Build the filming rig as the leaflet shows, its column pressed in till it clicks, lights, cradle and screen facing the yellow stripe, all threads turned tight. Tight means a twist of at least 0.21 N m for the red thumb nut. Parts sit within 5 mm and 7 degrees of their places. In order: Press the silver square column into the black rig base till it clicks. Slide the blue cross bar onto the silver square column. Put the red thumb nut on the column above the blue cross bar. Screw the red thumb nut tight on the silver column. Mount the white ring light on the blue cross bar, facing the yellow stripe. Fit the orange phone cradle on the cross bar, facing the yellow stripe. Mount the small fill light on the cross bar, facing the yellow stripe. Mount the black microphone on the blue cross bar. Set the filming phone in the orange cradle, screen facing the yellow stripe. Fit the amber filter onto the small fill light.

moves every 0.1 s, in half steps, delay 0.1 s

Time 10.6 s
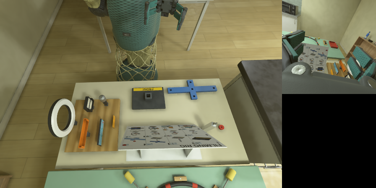C561 R517571362478507403402496522112e421517426

hold
B500500505
B500500517
B500500533
R506500501 B500500547
B500500558
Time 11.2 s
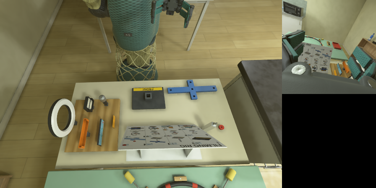C561 R527571365485507401401496515112e425517423

B500500566
B500500568
B500500566
B500500560
B500500549
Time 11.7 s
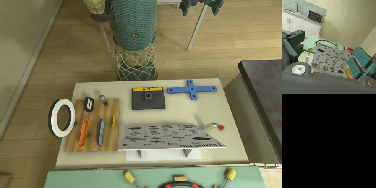C561 R560571381510507401401496490112e446517412

B500500537
R497500500 B500500521
hold
R496500498
hold
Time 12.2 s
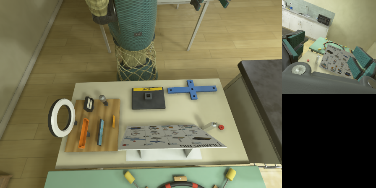C561 R570571390519507402402496481112e457517409

hold
hold
hold
R502508490502502499500
R506518479504504499495
R512530467506506501500
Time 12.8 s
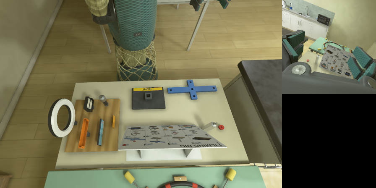C561 R570572389518507402402496481112e457518409

R514538457507508499488
R518550444512510498500
R521562431514512499494
R523568421514512499500
R525570420514514499493
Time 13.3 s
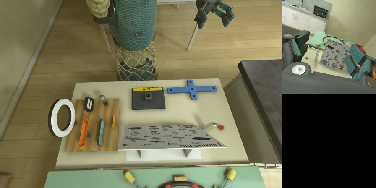C561 R574584375510516402401499490094e464525400

R525570423516514497500
R525570423516514497493
R525568423514514499500
R523570421514514499494
R525568423516512497500
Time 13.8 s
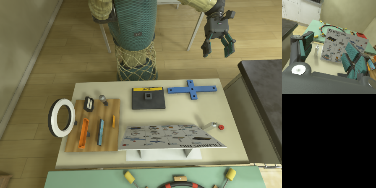C561 R581603352496530405400501504081e474540387

R525570423516512497493
R525570423516514497500
R525570423513514497494
R526568422513512497500
R525566423516512497494
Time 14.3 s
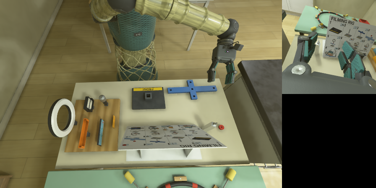C561 R587623330484544411402502518062e483558377

R523566424516512497500
R524564426513512497496
R520554439510510497500
R516542453509508498500
R512526467506504498500
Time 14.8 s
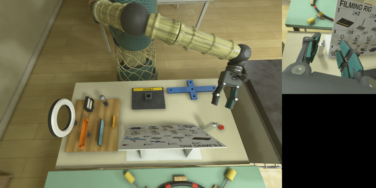C561 R593641310475556421405500530052e493578371

R508518478504502499500
R504510489
R502502496500500500497
hold
hold
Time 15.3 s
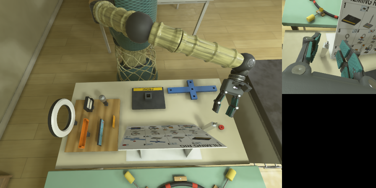C561 R595646304473559424406500533050e496584371

hold
hold
R497502497
R497508490
R495518481
R491526474
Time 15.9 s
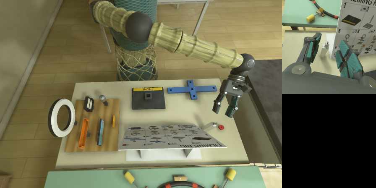C561 R595647303473559424406500533049e496584370

R489530468
R489532465
R490530469
R491528474
R495518481
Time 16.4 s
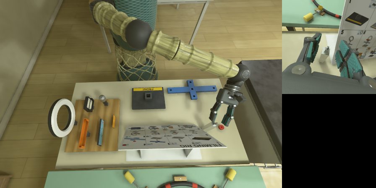C561 R592655295473559424406499533049e495590367

R495510488
R497504497
R500502500
hold
R501500502500500500460
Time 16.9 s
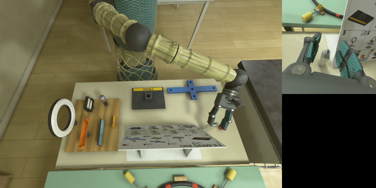C561 R591658292473559424406500533049e494592366

R500500500500500500460
R500500500500500500460
R500500500500500500467
hold
hold
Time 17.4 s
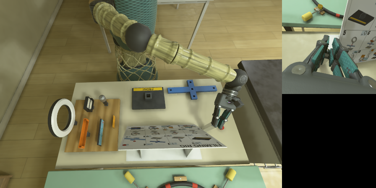C561 R591658292473559424406500533011e495592366

R500494500
R500484500
R495468504
R489450509
R470444520500496500500
R441454535500492500500
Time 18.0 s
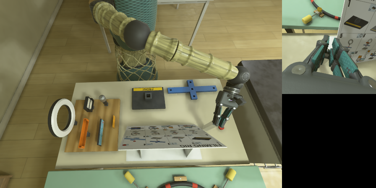C561 R590652293473559423406500533011e493588367

R417468547500490500500
R409478554503490500500
R408484555503490500500
R408486555501490502500
R408488555501492502500
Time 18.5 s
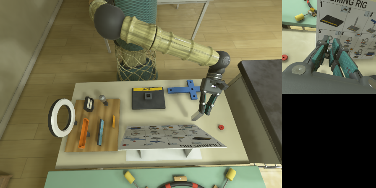C561 R569643306481558421403500523011e467571362

R408488555500492500500
R406488556500490500500
R406486556503490500500
R406486556503490500500
R406488556501490502500
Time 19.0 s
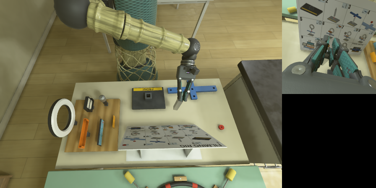C561 R545640322490558419401500513011e440559363

R406486556501490502500
R408486555501490502500
R409488556501490502500
R411492555500490500500
R426508545500492500500
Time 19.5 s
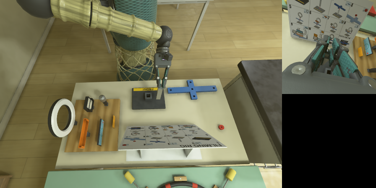C561 R520636337499558419400500502011e412553368

R449532529501494502500
R473544514
R491536505
R500520503500500500500
hold
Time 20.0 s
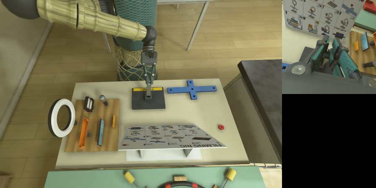C561 R507643345502559419400500497011e401555368

hold
hold
R502506499
R502512496
R502514499
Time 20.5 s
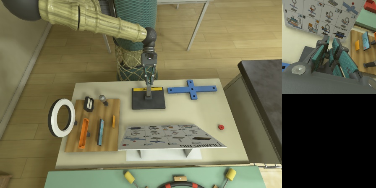C561 R508645345503559419400500497011e402556368

R500512500
R501516502
R501522502
R500526500
R500526500
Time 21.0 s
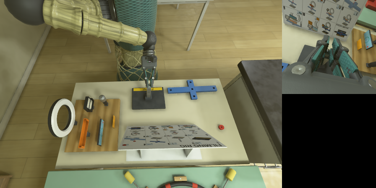C561 R508650344503558419400500497011e404558366

R500522500
R502516499
R500514497
R501520494
R501524494
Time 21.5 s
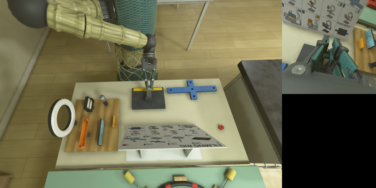C561 R508653344503558418400500497011e406561364

R499526496
R499524493
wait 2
R501514494501500502500
R500508497500500500500
R499502498
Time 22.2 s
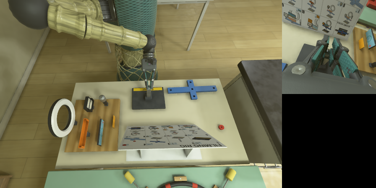C561 R508654344503557418400500497011e406561363

R500498500
hold
hold
R500498500500500500518
hold
hold
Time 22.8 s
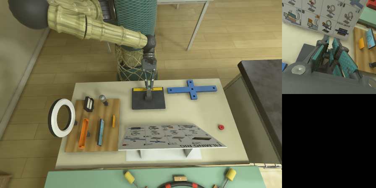C561 R508654344503557418400500497014e406561364

hold
R500498503500500500520
R499492508
R500480518
R500466531
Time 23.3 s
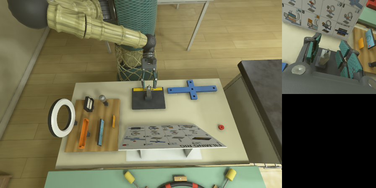C561 R508653345503557418400500497050e406560364

R503454544
R510448554
R532464554501500502504
R559496547
R580526535503500500504
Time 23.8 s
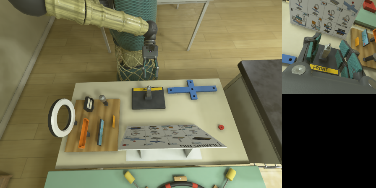C561 R511642357503558418400500497052e410552369

R587542524
R586546520503500500503
R587548521503498500500
R589550523503498500503
R587548521504498499500
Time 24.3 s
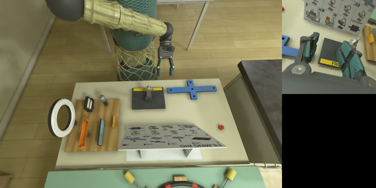C561 R534653364502560420400499497059e441556365

R586548520504498499503
R586548520
R586548520502498499500
R587550521
R586548520503498500505
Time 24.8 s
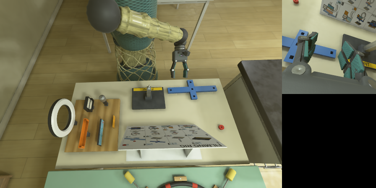C561 R558666370503562421400499496065e468567365

R583546520503498500500
R574540517
R559532511502498499500
R543524508
R529516507502498499500
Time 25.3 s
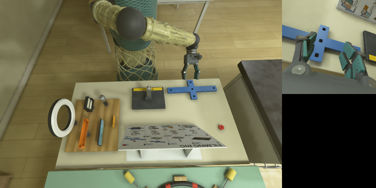C561 R580678374503563423400499496070e489579368

R518508506502498499503
R506502501
hold
hold
hold
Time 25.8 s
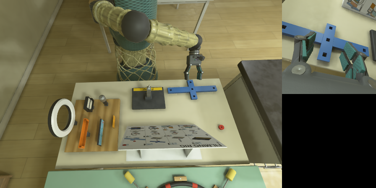C561 R584680375504564423400500495073e492582369

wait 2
R502504499
R502512496
R502522490
R501530486
R502534483
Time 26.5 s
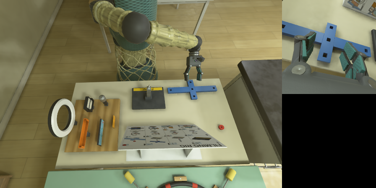C561 R584683374504564423400500495073e492583369

R501532486
R502524490
R501514494
R500506497
hold
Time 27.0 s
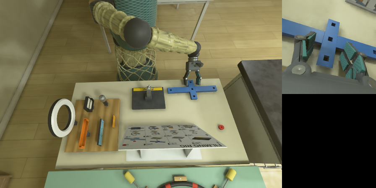C561 R585690370504564423400500495073e494588367

hold
R498500501500500500460
R498500501500500500460
R500500500500500500460
R500500500500500500466
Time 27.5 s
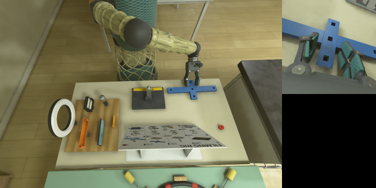C561 R584691370504564423400500495050e493588367

R500500500
hold
R500498500
R500490500
R500480500
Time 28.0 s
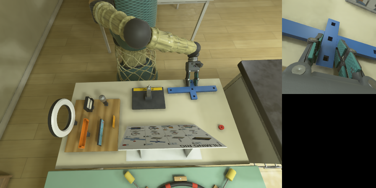C561 R584690370504564423400500495039e493588367

R494460502
R487444506
R463434512
R443434519
R427436518
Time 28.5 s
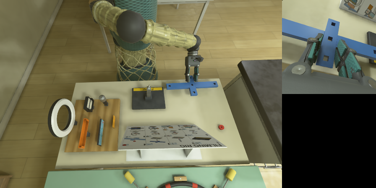C561 R579677372504564423400500495039e487580367

R419440518
R415442510
R412442503
R411444496
R412446487500504500500
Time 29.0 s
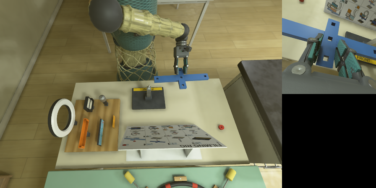C561 R556661376505564423400500494039e467566365

R411446477
R413450470
R415452463
R416454458
R418454454498502501500
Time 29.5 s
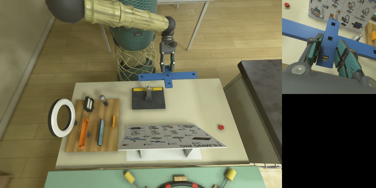C561 R532647368504564424400500495039e438556364

R421456454
R421458454
R426468457
R445498468
R468528480
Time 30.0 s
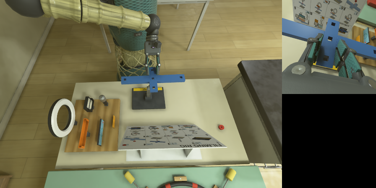C561 R510637356503564423400500496039e405553369

R487534490
R497524500
R500510503
R501502502
hold
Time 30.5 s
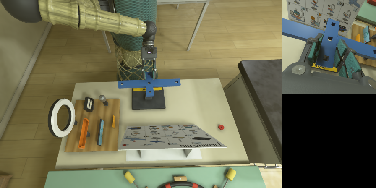C561 R507644354503564423400500496039e401557367

hold
hold
R501498502
hold
R501498502
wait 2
R503504500
R503508500
R500510500
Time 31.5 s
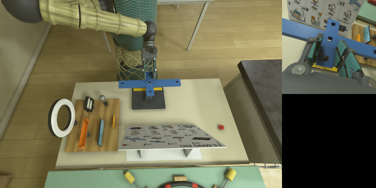C561 R508644354503564423400500496039e402557367

R500512500
R500518500
R500524500
R500528500
R501526502
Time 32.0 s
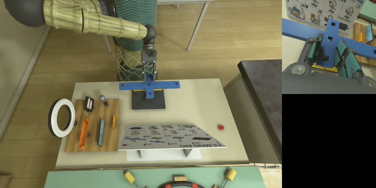C561 R508650354503564423400500496039e403560365

R501522502
R502516499
hold
hold
hold
R501500502500500500519
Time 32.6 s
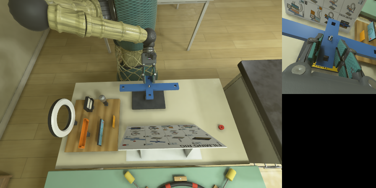C561 R508654354502564423400500497039e406562363

hold
hold
R500500500
R500494500500500500514
R501484504
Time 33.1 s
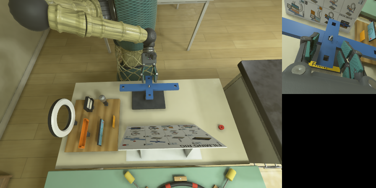C561 R508654354502564423400500497062e406562363

R505468506
R514450507501498502500
R533444493504496502493
R560456469504492502500
R579472448505490503489
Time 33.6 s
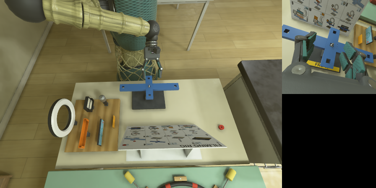C561 R513642354504566425400499494066e405557366

R587486439508488504500
R591496438511486504497e546524478
R593504439511484504500
R592514442511482504497
R592520445511482504500
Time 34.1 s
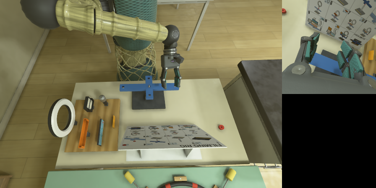C561 R537641337509573432402495482055e417560362

R592524445511482504500
R592532448512480505500
R593540452512478505500
R591544456512478505500
R591548459515478506500
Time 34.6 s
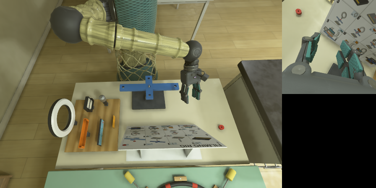C561 R562649322516581444407493464054e435570356

R591552459515478506500
R589554460515478506500
R589554460515476506500
R589554460515476506500
R589554460514478504500
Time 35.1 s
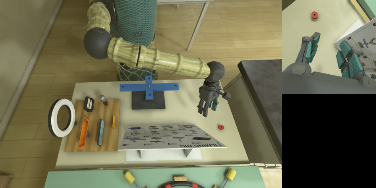C561 R587663310520590462417494444054e457587352

R589556460512478505500
R588554462514478507500
R579548466512480505500
R567542471509484505500
R551532477507488502500
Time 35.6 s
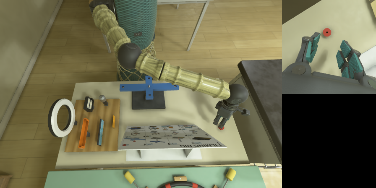C561 R609677300520596479430499429054e484609357

R533522486504492502500
R515512493
hold
hold
R500500500500498500500
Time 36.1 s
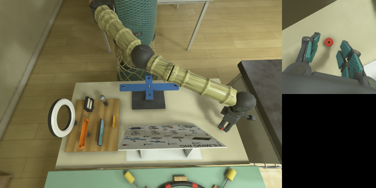C561 R615681297519597483433500425054e499618364

hold
hold
hold
R500504500
R500512500
R499526498
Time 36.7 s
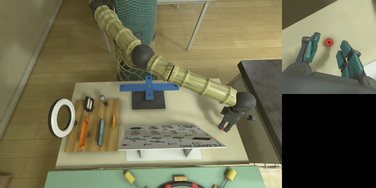C561 R615681297519597483434500425054e499618364

R500536497
R500540497
R502538499
R502528499
R502516499
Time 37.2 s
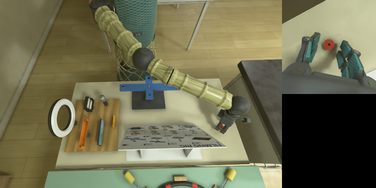C561 R616690296519597484434500425054e500624364

R502508499
hold
hold
R499498498500502500466
hold
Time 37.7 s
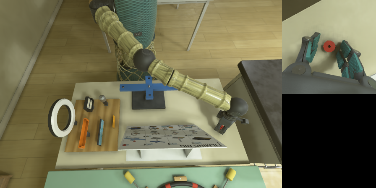C561 R616693296519597483434500425054e501625365

hold
hold
hold
R501490502
R498480501
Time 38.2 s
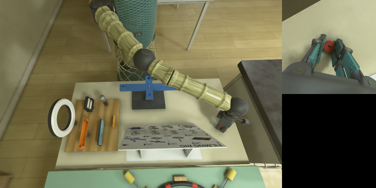C561 R616693296519597483434500425026e501625365

R491462502500496500500
R481448505500492500500
R456440510500484500500
R432444515500476500500
R415444516502470499500
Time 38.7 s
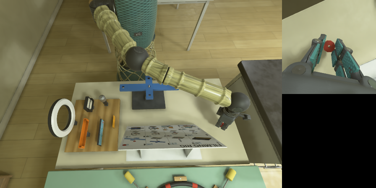C561 R609681297521596484440499420026e492617360

R410448520503468500500
R411452524503468500500
R411454527503468500500
R409454528501470502500
R410456530501472502500
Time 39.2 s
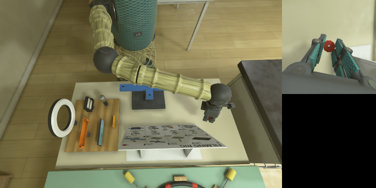C561 R585667304525596490466499406026e460606349

R411458534501472502500
R411460537504472502500
R410462538504474502500e405492495
R411462540501476502500e403492499
R413464543501476502500
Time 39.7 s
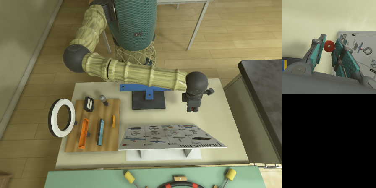C561 R561656314527596497491499400026e432601346

R413466545501478502500
R412468547501478502500
R412468547503478500500
R413470548503480500500
R414470550501480502500
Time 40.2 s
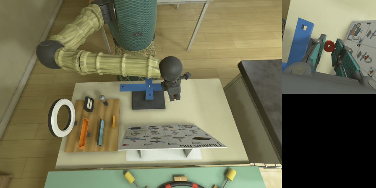C561 R536646327527596502511499401026e406597349

R414470550501480502500
R411470550501480502500e418504523
R413474548501480502500
R420482545503480503500
R443508534504486502500
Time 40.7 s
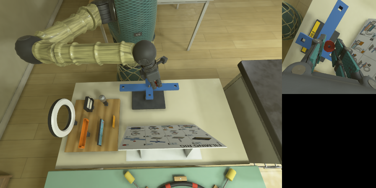C561 R513639341526596506529498404026e383597355

R467534519503492500500
R486538509
R496524501
R501512502
hold
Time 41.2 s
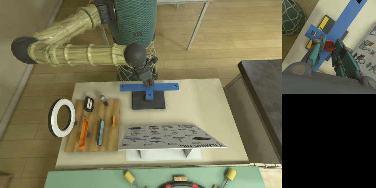C561 R506645345525596509534500406026e374601358

hold
hold
R502504499498500501500
R503508497498502504500
R503510497
R502508499
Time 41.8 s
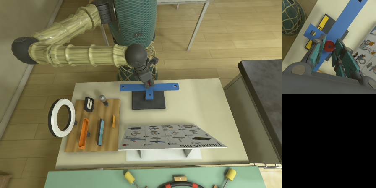C561 R507647345524597508533500406026e375600358

R500510500
R498512501
R500516500
R502512499
R501504502
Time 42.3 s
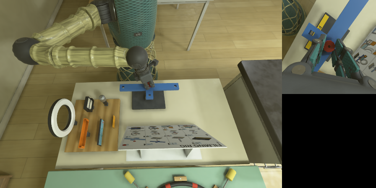C561 R507650344523597508533500406026e375602358

hold
R502500499
hold
R502500499500500500515
hold
hold
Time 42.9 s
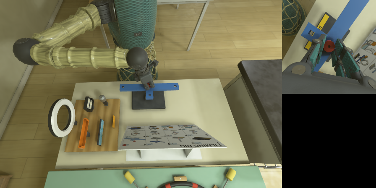C561 R507650344523597508533500406031e375602358

R501498502498500504500
R501498502496500508500
R503500503494500515500
R503502503492500519500e538480490
R504502502492500522500
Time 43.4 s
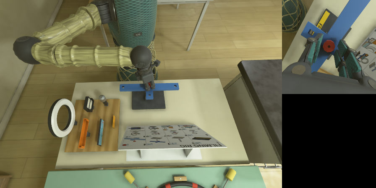C561 R507650345515599505533500406041e378599357

R504502502491500523500
R504500502493500516500
R503500500496498511500
R500500500498484507500
R501500502498464501500
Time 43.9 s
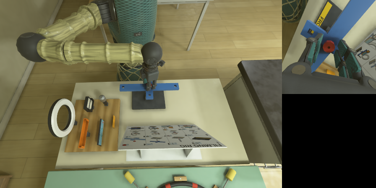C561 R507651345500600500535500406041e388593354

R501500502500438500500
R500500500502418499500e498524494
R500500500502408499500
R500500500500406500500
R501498502500406500500e501522494
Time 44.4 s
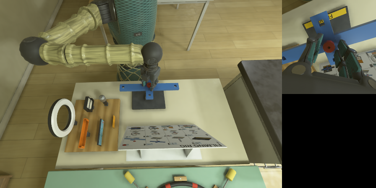C561 R507651345500600500587500451041e388597353

R501498502500406500500
R500502500500406500500
R500500500500406500500e502520496
R500500500500406500500
R500500500500410500500
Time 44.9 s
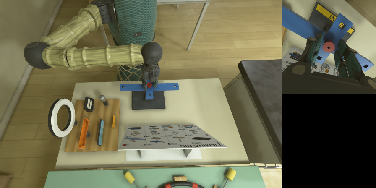C561 R508651345500600500592500538041e388602352

R500500500500424500500
R501500502500440500500e500512497
R501500502500462500500
R500500500500482500481
hold
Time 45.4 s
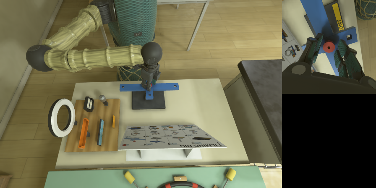C561 R507651345500600500558500582041e388606351

R501500502500502500500
R501500502500516500500
R501500502500532500500
R501500502500560500500e501492502
R500500500500586500500
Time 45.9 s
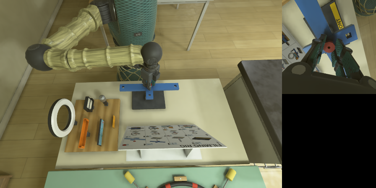C561 R507651345500600500571500571025e388605352

R500500500500596500500e500488503
R501500502501598502500
R500500500501600502500
R500500500500598500500e501480504
R500500500498600501500
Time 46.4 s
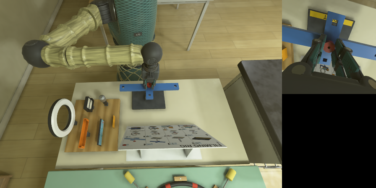C561 R507651345500600500599500486025e388600353

R502500499498600501500
R503500500498602501500e501482504
R502500499500602500500
R502500499500604500500
R501500502498604501500e502476506
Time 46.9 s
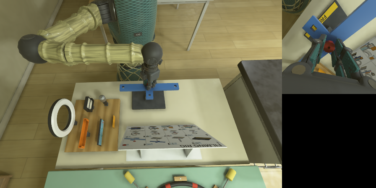C561 R508651345500600500545500411025e388595354

R501500502500604500500
R500500500500602500500
R501500502500604500500e501476507
R501500502500604500500
R501500502500604500500
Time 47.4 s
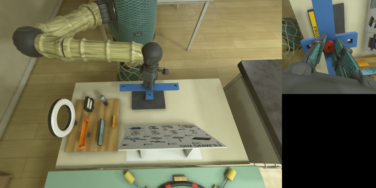C561 R508651345500600500449500414025e388588356

R501500502500604500500e502476509
R501500502500604500500
R501500502500604500500e505474509
R501500502500604500500
R501500502500604500500
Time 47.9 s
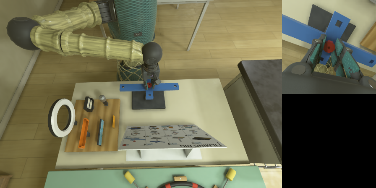C561 R508651345500600500400500495025e389580359

R501500502500604500500e509470511
R501500502500604500500
R501500502500606500500
R501500502501604502500e510468512
R501500502501588502500
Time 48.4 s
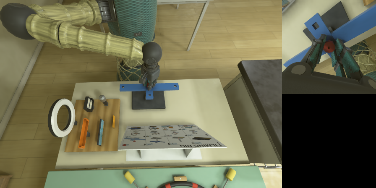C561 R508651345500600499441501581025e391570362

R501500502500564500500
R501500502500538500500
R501500502500516500500
hold
hold
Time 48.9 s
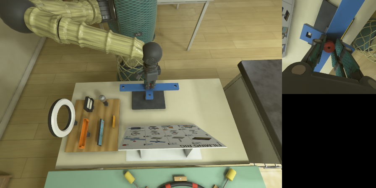C561 R508651345500600499480501598025e392565365

R501500502500498500516
R501498502500496500500
R501498502500484500500
R501500502500464500500e494518492
R500500500500434500500
R499500498500408500500
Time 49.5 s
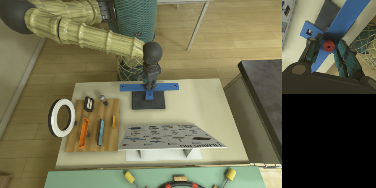C561 R508651345500600500466501594041e392567364

R502500499500398500500e492538484
R500500500500394500500
R500502500500396500500
R501500502500396500500e494534487
R503500500500394500500
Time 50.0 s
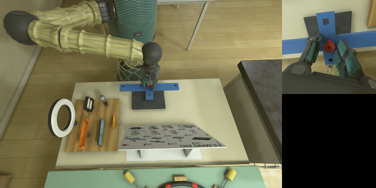C561 R508651345500600500404500528041e390576360

R500502500500394500500
R500500500500398500500e494532489
R500500500500400500500
R500500500500400500500
R500500500500400500500e498528491
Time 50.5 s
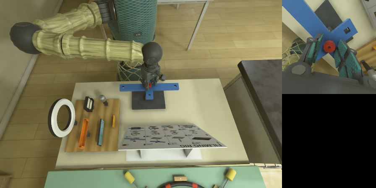C561 R508651345500600500424500435041e388585357

R501500502500402500500
R502502499500400500500
R502500499500400500500e501524492
R501500502500400500500
R500500500500400500500
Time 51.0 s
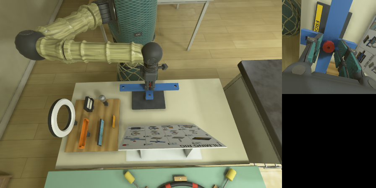C561 R508651345500600500510500401041e388592355

R500500500500400500500e502526493
R501500502500402500500
R498500501500400500500
R500500500500400500500e501522494
R501498502500400500500
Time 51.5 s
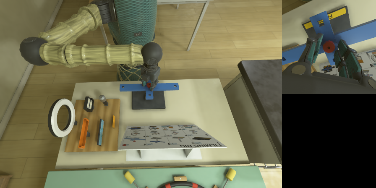C561 R507651345500600500587500451041e388598353

R501502502500400500500
R500500500500400500500e499522496
R500500500500402500500
R500500500500400500500
R501500502500404500500e502518496
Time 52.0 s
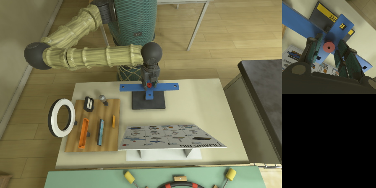C561 R507651345500600500590500543041e388604352

R501500502500422500500
R500500500500442500500
R500500500500464500500
R501500502498480501481
hold
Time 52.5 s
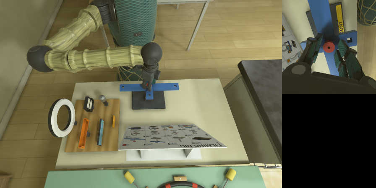C561 R507651345500600500545500589041e388607351

R500498500500504500500
R500498500500518500500
R501498502500536500500e500500500
R501498502500566500500
R501498502500590500500
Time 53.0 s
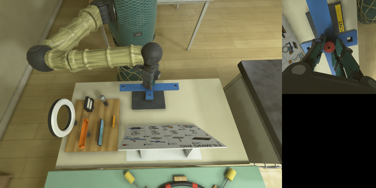C561 R508651345500600500554500584026e388606351

R501498502500600500500e500486503
R501498502500604500500
R501498502500602500500
R501498502500602500500e498482504
R501498502500602500500
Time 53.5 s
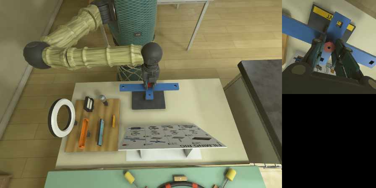C561 R507651345500600500600500507026e388601352

R501498502500602500500
R501498502500602500500e501482504
R503498500500602500500
R503498500500602500500
R501498502498602501500e502476506
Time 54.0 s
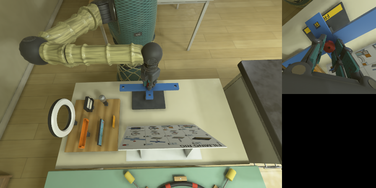C561 R507651345500600500562500421026e388596354

R501498502498602501500
R501498502500602500500
R501498502499602498500e498480507
R501498502499602498500
R501498502500602500500
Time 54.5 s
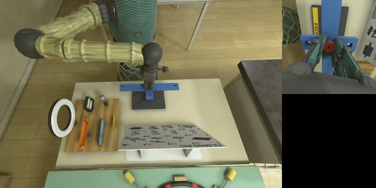C561 R508651345500600500469499405026e388589356

R501498502500602500500e502474509
R501498502500602500500
R501498502500604500500
R501498502500602500500e502474509
R501498502500600500500
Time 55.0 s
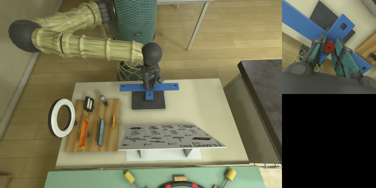C561 R508651345500600500404500473026e389581358

R501498502500602500500
R501498502500604500500e505470512
R501498502500602500500
R501498502500602500500
R501498502500600500500e510470512
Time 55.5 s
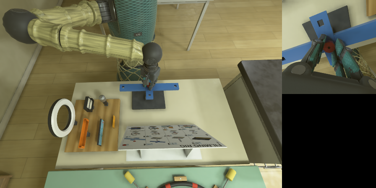C561 R508651345500600500424500565026e390573361

R501498502500584500500
R501498502500558500500
R503498500500532500500
hold
R501498502500502500500
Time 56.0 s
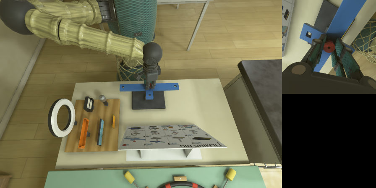C561 R508651345500600500479500598026e392566364

hold
R501498502500500500515
R501498502500498500500
R501498502500496500500
R501500502500486500500
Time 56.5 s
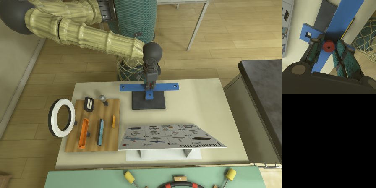C561 R508651345500600499480501598040e392566364

R500500500500470500500
R500500500500442500500e493526488
R500500500500416500500
R500502500500404500500
R500500500500400500500e491536486
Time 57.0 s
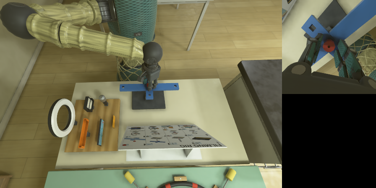C561 R508651345500600499441501581041e391571362

R500500500500398500500
R500500500500400500500
R502498499500400500500e495532488
R500500500500398500500
R500502500500398500500
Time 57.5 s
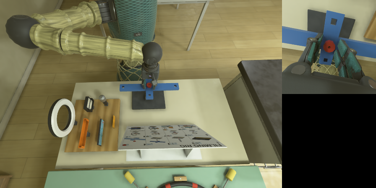C561 R508651345500600500400500498041e389580359

R500500500500400500500e497530490
R501498502500400500500
R501500502500400500500
R500500500500400500500e501526492
R502500499500400500500
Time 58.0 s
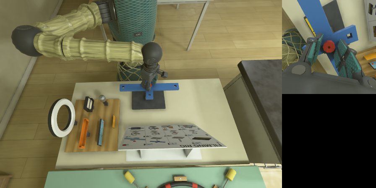C561 R508651345500600500444500417041e388587356

R502502499500402500500
R501502502500400500500e499524493
R501500502500400500500
R500500500500398500500e502524493
R500500500500398500500
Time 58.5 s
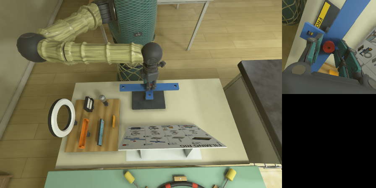C561 R508651345500600500536500407041e388594354

R500498500500400500500e501522494
R500500503500400500500
R501500502500398500500
R500500500500398500500e501524494
R500500500500402500500
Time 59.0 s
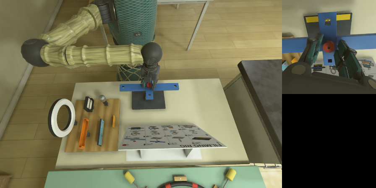C561 R508651345500600500597500477041e388599353

R500500500500418500500
R501500502500436500500
R501500502500456500500
R500500500500476500482e503510497
hold
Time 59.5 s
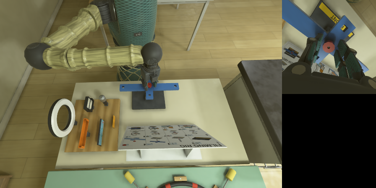C561 R508651345500600500589500546041e388603352

R501500502500502500500
R501500502500514500500
R501500502500528500500
R501500502500556500500
R501500502500584500500e500488503
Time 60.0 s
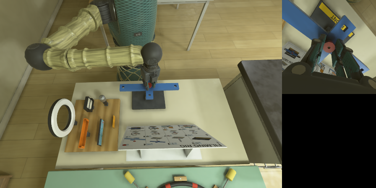C561 R507651345500600500592500539027e388604352

R500500500500600500500
R500500500500604500500
R501500502500602503500e505478503
R503500500500602503500
R502500499500604500500
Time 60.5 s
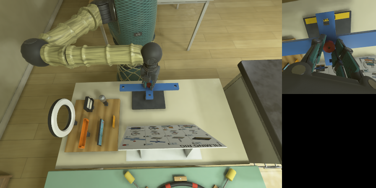C561 R508651345500600500588500452027e388598353

R500500500500602500500e499480506
R500500500498604501500
R501500502498602501500e504480505
R501500502500604500500
R501500502499604498500
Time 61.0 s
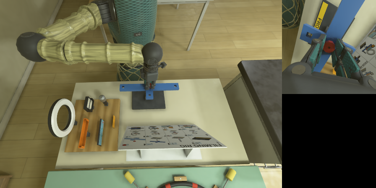C561 R508651345499600500509500400027e388592355

R501500502500602500500e501476507
R501498502500602500500
R501498502500602500500e501478507
R501498502500602500500
R501498502500604500500
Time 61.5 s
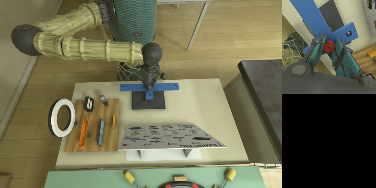C561 R508651345500600500422500437027e388586357

R501498502500604500500e503470510
R501498502500604500500
R501498502500604500500e506470511
R501498502500602500500
R501498502500602500500
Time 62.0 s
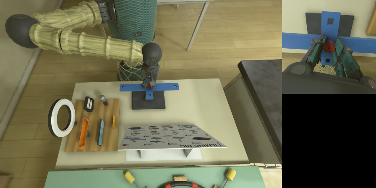C561 R508651345500600500405500530027e389577360

R503500500500604500500e510468512
R503500500500602500500
R501500502500584500500
R501500502500560500500e506482508
R503500500501532502500
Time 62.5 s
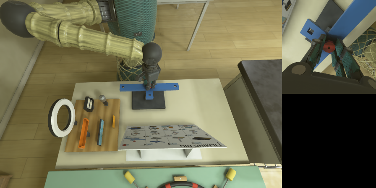C561 R508651345501600499467501594027e391568363

hold
R501498502500502500500
hold
R501498502500498500514
hold
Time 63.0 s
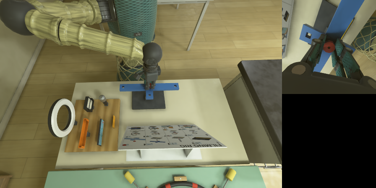C561 R508651345500600500481500598027e392567364

hold
R500500500500486500500
R500500500500470500500
R500500500500442500500
R500500500500414500500e491534486
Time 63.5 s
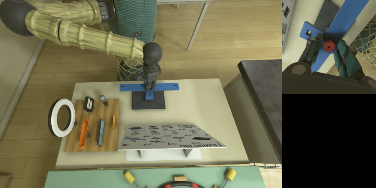C561 R508651345500600500470500595041e392568363

R500500500500404500500
R500500500500402500500
R503500500500398500500e493536485
R501500502500400500500
R500500500500400500500
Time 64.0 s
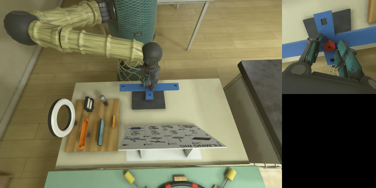C561 R508651345500600500407500536041e390577360

R500500500500400500500e494530489
R501500502500400500500
R500502500500400500500
R500500500500400500500e497532490
R500500500500400500500
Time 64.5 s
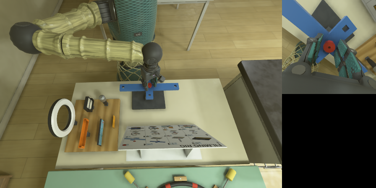C561 R508651345500600500417500444041e389584357

R502500499500400500500
R502500499500400500500
R501500502500400500500e501528492
R501500502501400502500
R500500500501400502500
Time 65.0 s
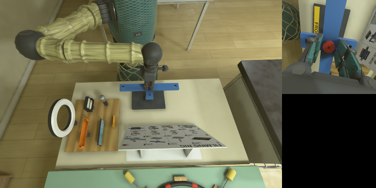C561 R508651345500600500498500400041e388592355

R500500500500398500500
R500500500500398500500e498526494
R500500500500400500500
R501502502500400500500
R501498502500400500500e498524494
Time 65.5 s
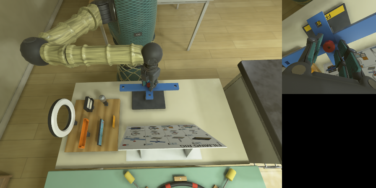C561 R507652345500600500581500441041e388598353

R501500502500400500500
R500502500502402499500
R500500500500416500500
R500498500500434500500
R501500502500458500500
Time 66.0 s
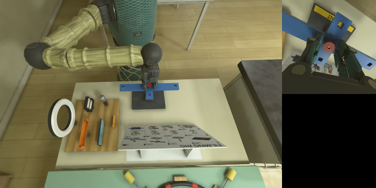C561 R507652345500600500596500528041e388603352

R501500502500478500482e503510497
R500500500500490500500
R500500500500500500500
R500500500500514500500
R501498502500528500500
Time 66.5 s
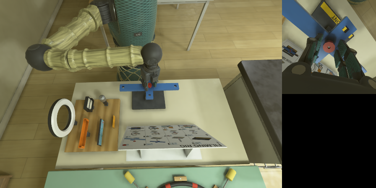C561 R507652345500600500588500548040e388605352

R501498502500556500500
R501498502500586500500e503484503
R501498502500598500500
R500500500500602500500
R500500500500604503500e503480503
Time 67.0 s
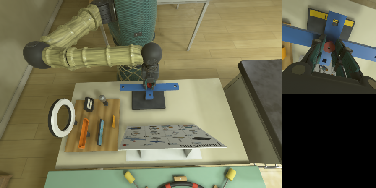C561 R507652345500600500599500489025e388601353

R503500500500604503500
R502500499500602500500
R501500502499600498500e499482506
R501500502500602500500
R502500499500602500500
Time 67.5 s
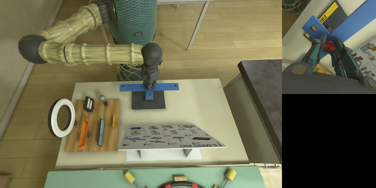C561 R508652345500600500546500411025e388595354

R501498502500604500500e501476507
R501498502500604500500
R501498502500602500500e501478507
R501498502500600500500
R501498502500602500500e501476507
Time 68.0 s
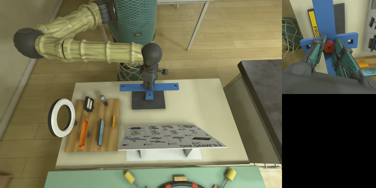C561 R508652345500600500451500413025e388589356

R501498502500602500500
R501498502500604500500e505472509
R501498502500604500500
R501498502500602500500e503472510
R501498502500604500500
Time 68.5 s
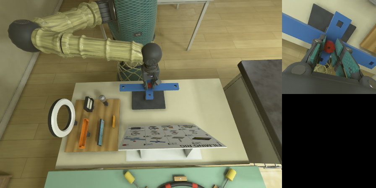C561 R508652345501600500400501492025e389581358

R501498502501602502500
R501498502501602502500e509470511
R501498502500602500500
R501498502500600500500e510468512
R501498502498582501500
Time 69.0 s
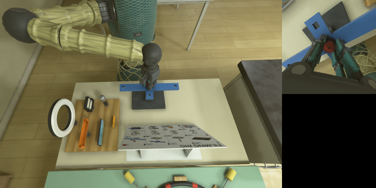C561 R508652345501600500438501579025e390572362

R501498502500560500500
R501498502500534500500
hold
hold
R501498502500498500516
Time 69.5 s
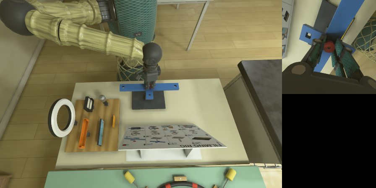C561 R508652345500600499482501598025e392567364

R501498502500496500500
R501500502500482500500
R500500500500464500500e495520491
R500500500500438500500
R500500500500412500500
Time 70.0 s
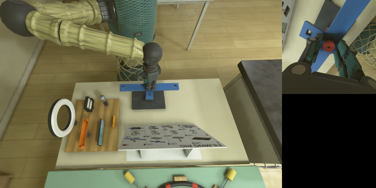C561 R508652345500600499468501595041e392569363

R500500500500400500500e491536486
R500500500500398500500
R500500500500400500500
R501498502500400500500e497532487
R503500500500398500500
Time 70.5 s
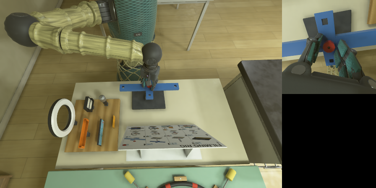C561 R508652345500600499405501532041e389577360

R500502497500398500500
R500500500500398500500e495530491
R501498502500400500500
R500500500500400500500
R500500500500398500500e498528491
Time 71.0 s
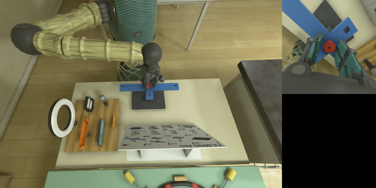C561 R508652345500600500420500440041e388586357

R501500502500398500500
R500502500498400501500
R500500500498400501500e501526492
R501500502501400502500
R502500499501398502500
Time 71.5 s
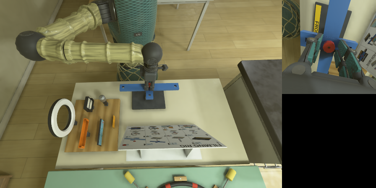C561 R508652345500600499504499400041e388593355

R502500499500400500500
R501498502502398499500e498526494
R500500503502398499500
R500502500500398500500
R500500500500400500500e499520496
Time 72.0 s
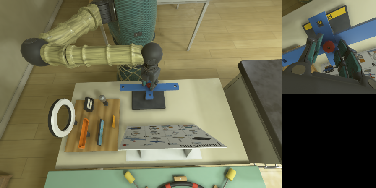C561 R508652345500600500585500448041e388599353

R501500502500400500500
R500500500500402500500e503522495
R500500500500418500500
R501500502500440500500
R501500502500462500500
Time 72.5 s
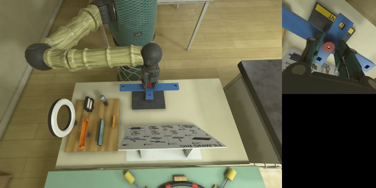C561 R508652345500600500594500535041e388604352

R500500500500480500475
R500500500
R500500500500502500500
R501500502500516500500
R501500502500534500500
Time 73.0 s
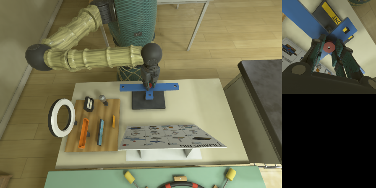C561 R507652345500600500586500551027e388605352

R501500502500564500500e501492502
R501500502500590500500
R500500500500600500500e501482504
R500500500498602501500
R500500500498604501500e501480504
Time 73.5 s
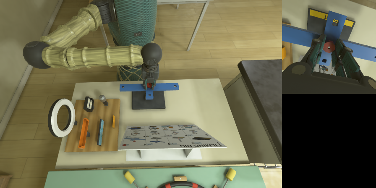C561 R507652345500600500599500489026e388601352

R500500500501604502500
R502500499501604502500
R503500500498604501500e504476505
R501500502498604501500
R500500500500602500500e499480506
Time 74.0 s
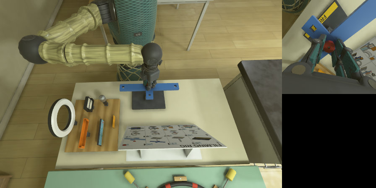C561 R508652345500600499545500411026e388595354

R501500502500602500500
R501500502500604500500e502480506
R501500502500604500500
R501500502500604500500
R501498502500602500500e501476507
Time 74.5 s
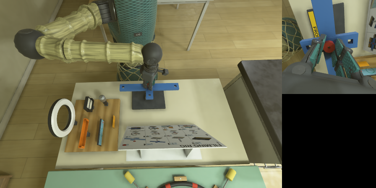C561 R508652345500600500450500413026e388589356

R501498502500604500500
R501498502500604500500
R501498502500604500500e502474509
R501498502500602500500
R501500502500602500500
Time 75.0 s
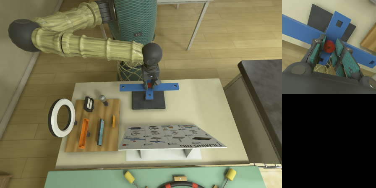C561 R508652345500600500400500494026e389581358

R501500502500604500500e506472511
R501500502500600500500
R501500502500580500500
R501498502500556500500
R503498500500530500500
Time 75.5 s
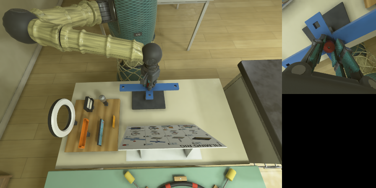C561 R508652345500600500433500575025e390573361

hold
hold
R501498502500540500500e503494503
R501498502500572500500
R501498502500552500500
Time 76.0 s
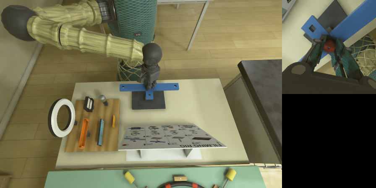C561 R508652345500600500453500588025e391571362

hold
R503498500500506500500
hold
R501498502500502500520
hold
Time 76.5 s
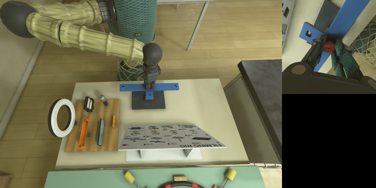C561 R508652345500600499474501596025e392569363

hold
hold
R500498500500502500507
R500490500500500500500
R498480501500496500500
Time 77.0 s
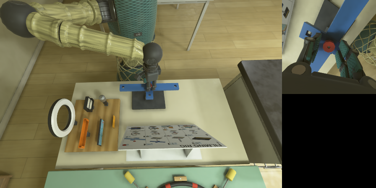C561 R508652345500600500475500597052e392569363

R490462498498494501500
R477450491495492504500
R451452481491484508500e461484522
R426462473488476510500e445494524
R412476466483474511500e435500528
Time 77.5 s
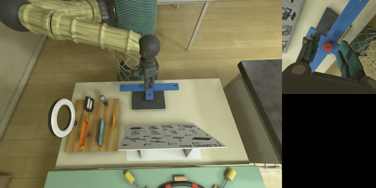C561 R502641343497600496467503594052e387565367

R408484464482472512500
R408488467483470514500
R407488465483470514500
R407490462483470514500
R407490462481470515500e425520538
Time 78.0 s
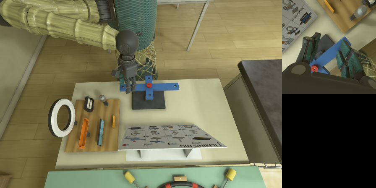C561 R476637334490597478442512581052e367566376

R408488464480470514500e422528541
R407488465482470512503e420532545
R407488465483472514500e423534548
R408488464481470515500
R408488464481470515500
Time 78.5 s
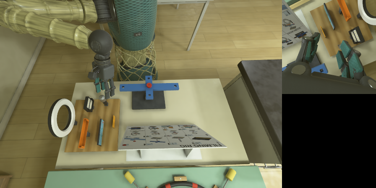C561 R450633324487590459420515559055e345574389

R408486464482472512500
R408488464482470512500
R410488466482470512500
R410488466482472512500
R411486464482472512500
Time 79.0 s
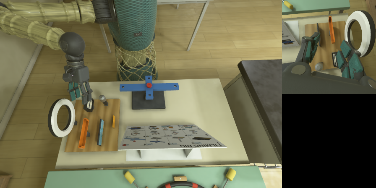C561 R424630314491581441406511531055e325588406

R412488466482472512500
R416490468483472514500
R430490475486478511500
R449490479488484507500
R463492484491488505500
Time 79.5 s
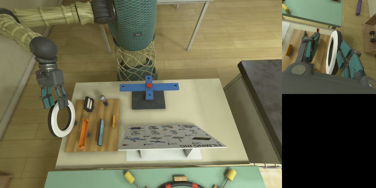C561 R401627306499570429400503505055e311607422

R474496490495490504500
R486498496497496503500
hold
hold
hold
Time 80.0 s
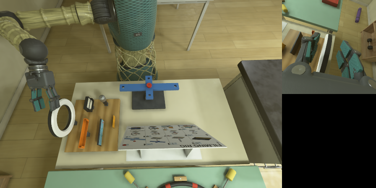C561 R394626303502567425400500498055e308613427

hold
R500506497
R502516496
R502530490
R503542487
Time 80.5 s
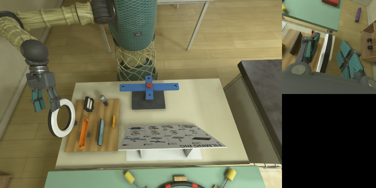C561 R394628303501567426400500498055e308613427

R501548486
R501546486500498500500
R502534490
R502520493
hold
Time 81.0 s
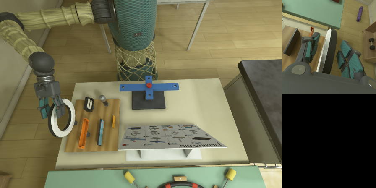C561 R394640299502567426400500497055e308614426

hold
R501498502500500500460
R501498502500500500460
R501500502500500500460
R501500502500500500478
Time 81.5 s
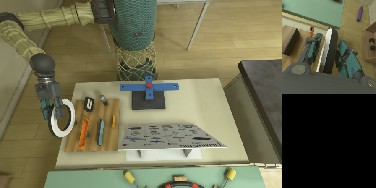C561 R394641298502567426400500497032e308614426

hold
hold
R503498500
R503490500
R503476500
R504454502
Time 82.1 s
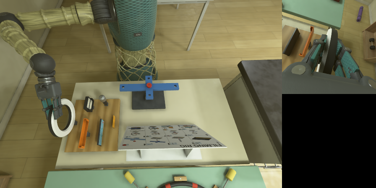C561 R394641298502567426400500497022e308614425

R508436504500498500500
R529424510500488500500
R552422516498480501500
R571424520498474501500
R582428524500470500500e516464479
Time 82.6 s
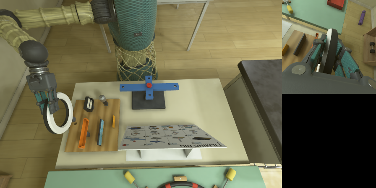C561 R400624300508567426401499489022e310608424

R587434524500466500500e515466480
R591444526499464498500e518468478
R595456528499462498500
R598466528500460500500
R598472528500460500500
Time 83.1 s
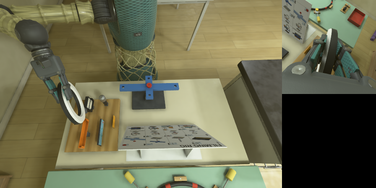C561 R424608307531567432409499458022e315598417

R598478528500462500500
R597482529499462498500
R597480529499462498500
R598480531500462500500
R597480529502462499500
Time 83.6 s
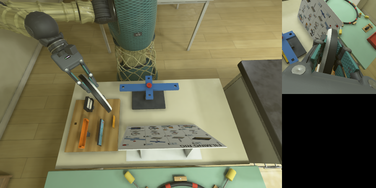C561 R451601314553567447430499429022e323588409

R598480528502460499500
R597482529500462500500
R597480529499462498500e552484447
R597480529499462498500
R595480528500462500500
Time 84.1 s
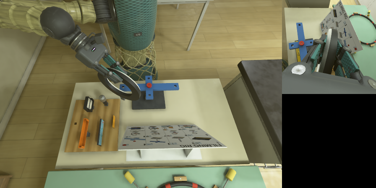C561 R478596322568567470460499408022e336580396

R597480529500462500500
R594482529499462498500
R587490527500466497500
R565514519502474499500
R541538513500484500500
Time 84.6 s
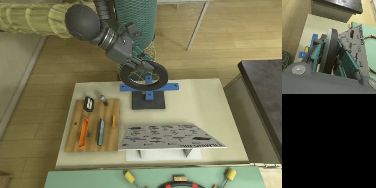C561 R504591329574567495494499400022e354576380

R518538506499492498500
R503524503
R498512501
hold
hold
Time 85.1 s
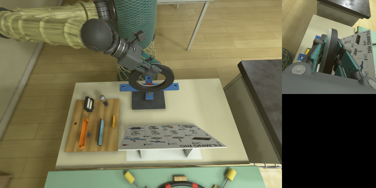C561 R509599331575566501502499400022e357580376

hold
R500504500
R501512502
R501514502
R500512500
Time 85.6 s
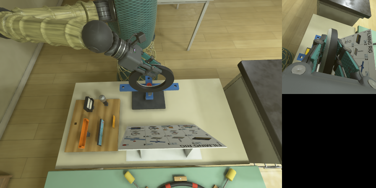C561 R509600331575567501502499400022e357580375

R500516500501500502500
R501520502
R501518502
R501512502
hold
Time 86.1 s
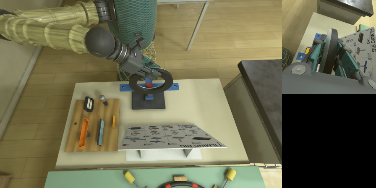C561 R509605331574567501502499400022e356582375

hold
R500500500
hold
hold
hold
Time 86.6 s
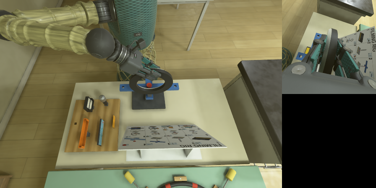C561 R509606331574567501502499400022e356582375

R501500502500500500518
hold
hold
hold
R500494500500500500516
R497486500
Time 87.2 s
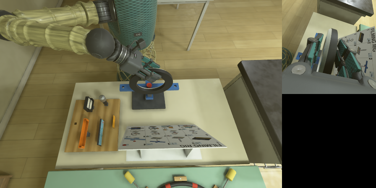C561 R509606331574567501502499400040e356582375

R491470502
R484452503500502500500
R468444508500508500492
R445450522500518500500
R426468530500526500484
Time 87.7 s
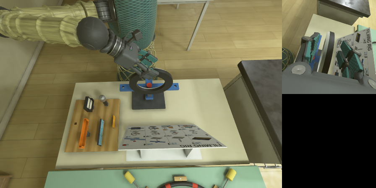C561 R505596332574567499500500400055e353579378

R417490532497532500500
R420516519498536501495
R423532504500536500500
R426544486500536500500
R429554467500536500500
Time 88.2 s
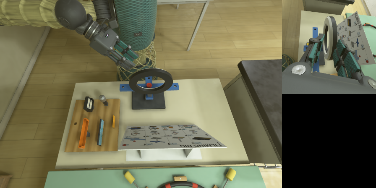C561 R484596337571566476469499405035e334580397

R433560454500536500500
R437566448500534500500
R436566447498534501500
R436566447498536501500
R437566446498536501500
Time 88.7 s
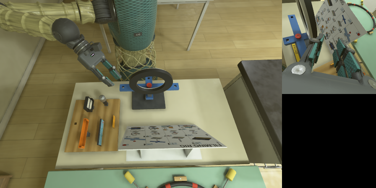C561 R464613326560565454440499420035e324589407

R437566446498536501500e485532507
R436566447500536500500e488532505
R436568447500536500500e491528502
R436566447500536503500e493528498
R438566447500534503500e496522495
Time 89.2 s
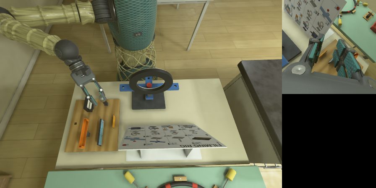C561 R446631311542565436417499445035e319598409

R437566446498534501500
R434566445498536501500
R436566447498536501500
R438564450498534501500
R445558455500532500500
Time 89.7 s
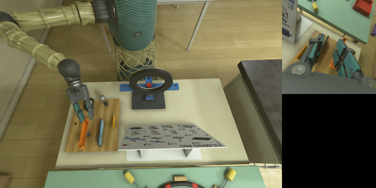C561 R428649297519564426403499474035e319603408

R455546462500526500500
R467534473500518503500
R478524482500514503500
R487512487
R495504494500504500500
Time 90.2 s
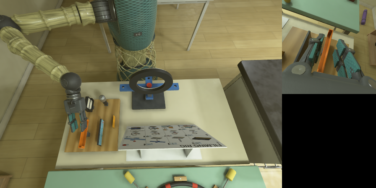C561 R416661288503564423400499496035e321605404

hold
hold
R502506499
R502512496
R502524490
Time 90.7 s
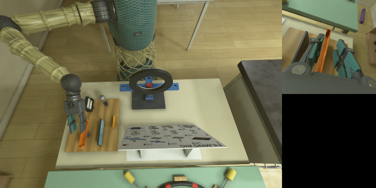C561 R415662287501564423400499497035e321605403

R503532487
R503536485
R501534486
R501526492
R501514494
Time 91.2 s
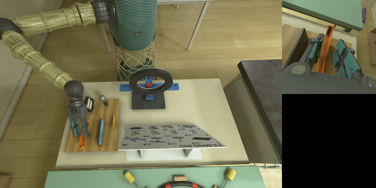C561 R416671283501564423400499497035e323606400

R500506497
hold
hold
R501498502500500500465
hold
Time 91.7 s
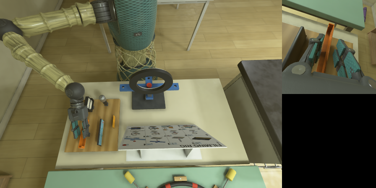C561 R416673282501564423400499497035e324606399

hold
hold
hold
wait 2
R503490500
R503476500
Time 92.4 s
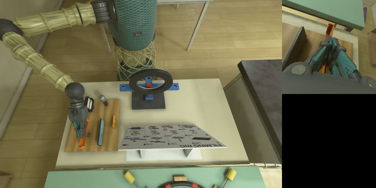C561 R416673282501564423400499497002e324606399

R503456503
R505440509500498500500
R514434530500492500500
R526434554500484500500
R536438572500478500500e472510541
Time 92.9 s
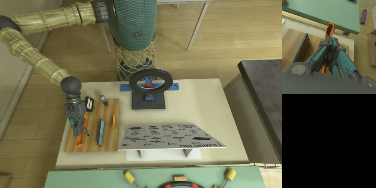C561 R417661285503564423400499495002e322603402

R542444582500476500500
R544448585500474500500
R543446584500474500500
R544446585502474499500
R544448585502474499500
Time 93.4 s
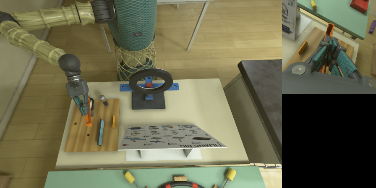C561 R428645307520564426404498473002e315606414

R544448585500474500500
R544448585500474500500
R545448587502474499500
R545448587502474499500
R550450583500470500500
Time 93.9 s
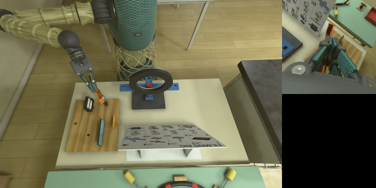C561 R440631330537564433413499451002e311607421

R558454580500468500500
R567460572500466500500
R575466563502462499500
R580474553502462499500
R583484541500462500500e531458459
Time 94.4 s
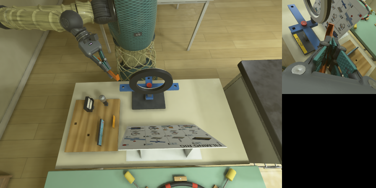C561 R457619351556564447432499427002e313600420

R585492528500460500500e539458450
R588500519502462499500e545458445
R589504510502462499500
R589510504500462500500
R591512500500462500500
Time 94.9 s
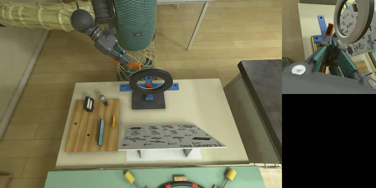C561 R480617358570565470461499408002e324588407

R591514498500462497500
R591518498500462497500
R583522497500466500500
R561538499500476500500
R537550501500486497500
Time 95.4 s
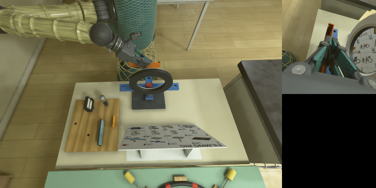C561 R504622357576565496496499400002e343583386

R514542501500494497500
R503528500
R503514500
hold
hold
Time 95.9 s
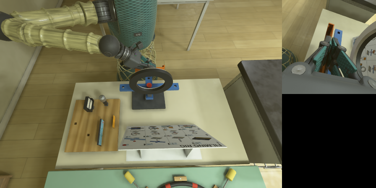C561 R509631357577564501502499400002e347587380

hold
hold
R498506501
R496512501
R496514501500502500500
R500514500
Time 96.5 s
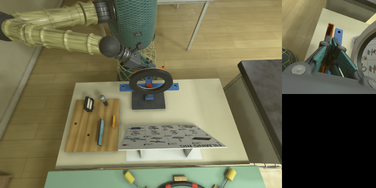C561 R508633357577564501502499400002e347587380

R503518500498500501500
R501522502
R500518500
R500512500
R501506502
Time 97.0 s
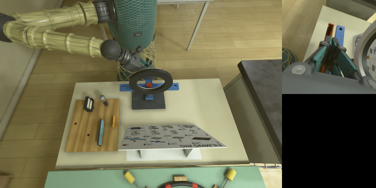C561 R508638357576565500501498400002e347588380

R501502502
hold
hold
hold
R501502502500500500515
hold
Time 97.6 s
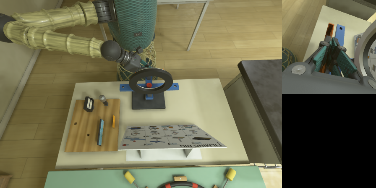C561 R508638357576565500501498400002e347589380

hold
hold
R500494500500500500513
R496484501
R486472501500500503505
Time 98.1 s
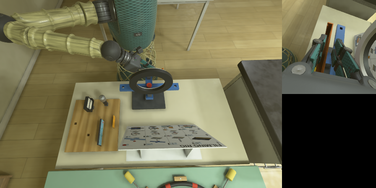C561 R508638357576564500501498400032e347589380

R470462501
R450466502501500507514
R424486503499500514500
R409508502498500520517
R403526505501500523500
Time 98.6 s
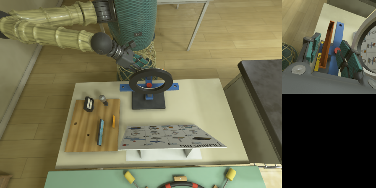C561 R496631358572569500501498400051e338589388

R399534500502500524516
R401536493500498526500
R403538486500498526512
R403538479500500526500
R405538472499500527509
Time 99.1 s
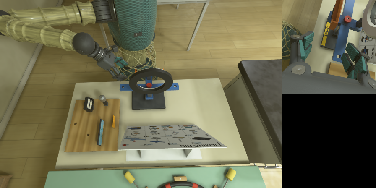C561 R469640357556583500502499400087e325596401

R405538467499500527500
R410538460499500524505
R412536453499500524500e487522513
R414536446500498526500
R418536441500500526500
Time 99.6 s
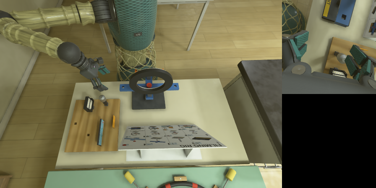C561 R443650348537593500502499400100e318603409

R424534439499500524500
R427532436498500523500
R435528440498500520500
R445526449500500518500
R460518463499500514500
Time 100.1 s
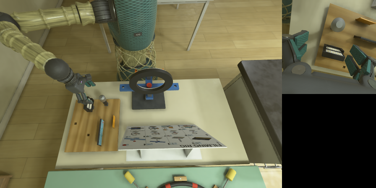C561 R422659332518598501503500400100e319604408

R475510476498500510500
R487506487498500507500
hold
hold
hold
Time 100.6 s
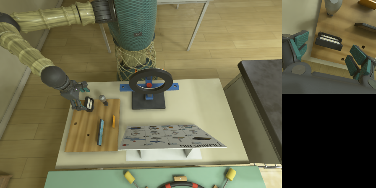C561 R415662326511599500503500400100e320603406

R500504500
R502512499
R503524500
R503532500
R503540500
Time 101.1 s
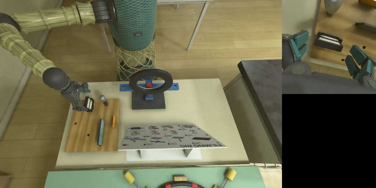C561 R415665326510599500503500400100e320603406

R503544500
R503542500
R503534500
R503524500
R501514502
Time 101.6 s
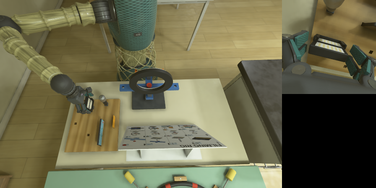C561 R415676326510599500503500400100e320606405

R501506502
hold
hold
R501500502500500500467
hold
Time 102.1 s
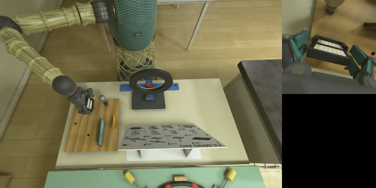C561 R416678326510599500503500400100e320606404

hold
R502498499
hold
hold
R501494502
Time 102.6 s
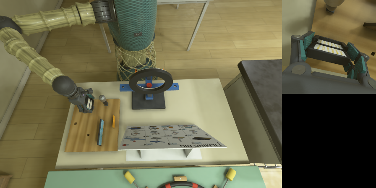C561 R416678325510599500503500400080e320606404

R501484502
R501466502
R503446503498498501500e500494503
R514428507498494501500
R529416513500490500500
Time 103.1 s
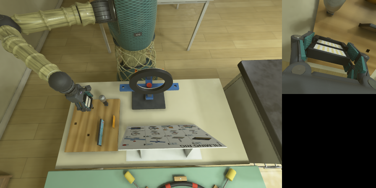C561 R416669326510599499504499400080e320605405

R542410520501484502500
R551410528501480502500
R558410530502478499500
R558410530502478499500
R558412530500478500500
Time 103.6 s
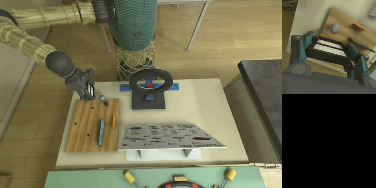C561 R429644332510599502521499402080e325595402

R558412530500478500500e533456478
R557410528502478499500e536456478
R557410528503478500500e539452478
R558412530500478500500
R558412530500478500500
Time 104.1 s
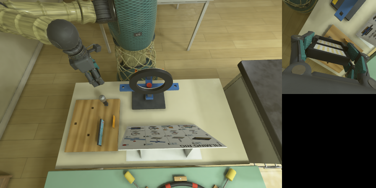C561 R445620340509599504541500409080e334582396

R558410530500478500500
R558412530502478499500
R558412530502478499500
R557412528500478500500
R563414529500476500500
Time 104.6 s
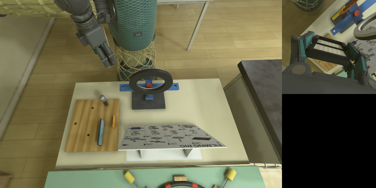C561 R461595348509599506560500420080e347567392

R571424527500474500500
R582452521500472500500
R594492511500468500500
R599526501500468500500
R596550494500470500500
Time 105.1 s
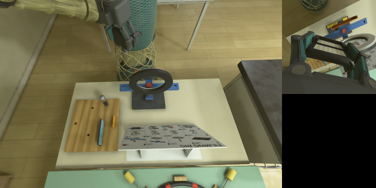C561 R483583353506600508580500439080e366554385

R590560490502472499500e571518447
R588562490500474497500
R589566489499474498500
R588564490499472498500
R589562492499472498500
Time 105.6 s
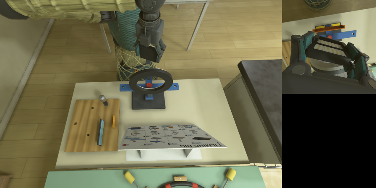C561 R508600350503599510593501463080e388557371

R589564489499472498500
R589564489499474498500
R588564490499474498500
R585564490499474498500
R582566490499474498500
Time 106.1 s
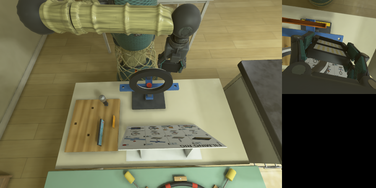C561 R533617347501599510599500489080e411564361

R566568492500480500500
R540566495499488498500
R517554496499494498500
R503536497
R500520500
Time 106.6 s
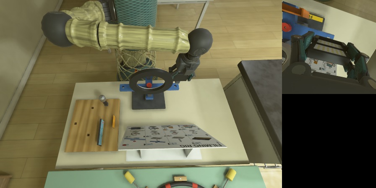C561 R545634345500599510600500502080e426573355

R500508500
hold
hold
hold
R497506500502500499500
R496514498503500497500
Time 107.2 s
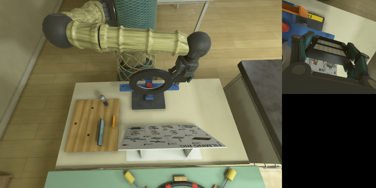C561 R545636345500599510600500502080e426574354

R499514498
R500512500
R501516502
R500520500
R500520500
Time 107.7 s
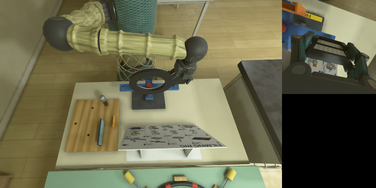C561 R545640345501599511600499502080e425577353

R500512500
hold
R498500501
hold
hold
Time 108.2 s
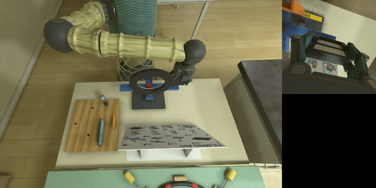C561 R545643345501599511600499502080e425578353

hold
R500502500500500500518
hold
hold
R501498502
R501492502500500500504
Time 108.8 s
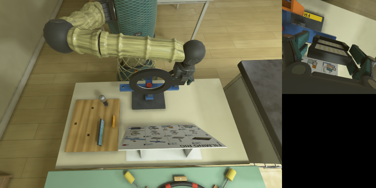C561 R545643345501599511600499502098e425578353

R500484500
R496468501500502500500
R490448503502504499500
R470440511502512496496
R444444523505522493500
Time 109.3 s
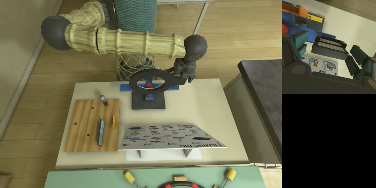C561 R544636345502599512600498501102e424576354

R422458531507528489494
R413472535508532488500
R411482540510534490495
R412482541510534490500
R412482541508534488496
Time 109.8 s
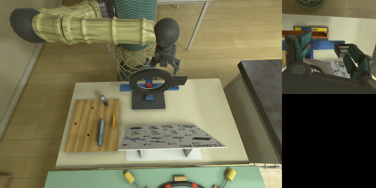C561 R523626354515598515596489474089e396572360

R411484540508534488500
R410484538511536488496
R411484537511536488500
R413488533510534490496
R418492526510534490500
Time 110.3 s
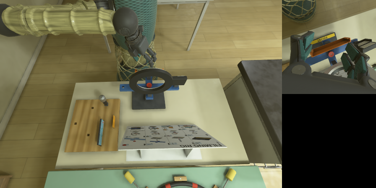C561 R499621365532594514580482442081e362575374

R422498518508534488500
R424504511508534488500
R426508504510534490496
R431514497510534490500
R434520489508534488500
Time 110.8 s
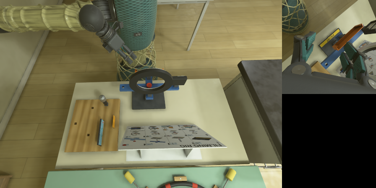C561 R477621370546588508554479418072e335586393

R436524482507534489500
R438528475507534489500
R443536469508534488500
R447540461508534488497
R450544455507534489500
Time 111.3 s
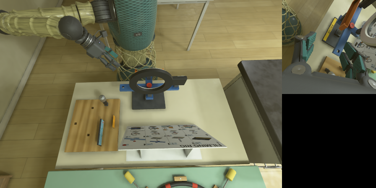C561 R459629364558582497522481404072e317603411

R451548453507534489500
R452550451507534489500
R451548450507534489500
R451548450507536489500
R451548450507536489500
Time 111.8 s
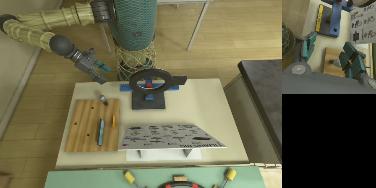C561 R445642351563575483488488401070e308616425

R452548451507534489500
R458544455507532489500
R464536462506526492500
R472526472503520495500
R483518483502514496500
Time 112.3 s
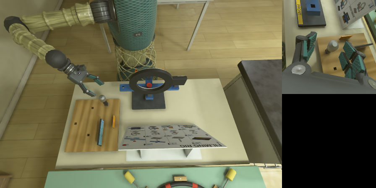C561 R432654339564570469459498409070e305625434

R491508492
R497502497500502500500
hold
hold
R507502499
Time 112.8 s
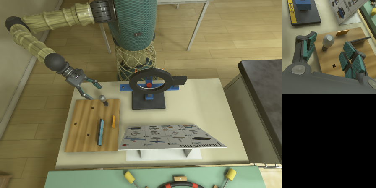C561 R429657336563569466453499412070e304626436

R512508495
R518518493
R524528491
R530534489
R530536486
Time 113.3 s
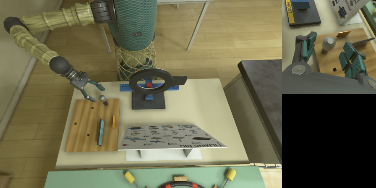C561 R434662334563570466453499412069e305624432

R527534486
R524530488
R516522494
R510514497
hold
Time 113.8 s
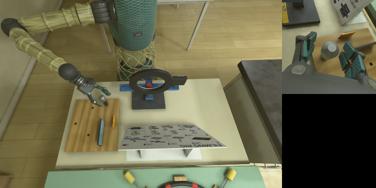C561 R440670331563570466453499412070e308621424

hold
R501498502500500500460
R501500502500500500460
R502500499501500502460
R502500499501500502472
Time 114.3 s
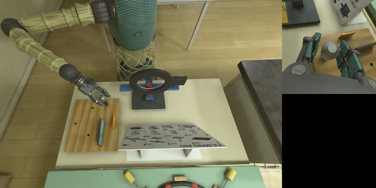C561 R440671331563570466453499412038e309621423

hold
R501498502
R501496502
R501488502
R501478502
R503458500
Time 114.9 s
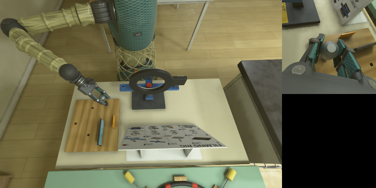C561 R440669331563570466453500412034e309621423

R507438502
R523424509
R541416518e512478477
R556416524e517470468
R564418528499500498500e524460463
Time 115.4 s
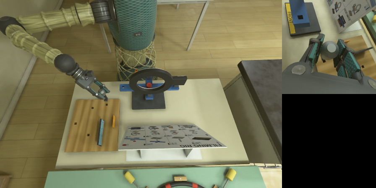C561 R445652332563570466453499412034e310617420

R568416529e530452457
R568416529e531450456
R568418529500502500500
R564428528
R552464522
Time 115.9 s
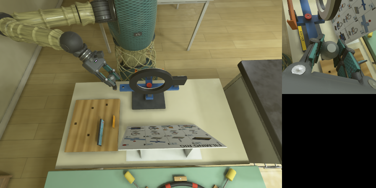C561 R463629340562570465452499412034e318603409

R538498518
R520518509
R507522502
hold
R498504501
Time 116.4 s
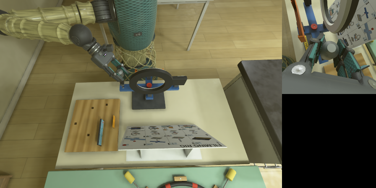C561 R472628343562570465451499413034e323598403

hold
hold
R502508499500498500500
R502516499502498499500
R502516499
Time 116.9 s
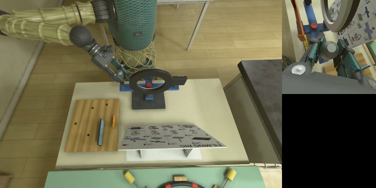C561 R471629343563570465452499412034e323598403

R500512500
R501516502
R501520502
R501518502
R501512502
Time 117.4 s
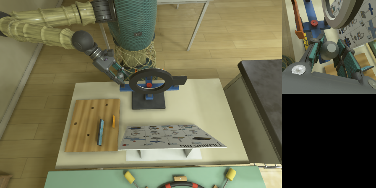C561 R471634343563569466452500412034e322600403

hold
hold
hold
R502502499500500500520
hold
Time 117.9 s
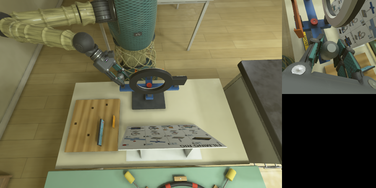C561 R471635343563569465452500412034e322600403

hold
hold
R498494504500500500516
R494486505
R486472509
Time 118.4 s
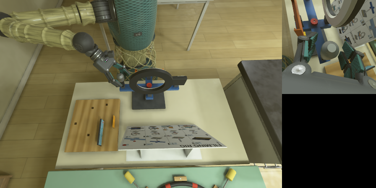C561 R471635344563569466452500412070e322601404

R477458513
R467444517500502500500
R459432516
R458438496500510500480
R461454465500522500500
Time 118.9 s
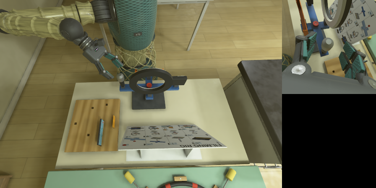C561 R462621347563569464450500413070e317601411

R466482443498532501472
R471512433497536500500e504506492
R474540431497536500500
R476562429497536500500
R477576428497536500500
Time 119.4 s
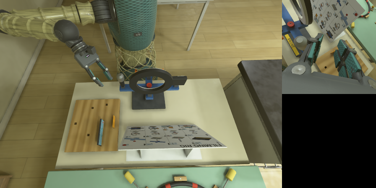C561 R453622331549568446427499432040e317602412

R478580432497536500500
R477578434497536500500
R475580432497536500500
R475578432497534500500
R477580434497534500500
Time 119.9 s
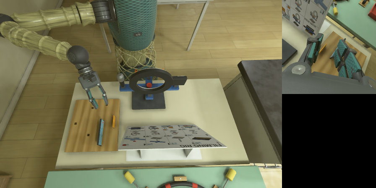C561 R446644312529567432408499460040e320604405

R477578434497534500500
R476578437497534500500e533516452
R480570444498532501500
R485558453498526501500
R489542465497518500500
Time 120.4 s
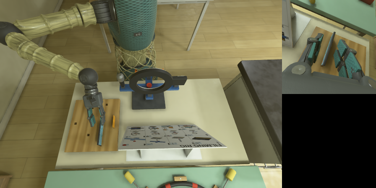C561 R439664295507566425401499489040e328606393

R492528478498512501500
R495516488500508500500
hold
hold
hold
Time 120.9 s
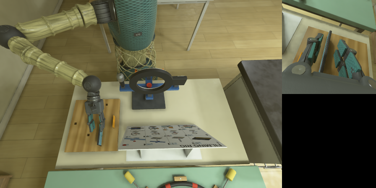C561 R437669290501565424400499497040e332607388

R502506499
R502512496
R502522490
R503532487
R501538486499500498500
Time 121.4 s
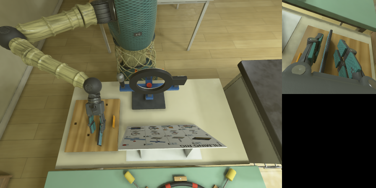C561 R437673288501565424400499497040e333608387

R501536486
R502524490
R501514494
R500506497
R500502500
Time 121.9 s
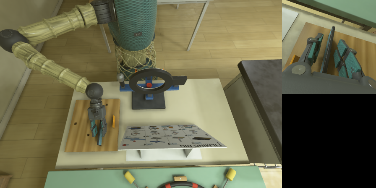C561 R437680285502565424400500497040e335611385

hold
R501498502500500500460
hold
hold
R500500500
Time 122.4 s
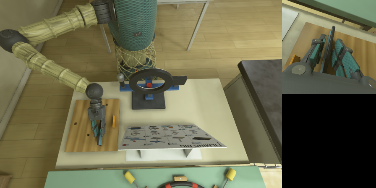C561 R437680285502565424400500497014e335611385

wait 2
R500498500
R500490500
R501476502
R503454503
R504436507498496501500
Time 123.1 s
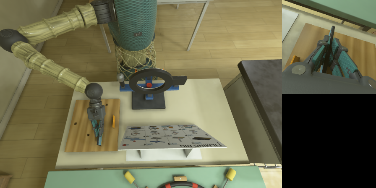C561 R437678285502565424400500497009e334610385

R511422522500486500500
R519416539500476500500e469486538
R523414553500468500500
R527418561500462500500
R527416561500460500500
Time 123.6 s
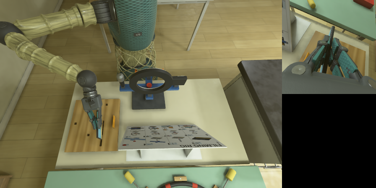C561 R441658293514565425402500481009e328605394

R527418561500462500500
R528418562500462500500
R526420564500460500500
R528420562500460500500
R528420562500462500500
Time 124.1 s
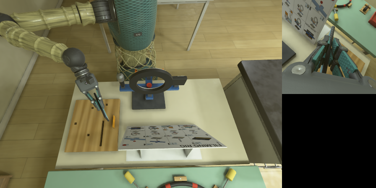C561 R448636310540565435415499447009e320602406

R529418564501460502500e490498516
R528418562501460502500e493496511
R527420561502462499500
R526420564502462499500
R526420564500460500500
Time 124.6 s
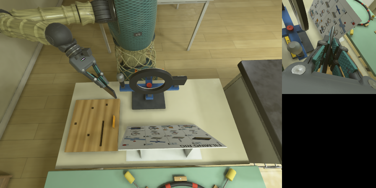C561 R455614327559566454439499421009e318600410

R528422562500460500500
R535428562500462500500
R548436564500462500500
R568456561502462499500
R584480555502464499500
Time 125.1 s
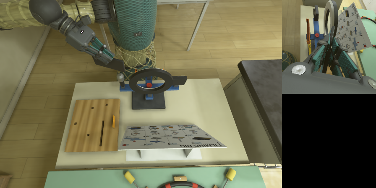C561 R464594345572566477471498404009e321594408

R595508546500472500500
R599532535500480500500
R597546527502484499500
R595556521502488499500
R591560516500490500500
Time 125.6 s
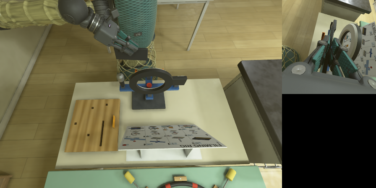C561 R489597356575566496495499400009e334585394

R585562515500492500500
R561564512500494500500
R532562507e520518474
R510548502e506520485
R503532500
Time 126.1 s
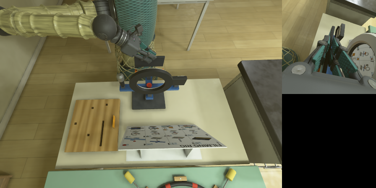C561 R508614359575566501502499400009e347583382

R504514502500500500500
hold
R500500500
hold
hold
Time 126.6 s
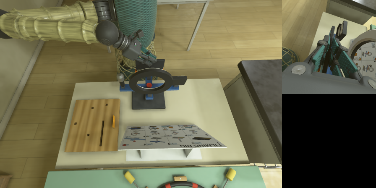C561 R508618359575566501502499400009e347585381

hold
R500504500
R500508500502500499500
R500512500
R500514500
R500520500
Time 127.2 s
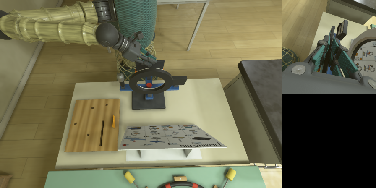C561 R508620359576565501502499400009e347586381

R500526500
R501530502
R501528502
R501520502
R500514500
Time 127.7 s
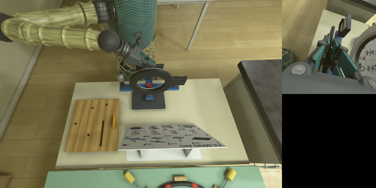C561 R508627359576565501502499400009e347588380

hold
hold
R501500502
hold
R501500502500500500518
hold
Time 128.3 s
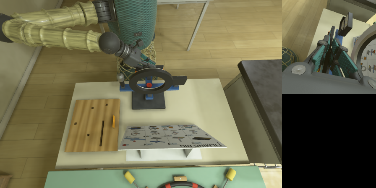C561 R508629359576565501502499400009e347589380

hold
R500500500
R500498500500500500513
R497490500
R494480499
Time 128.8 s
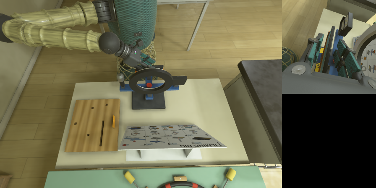C561 R508629359576565501502499400040e346589380

R486464501
R477448506501500504500
R463434512499500508500
R451428517499500514503
R437430518499500521500
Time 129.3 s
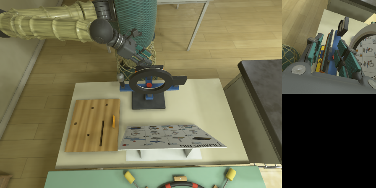C561 R501616360573569501502499400040e343586385

R428438510500500526512
R428456484500498531500
R429474455498498535515
R436492431499500537500
R438506419501500538514
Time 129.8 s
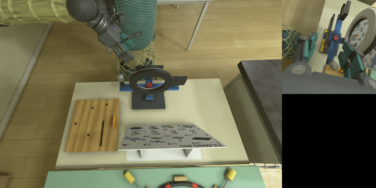C561 R481603356552585501502499400068e339579392

R443520415499500537500
R449530413498500535509
R456542415497500534500
R462554420497500528505
R469566424498500525500
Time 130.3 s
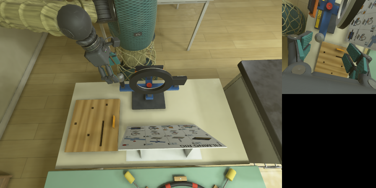C561 R466611334523597501503500400089e346574388

R474574428498500523500
R485582435498500517500
R493588441497500513500e525526467
R496592444497500513500
R498594447498500510500
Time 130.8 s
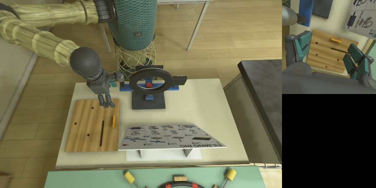C561 R461632316507600501503501400091e354577379

R499594449498500510500
R499596454499500508500
R499596462498500507500
R500596472
R500582484497500503500
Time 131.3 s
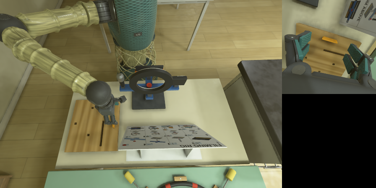C561 R460658304500600501503501400091e361584371

R501566494498500501500
R502544499
R500526500
R500512500
hold
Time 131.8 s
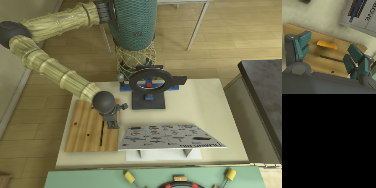C561 R460672302499600500503500400091e363590368

R501500502
hold
Re499508498
R500506500
R500516500
R500526500
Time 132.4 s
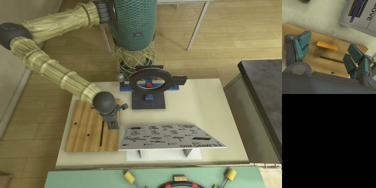C561 R460673302499600500503500400091e362591367

R500538500
R498544501
R501542502
R501530502
R501516502
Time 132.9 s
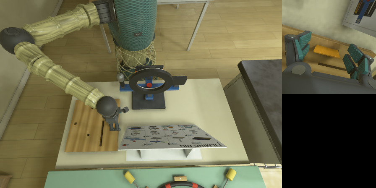C561 R460684302499600500503500400091e363595366

R501508502
hold
R500500500
R500498500500500500474
hold
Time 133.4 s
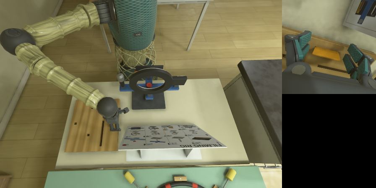C561 R460685302499600500503500400091e363596365

hold
hold
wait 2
R501498502
R501490502
R500478500
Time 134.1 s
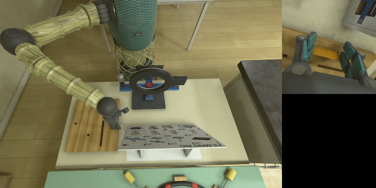C561 R460685302499600500503500400069e363596365

R501458502
R503440503
R503422510500496500500
R505412519500494500500
R508402525500492500500
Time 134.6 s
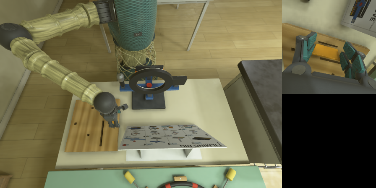C561 R460672303500600500504500400069e362590368

R510402531501490502500e494464518
R511400532501490502500e496468517
R509400534501490502500
R509400534501490502500
R511400532500490500500
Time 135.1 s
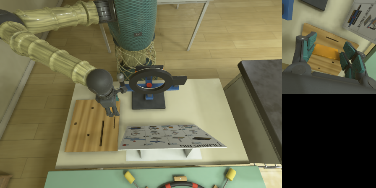C561 R462645311499600499513500401069e360580373

R511400532500490500500
R509398534501488502500
R512400534501488502500
R516402536501488502500
R522404539500484500500
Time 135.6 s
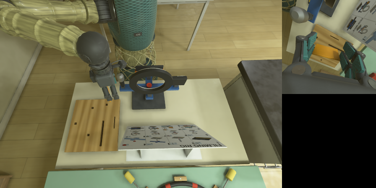C561 R465617320499600499524500403069e361569379

R530408543500480500500e519468508
R539416548501476502500
R549426550503472500500
R558440551502466499500
R562454553500464500500
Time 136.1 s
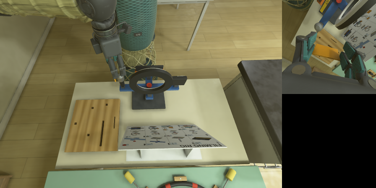C561 R474593332499600500543500410069e368559381

R565470550500464500500
R568482548500464500500
R569490547502464499500
R568498545502466499500
R568500545502464499500
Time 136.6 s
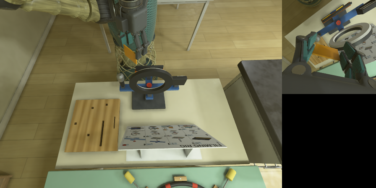C561 R492585346499600499572500430069e380552378

R570500544500464500500
R570504541500464500500
R573512538502464499500
R575528529502464499500
R579542521500464500500
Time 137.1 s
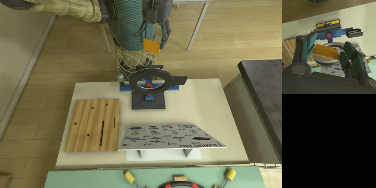C561 R512586357499600499591500459069e395550373

R580558509500466500500
R575568500502470499500
R570578491500474497500
R567580484499478498500
R561582483499480498500
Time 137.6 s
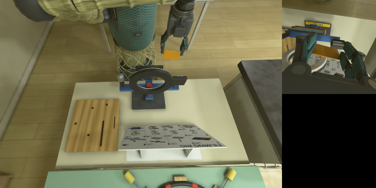C561 R533602359499600500599501488069e414557365

R553582485499482498500
R535574489499488498500
R516564494e515536480
R505544496499498498500
R499526498
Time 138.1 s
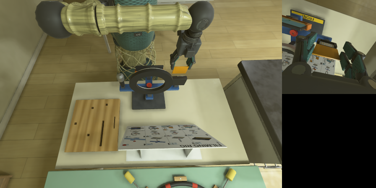C561 R545623355500600499600500502069e425568358

R500510500
hold
R500500500
hold
hold
hold
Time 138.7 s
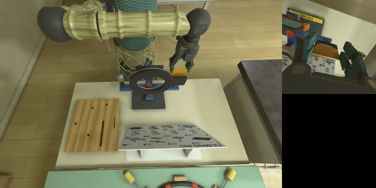C561 R545627355500600499600500503069e425570357

R501502494
R500502487
R500506490
R499510498
R500514503
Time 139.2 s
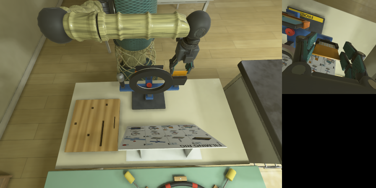C561 R545628353500600499600500503069e425570356

R501518502
R500522500
R500524500
R499530498
R499532498501502504500
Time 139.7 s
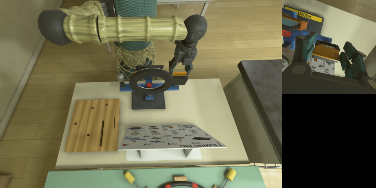C561 R545632354502600498600498503071e424572355

R497530500
R498530501502500506504
hold
hold
hold
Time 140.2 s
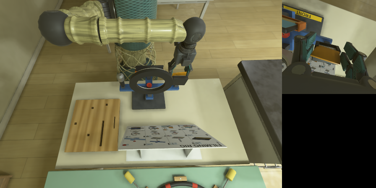C561 R545634354502600497600498503073e424573355

hold
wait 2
R499510498
R499500498
R499494498
R498492501
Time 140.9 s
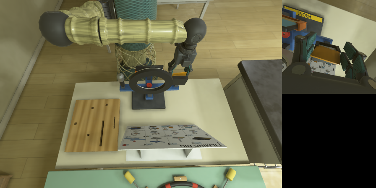C561 R545634353501600498600499503072e425573355

hold
R500496500
hold
hold
R500500500494506499500
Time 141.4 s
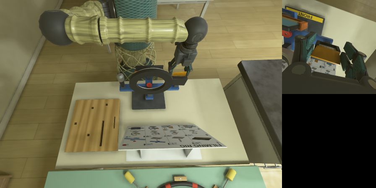C561 R545633353500600498600500502072e425572355

R500502500490508500500
R501502502492506506500
R503504500496502511500
R504506499500500513500
R503508500501500514500
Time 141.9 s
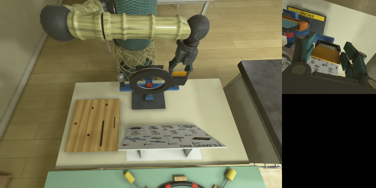C561 R545633354495600493600505498072e428569357

R502512499501500514500
R502514499501502514500
hold
R501498502500500503500
hold
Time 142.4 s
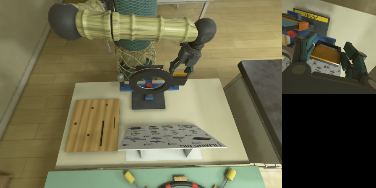C561 R546634353486599494599514497072e434568357

hold
hold
hold
R498502501500500497500
R497506500502498493500
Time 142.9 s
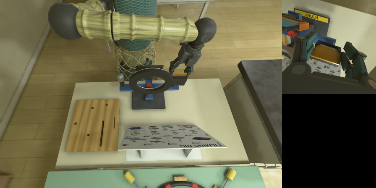C561 R546635353486599494599514498072e435568357

R497508500
R497508500502498496510
R500506500500498497508
hold
hold
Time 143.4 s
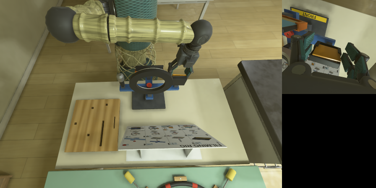C561 R545636353490599495599510500080e431570356

hold
hold
hold
R501492502
R501482502
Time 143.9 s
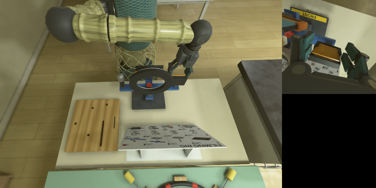C561 R545636353490599495599510500080e431570356

R501466502
R500452503500500500507
R496438508
R489426515500500500518
R476424525
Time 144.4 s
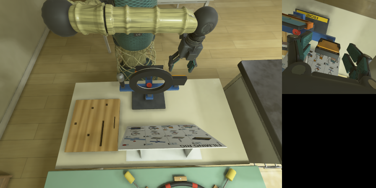C561 R545624355490599495599510500090e431565359

R469430531500500500512
R472442528
R478454523501500502504
R486470517
R492482509
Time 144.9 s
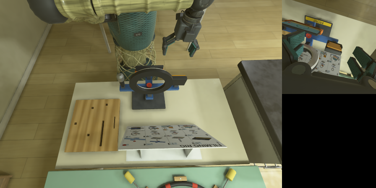C561 R538607362490599495599510500112e424557364

R495492504
hold
hold
hold
hold
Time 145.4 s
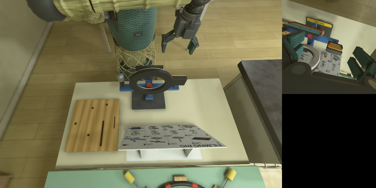C561 R537606363490599495599510500112e423556365

hold
hold
hold
hold
hold
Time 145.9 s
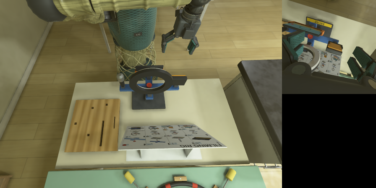C561 R537606363490599495599510500112e423556365

done
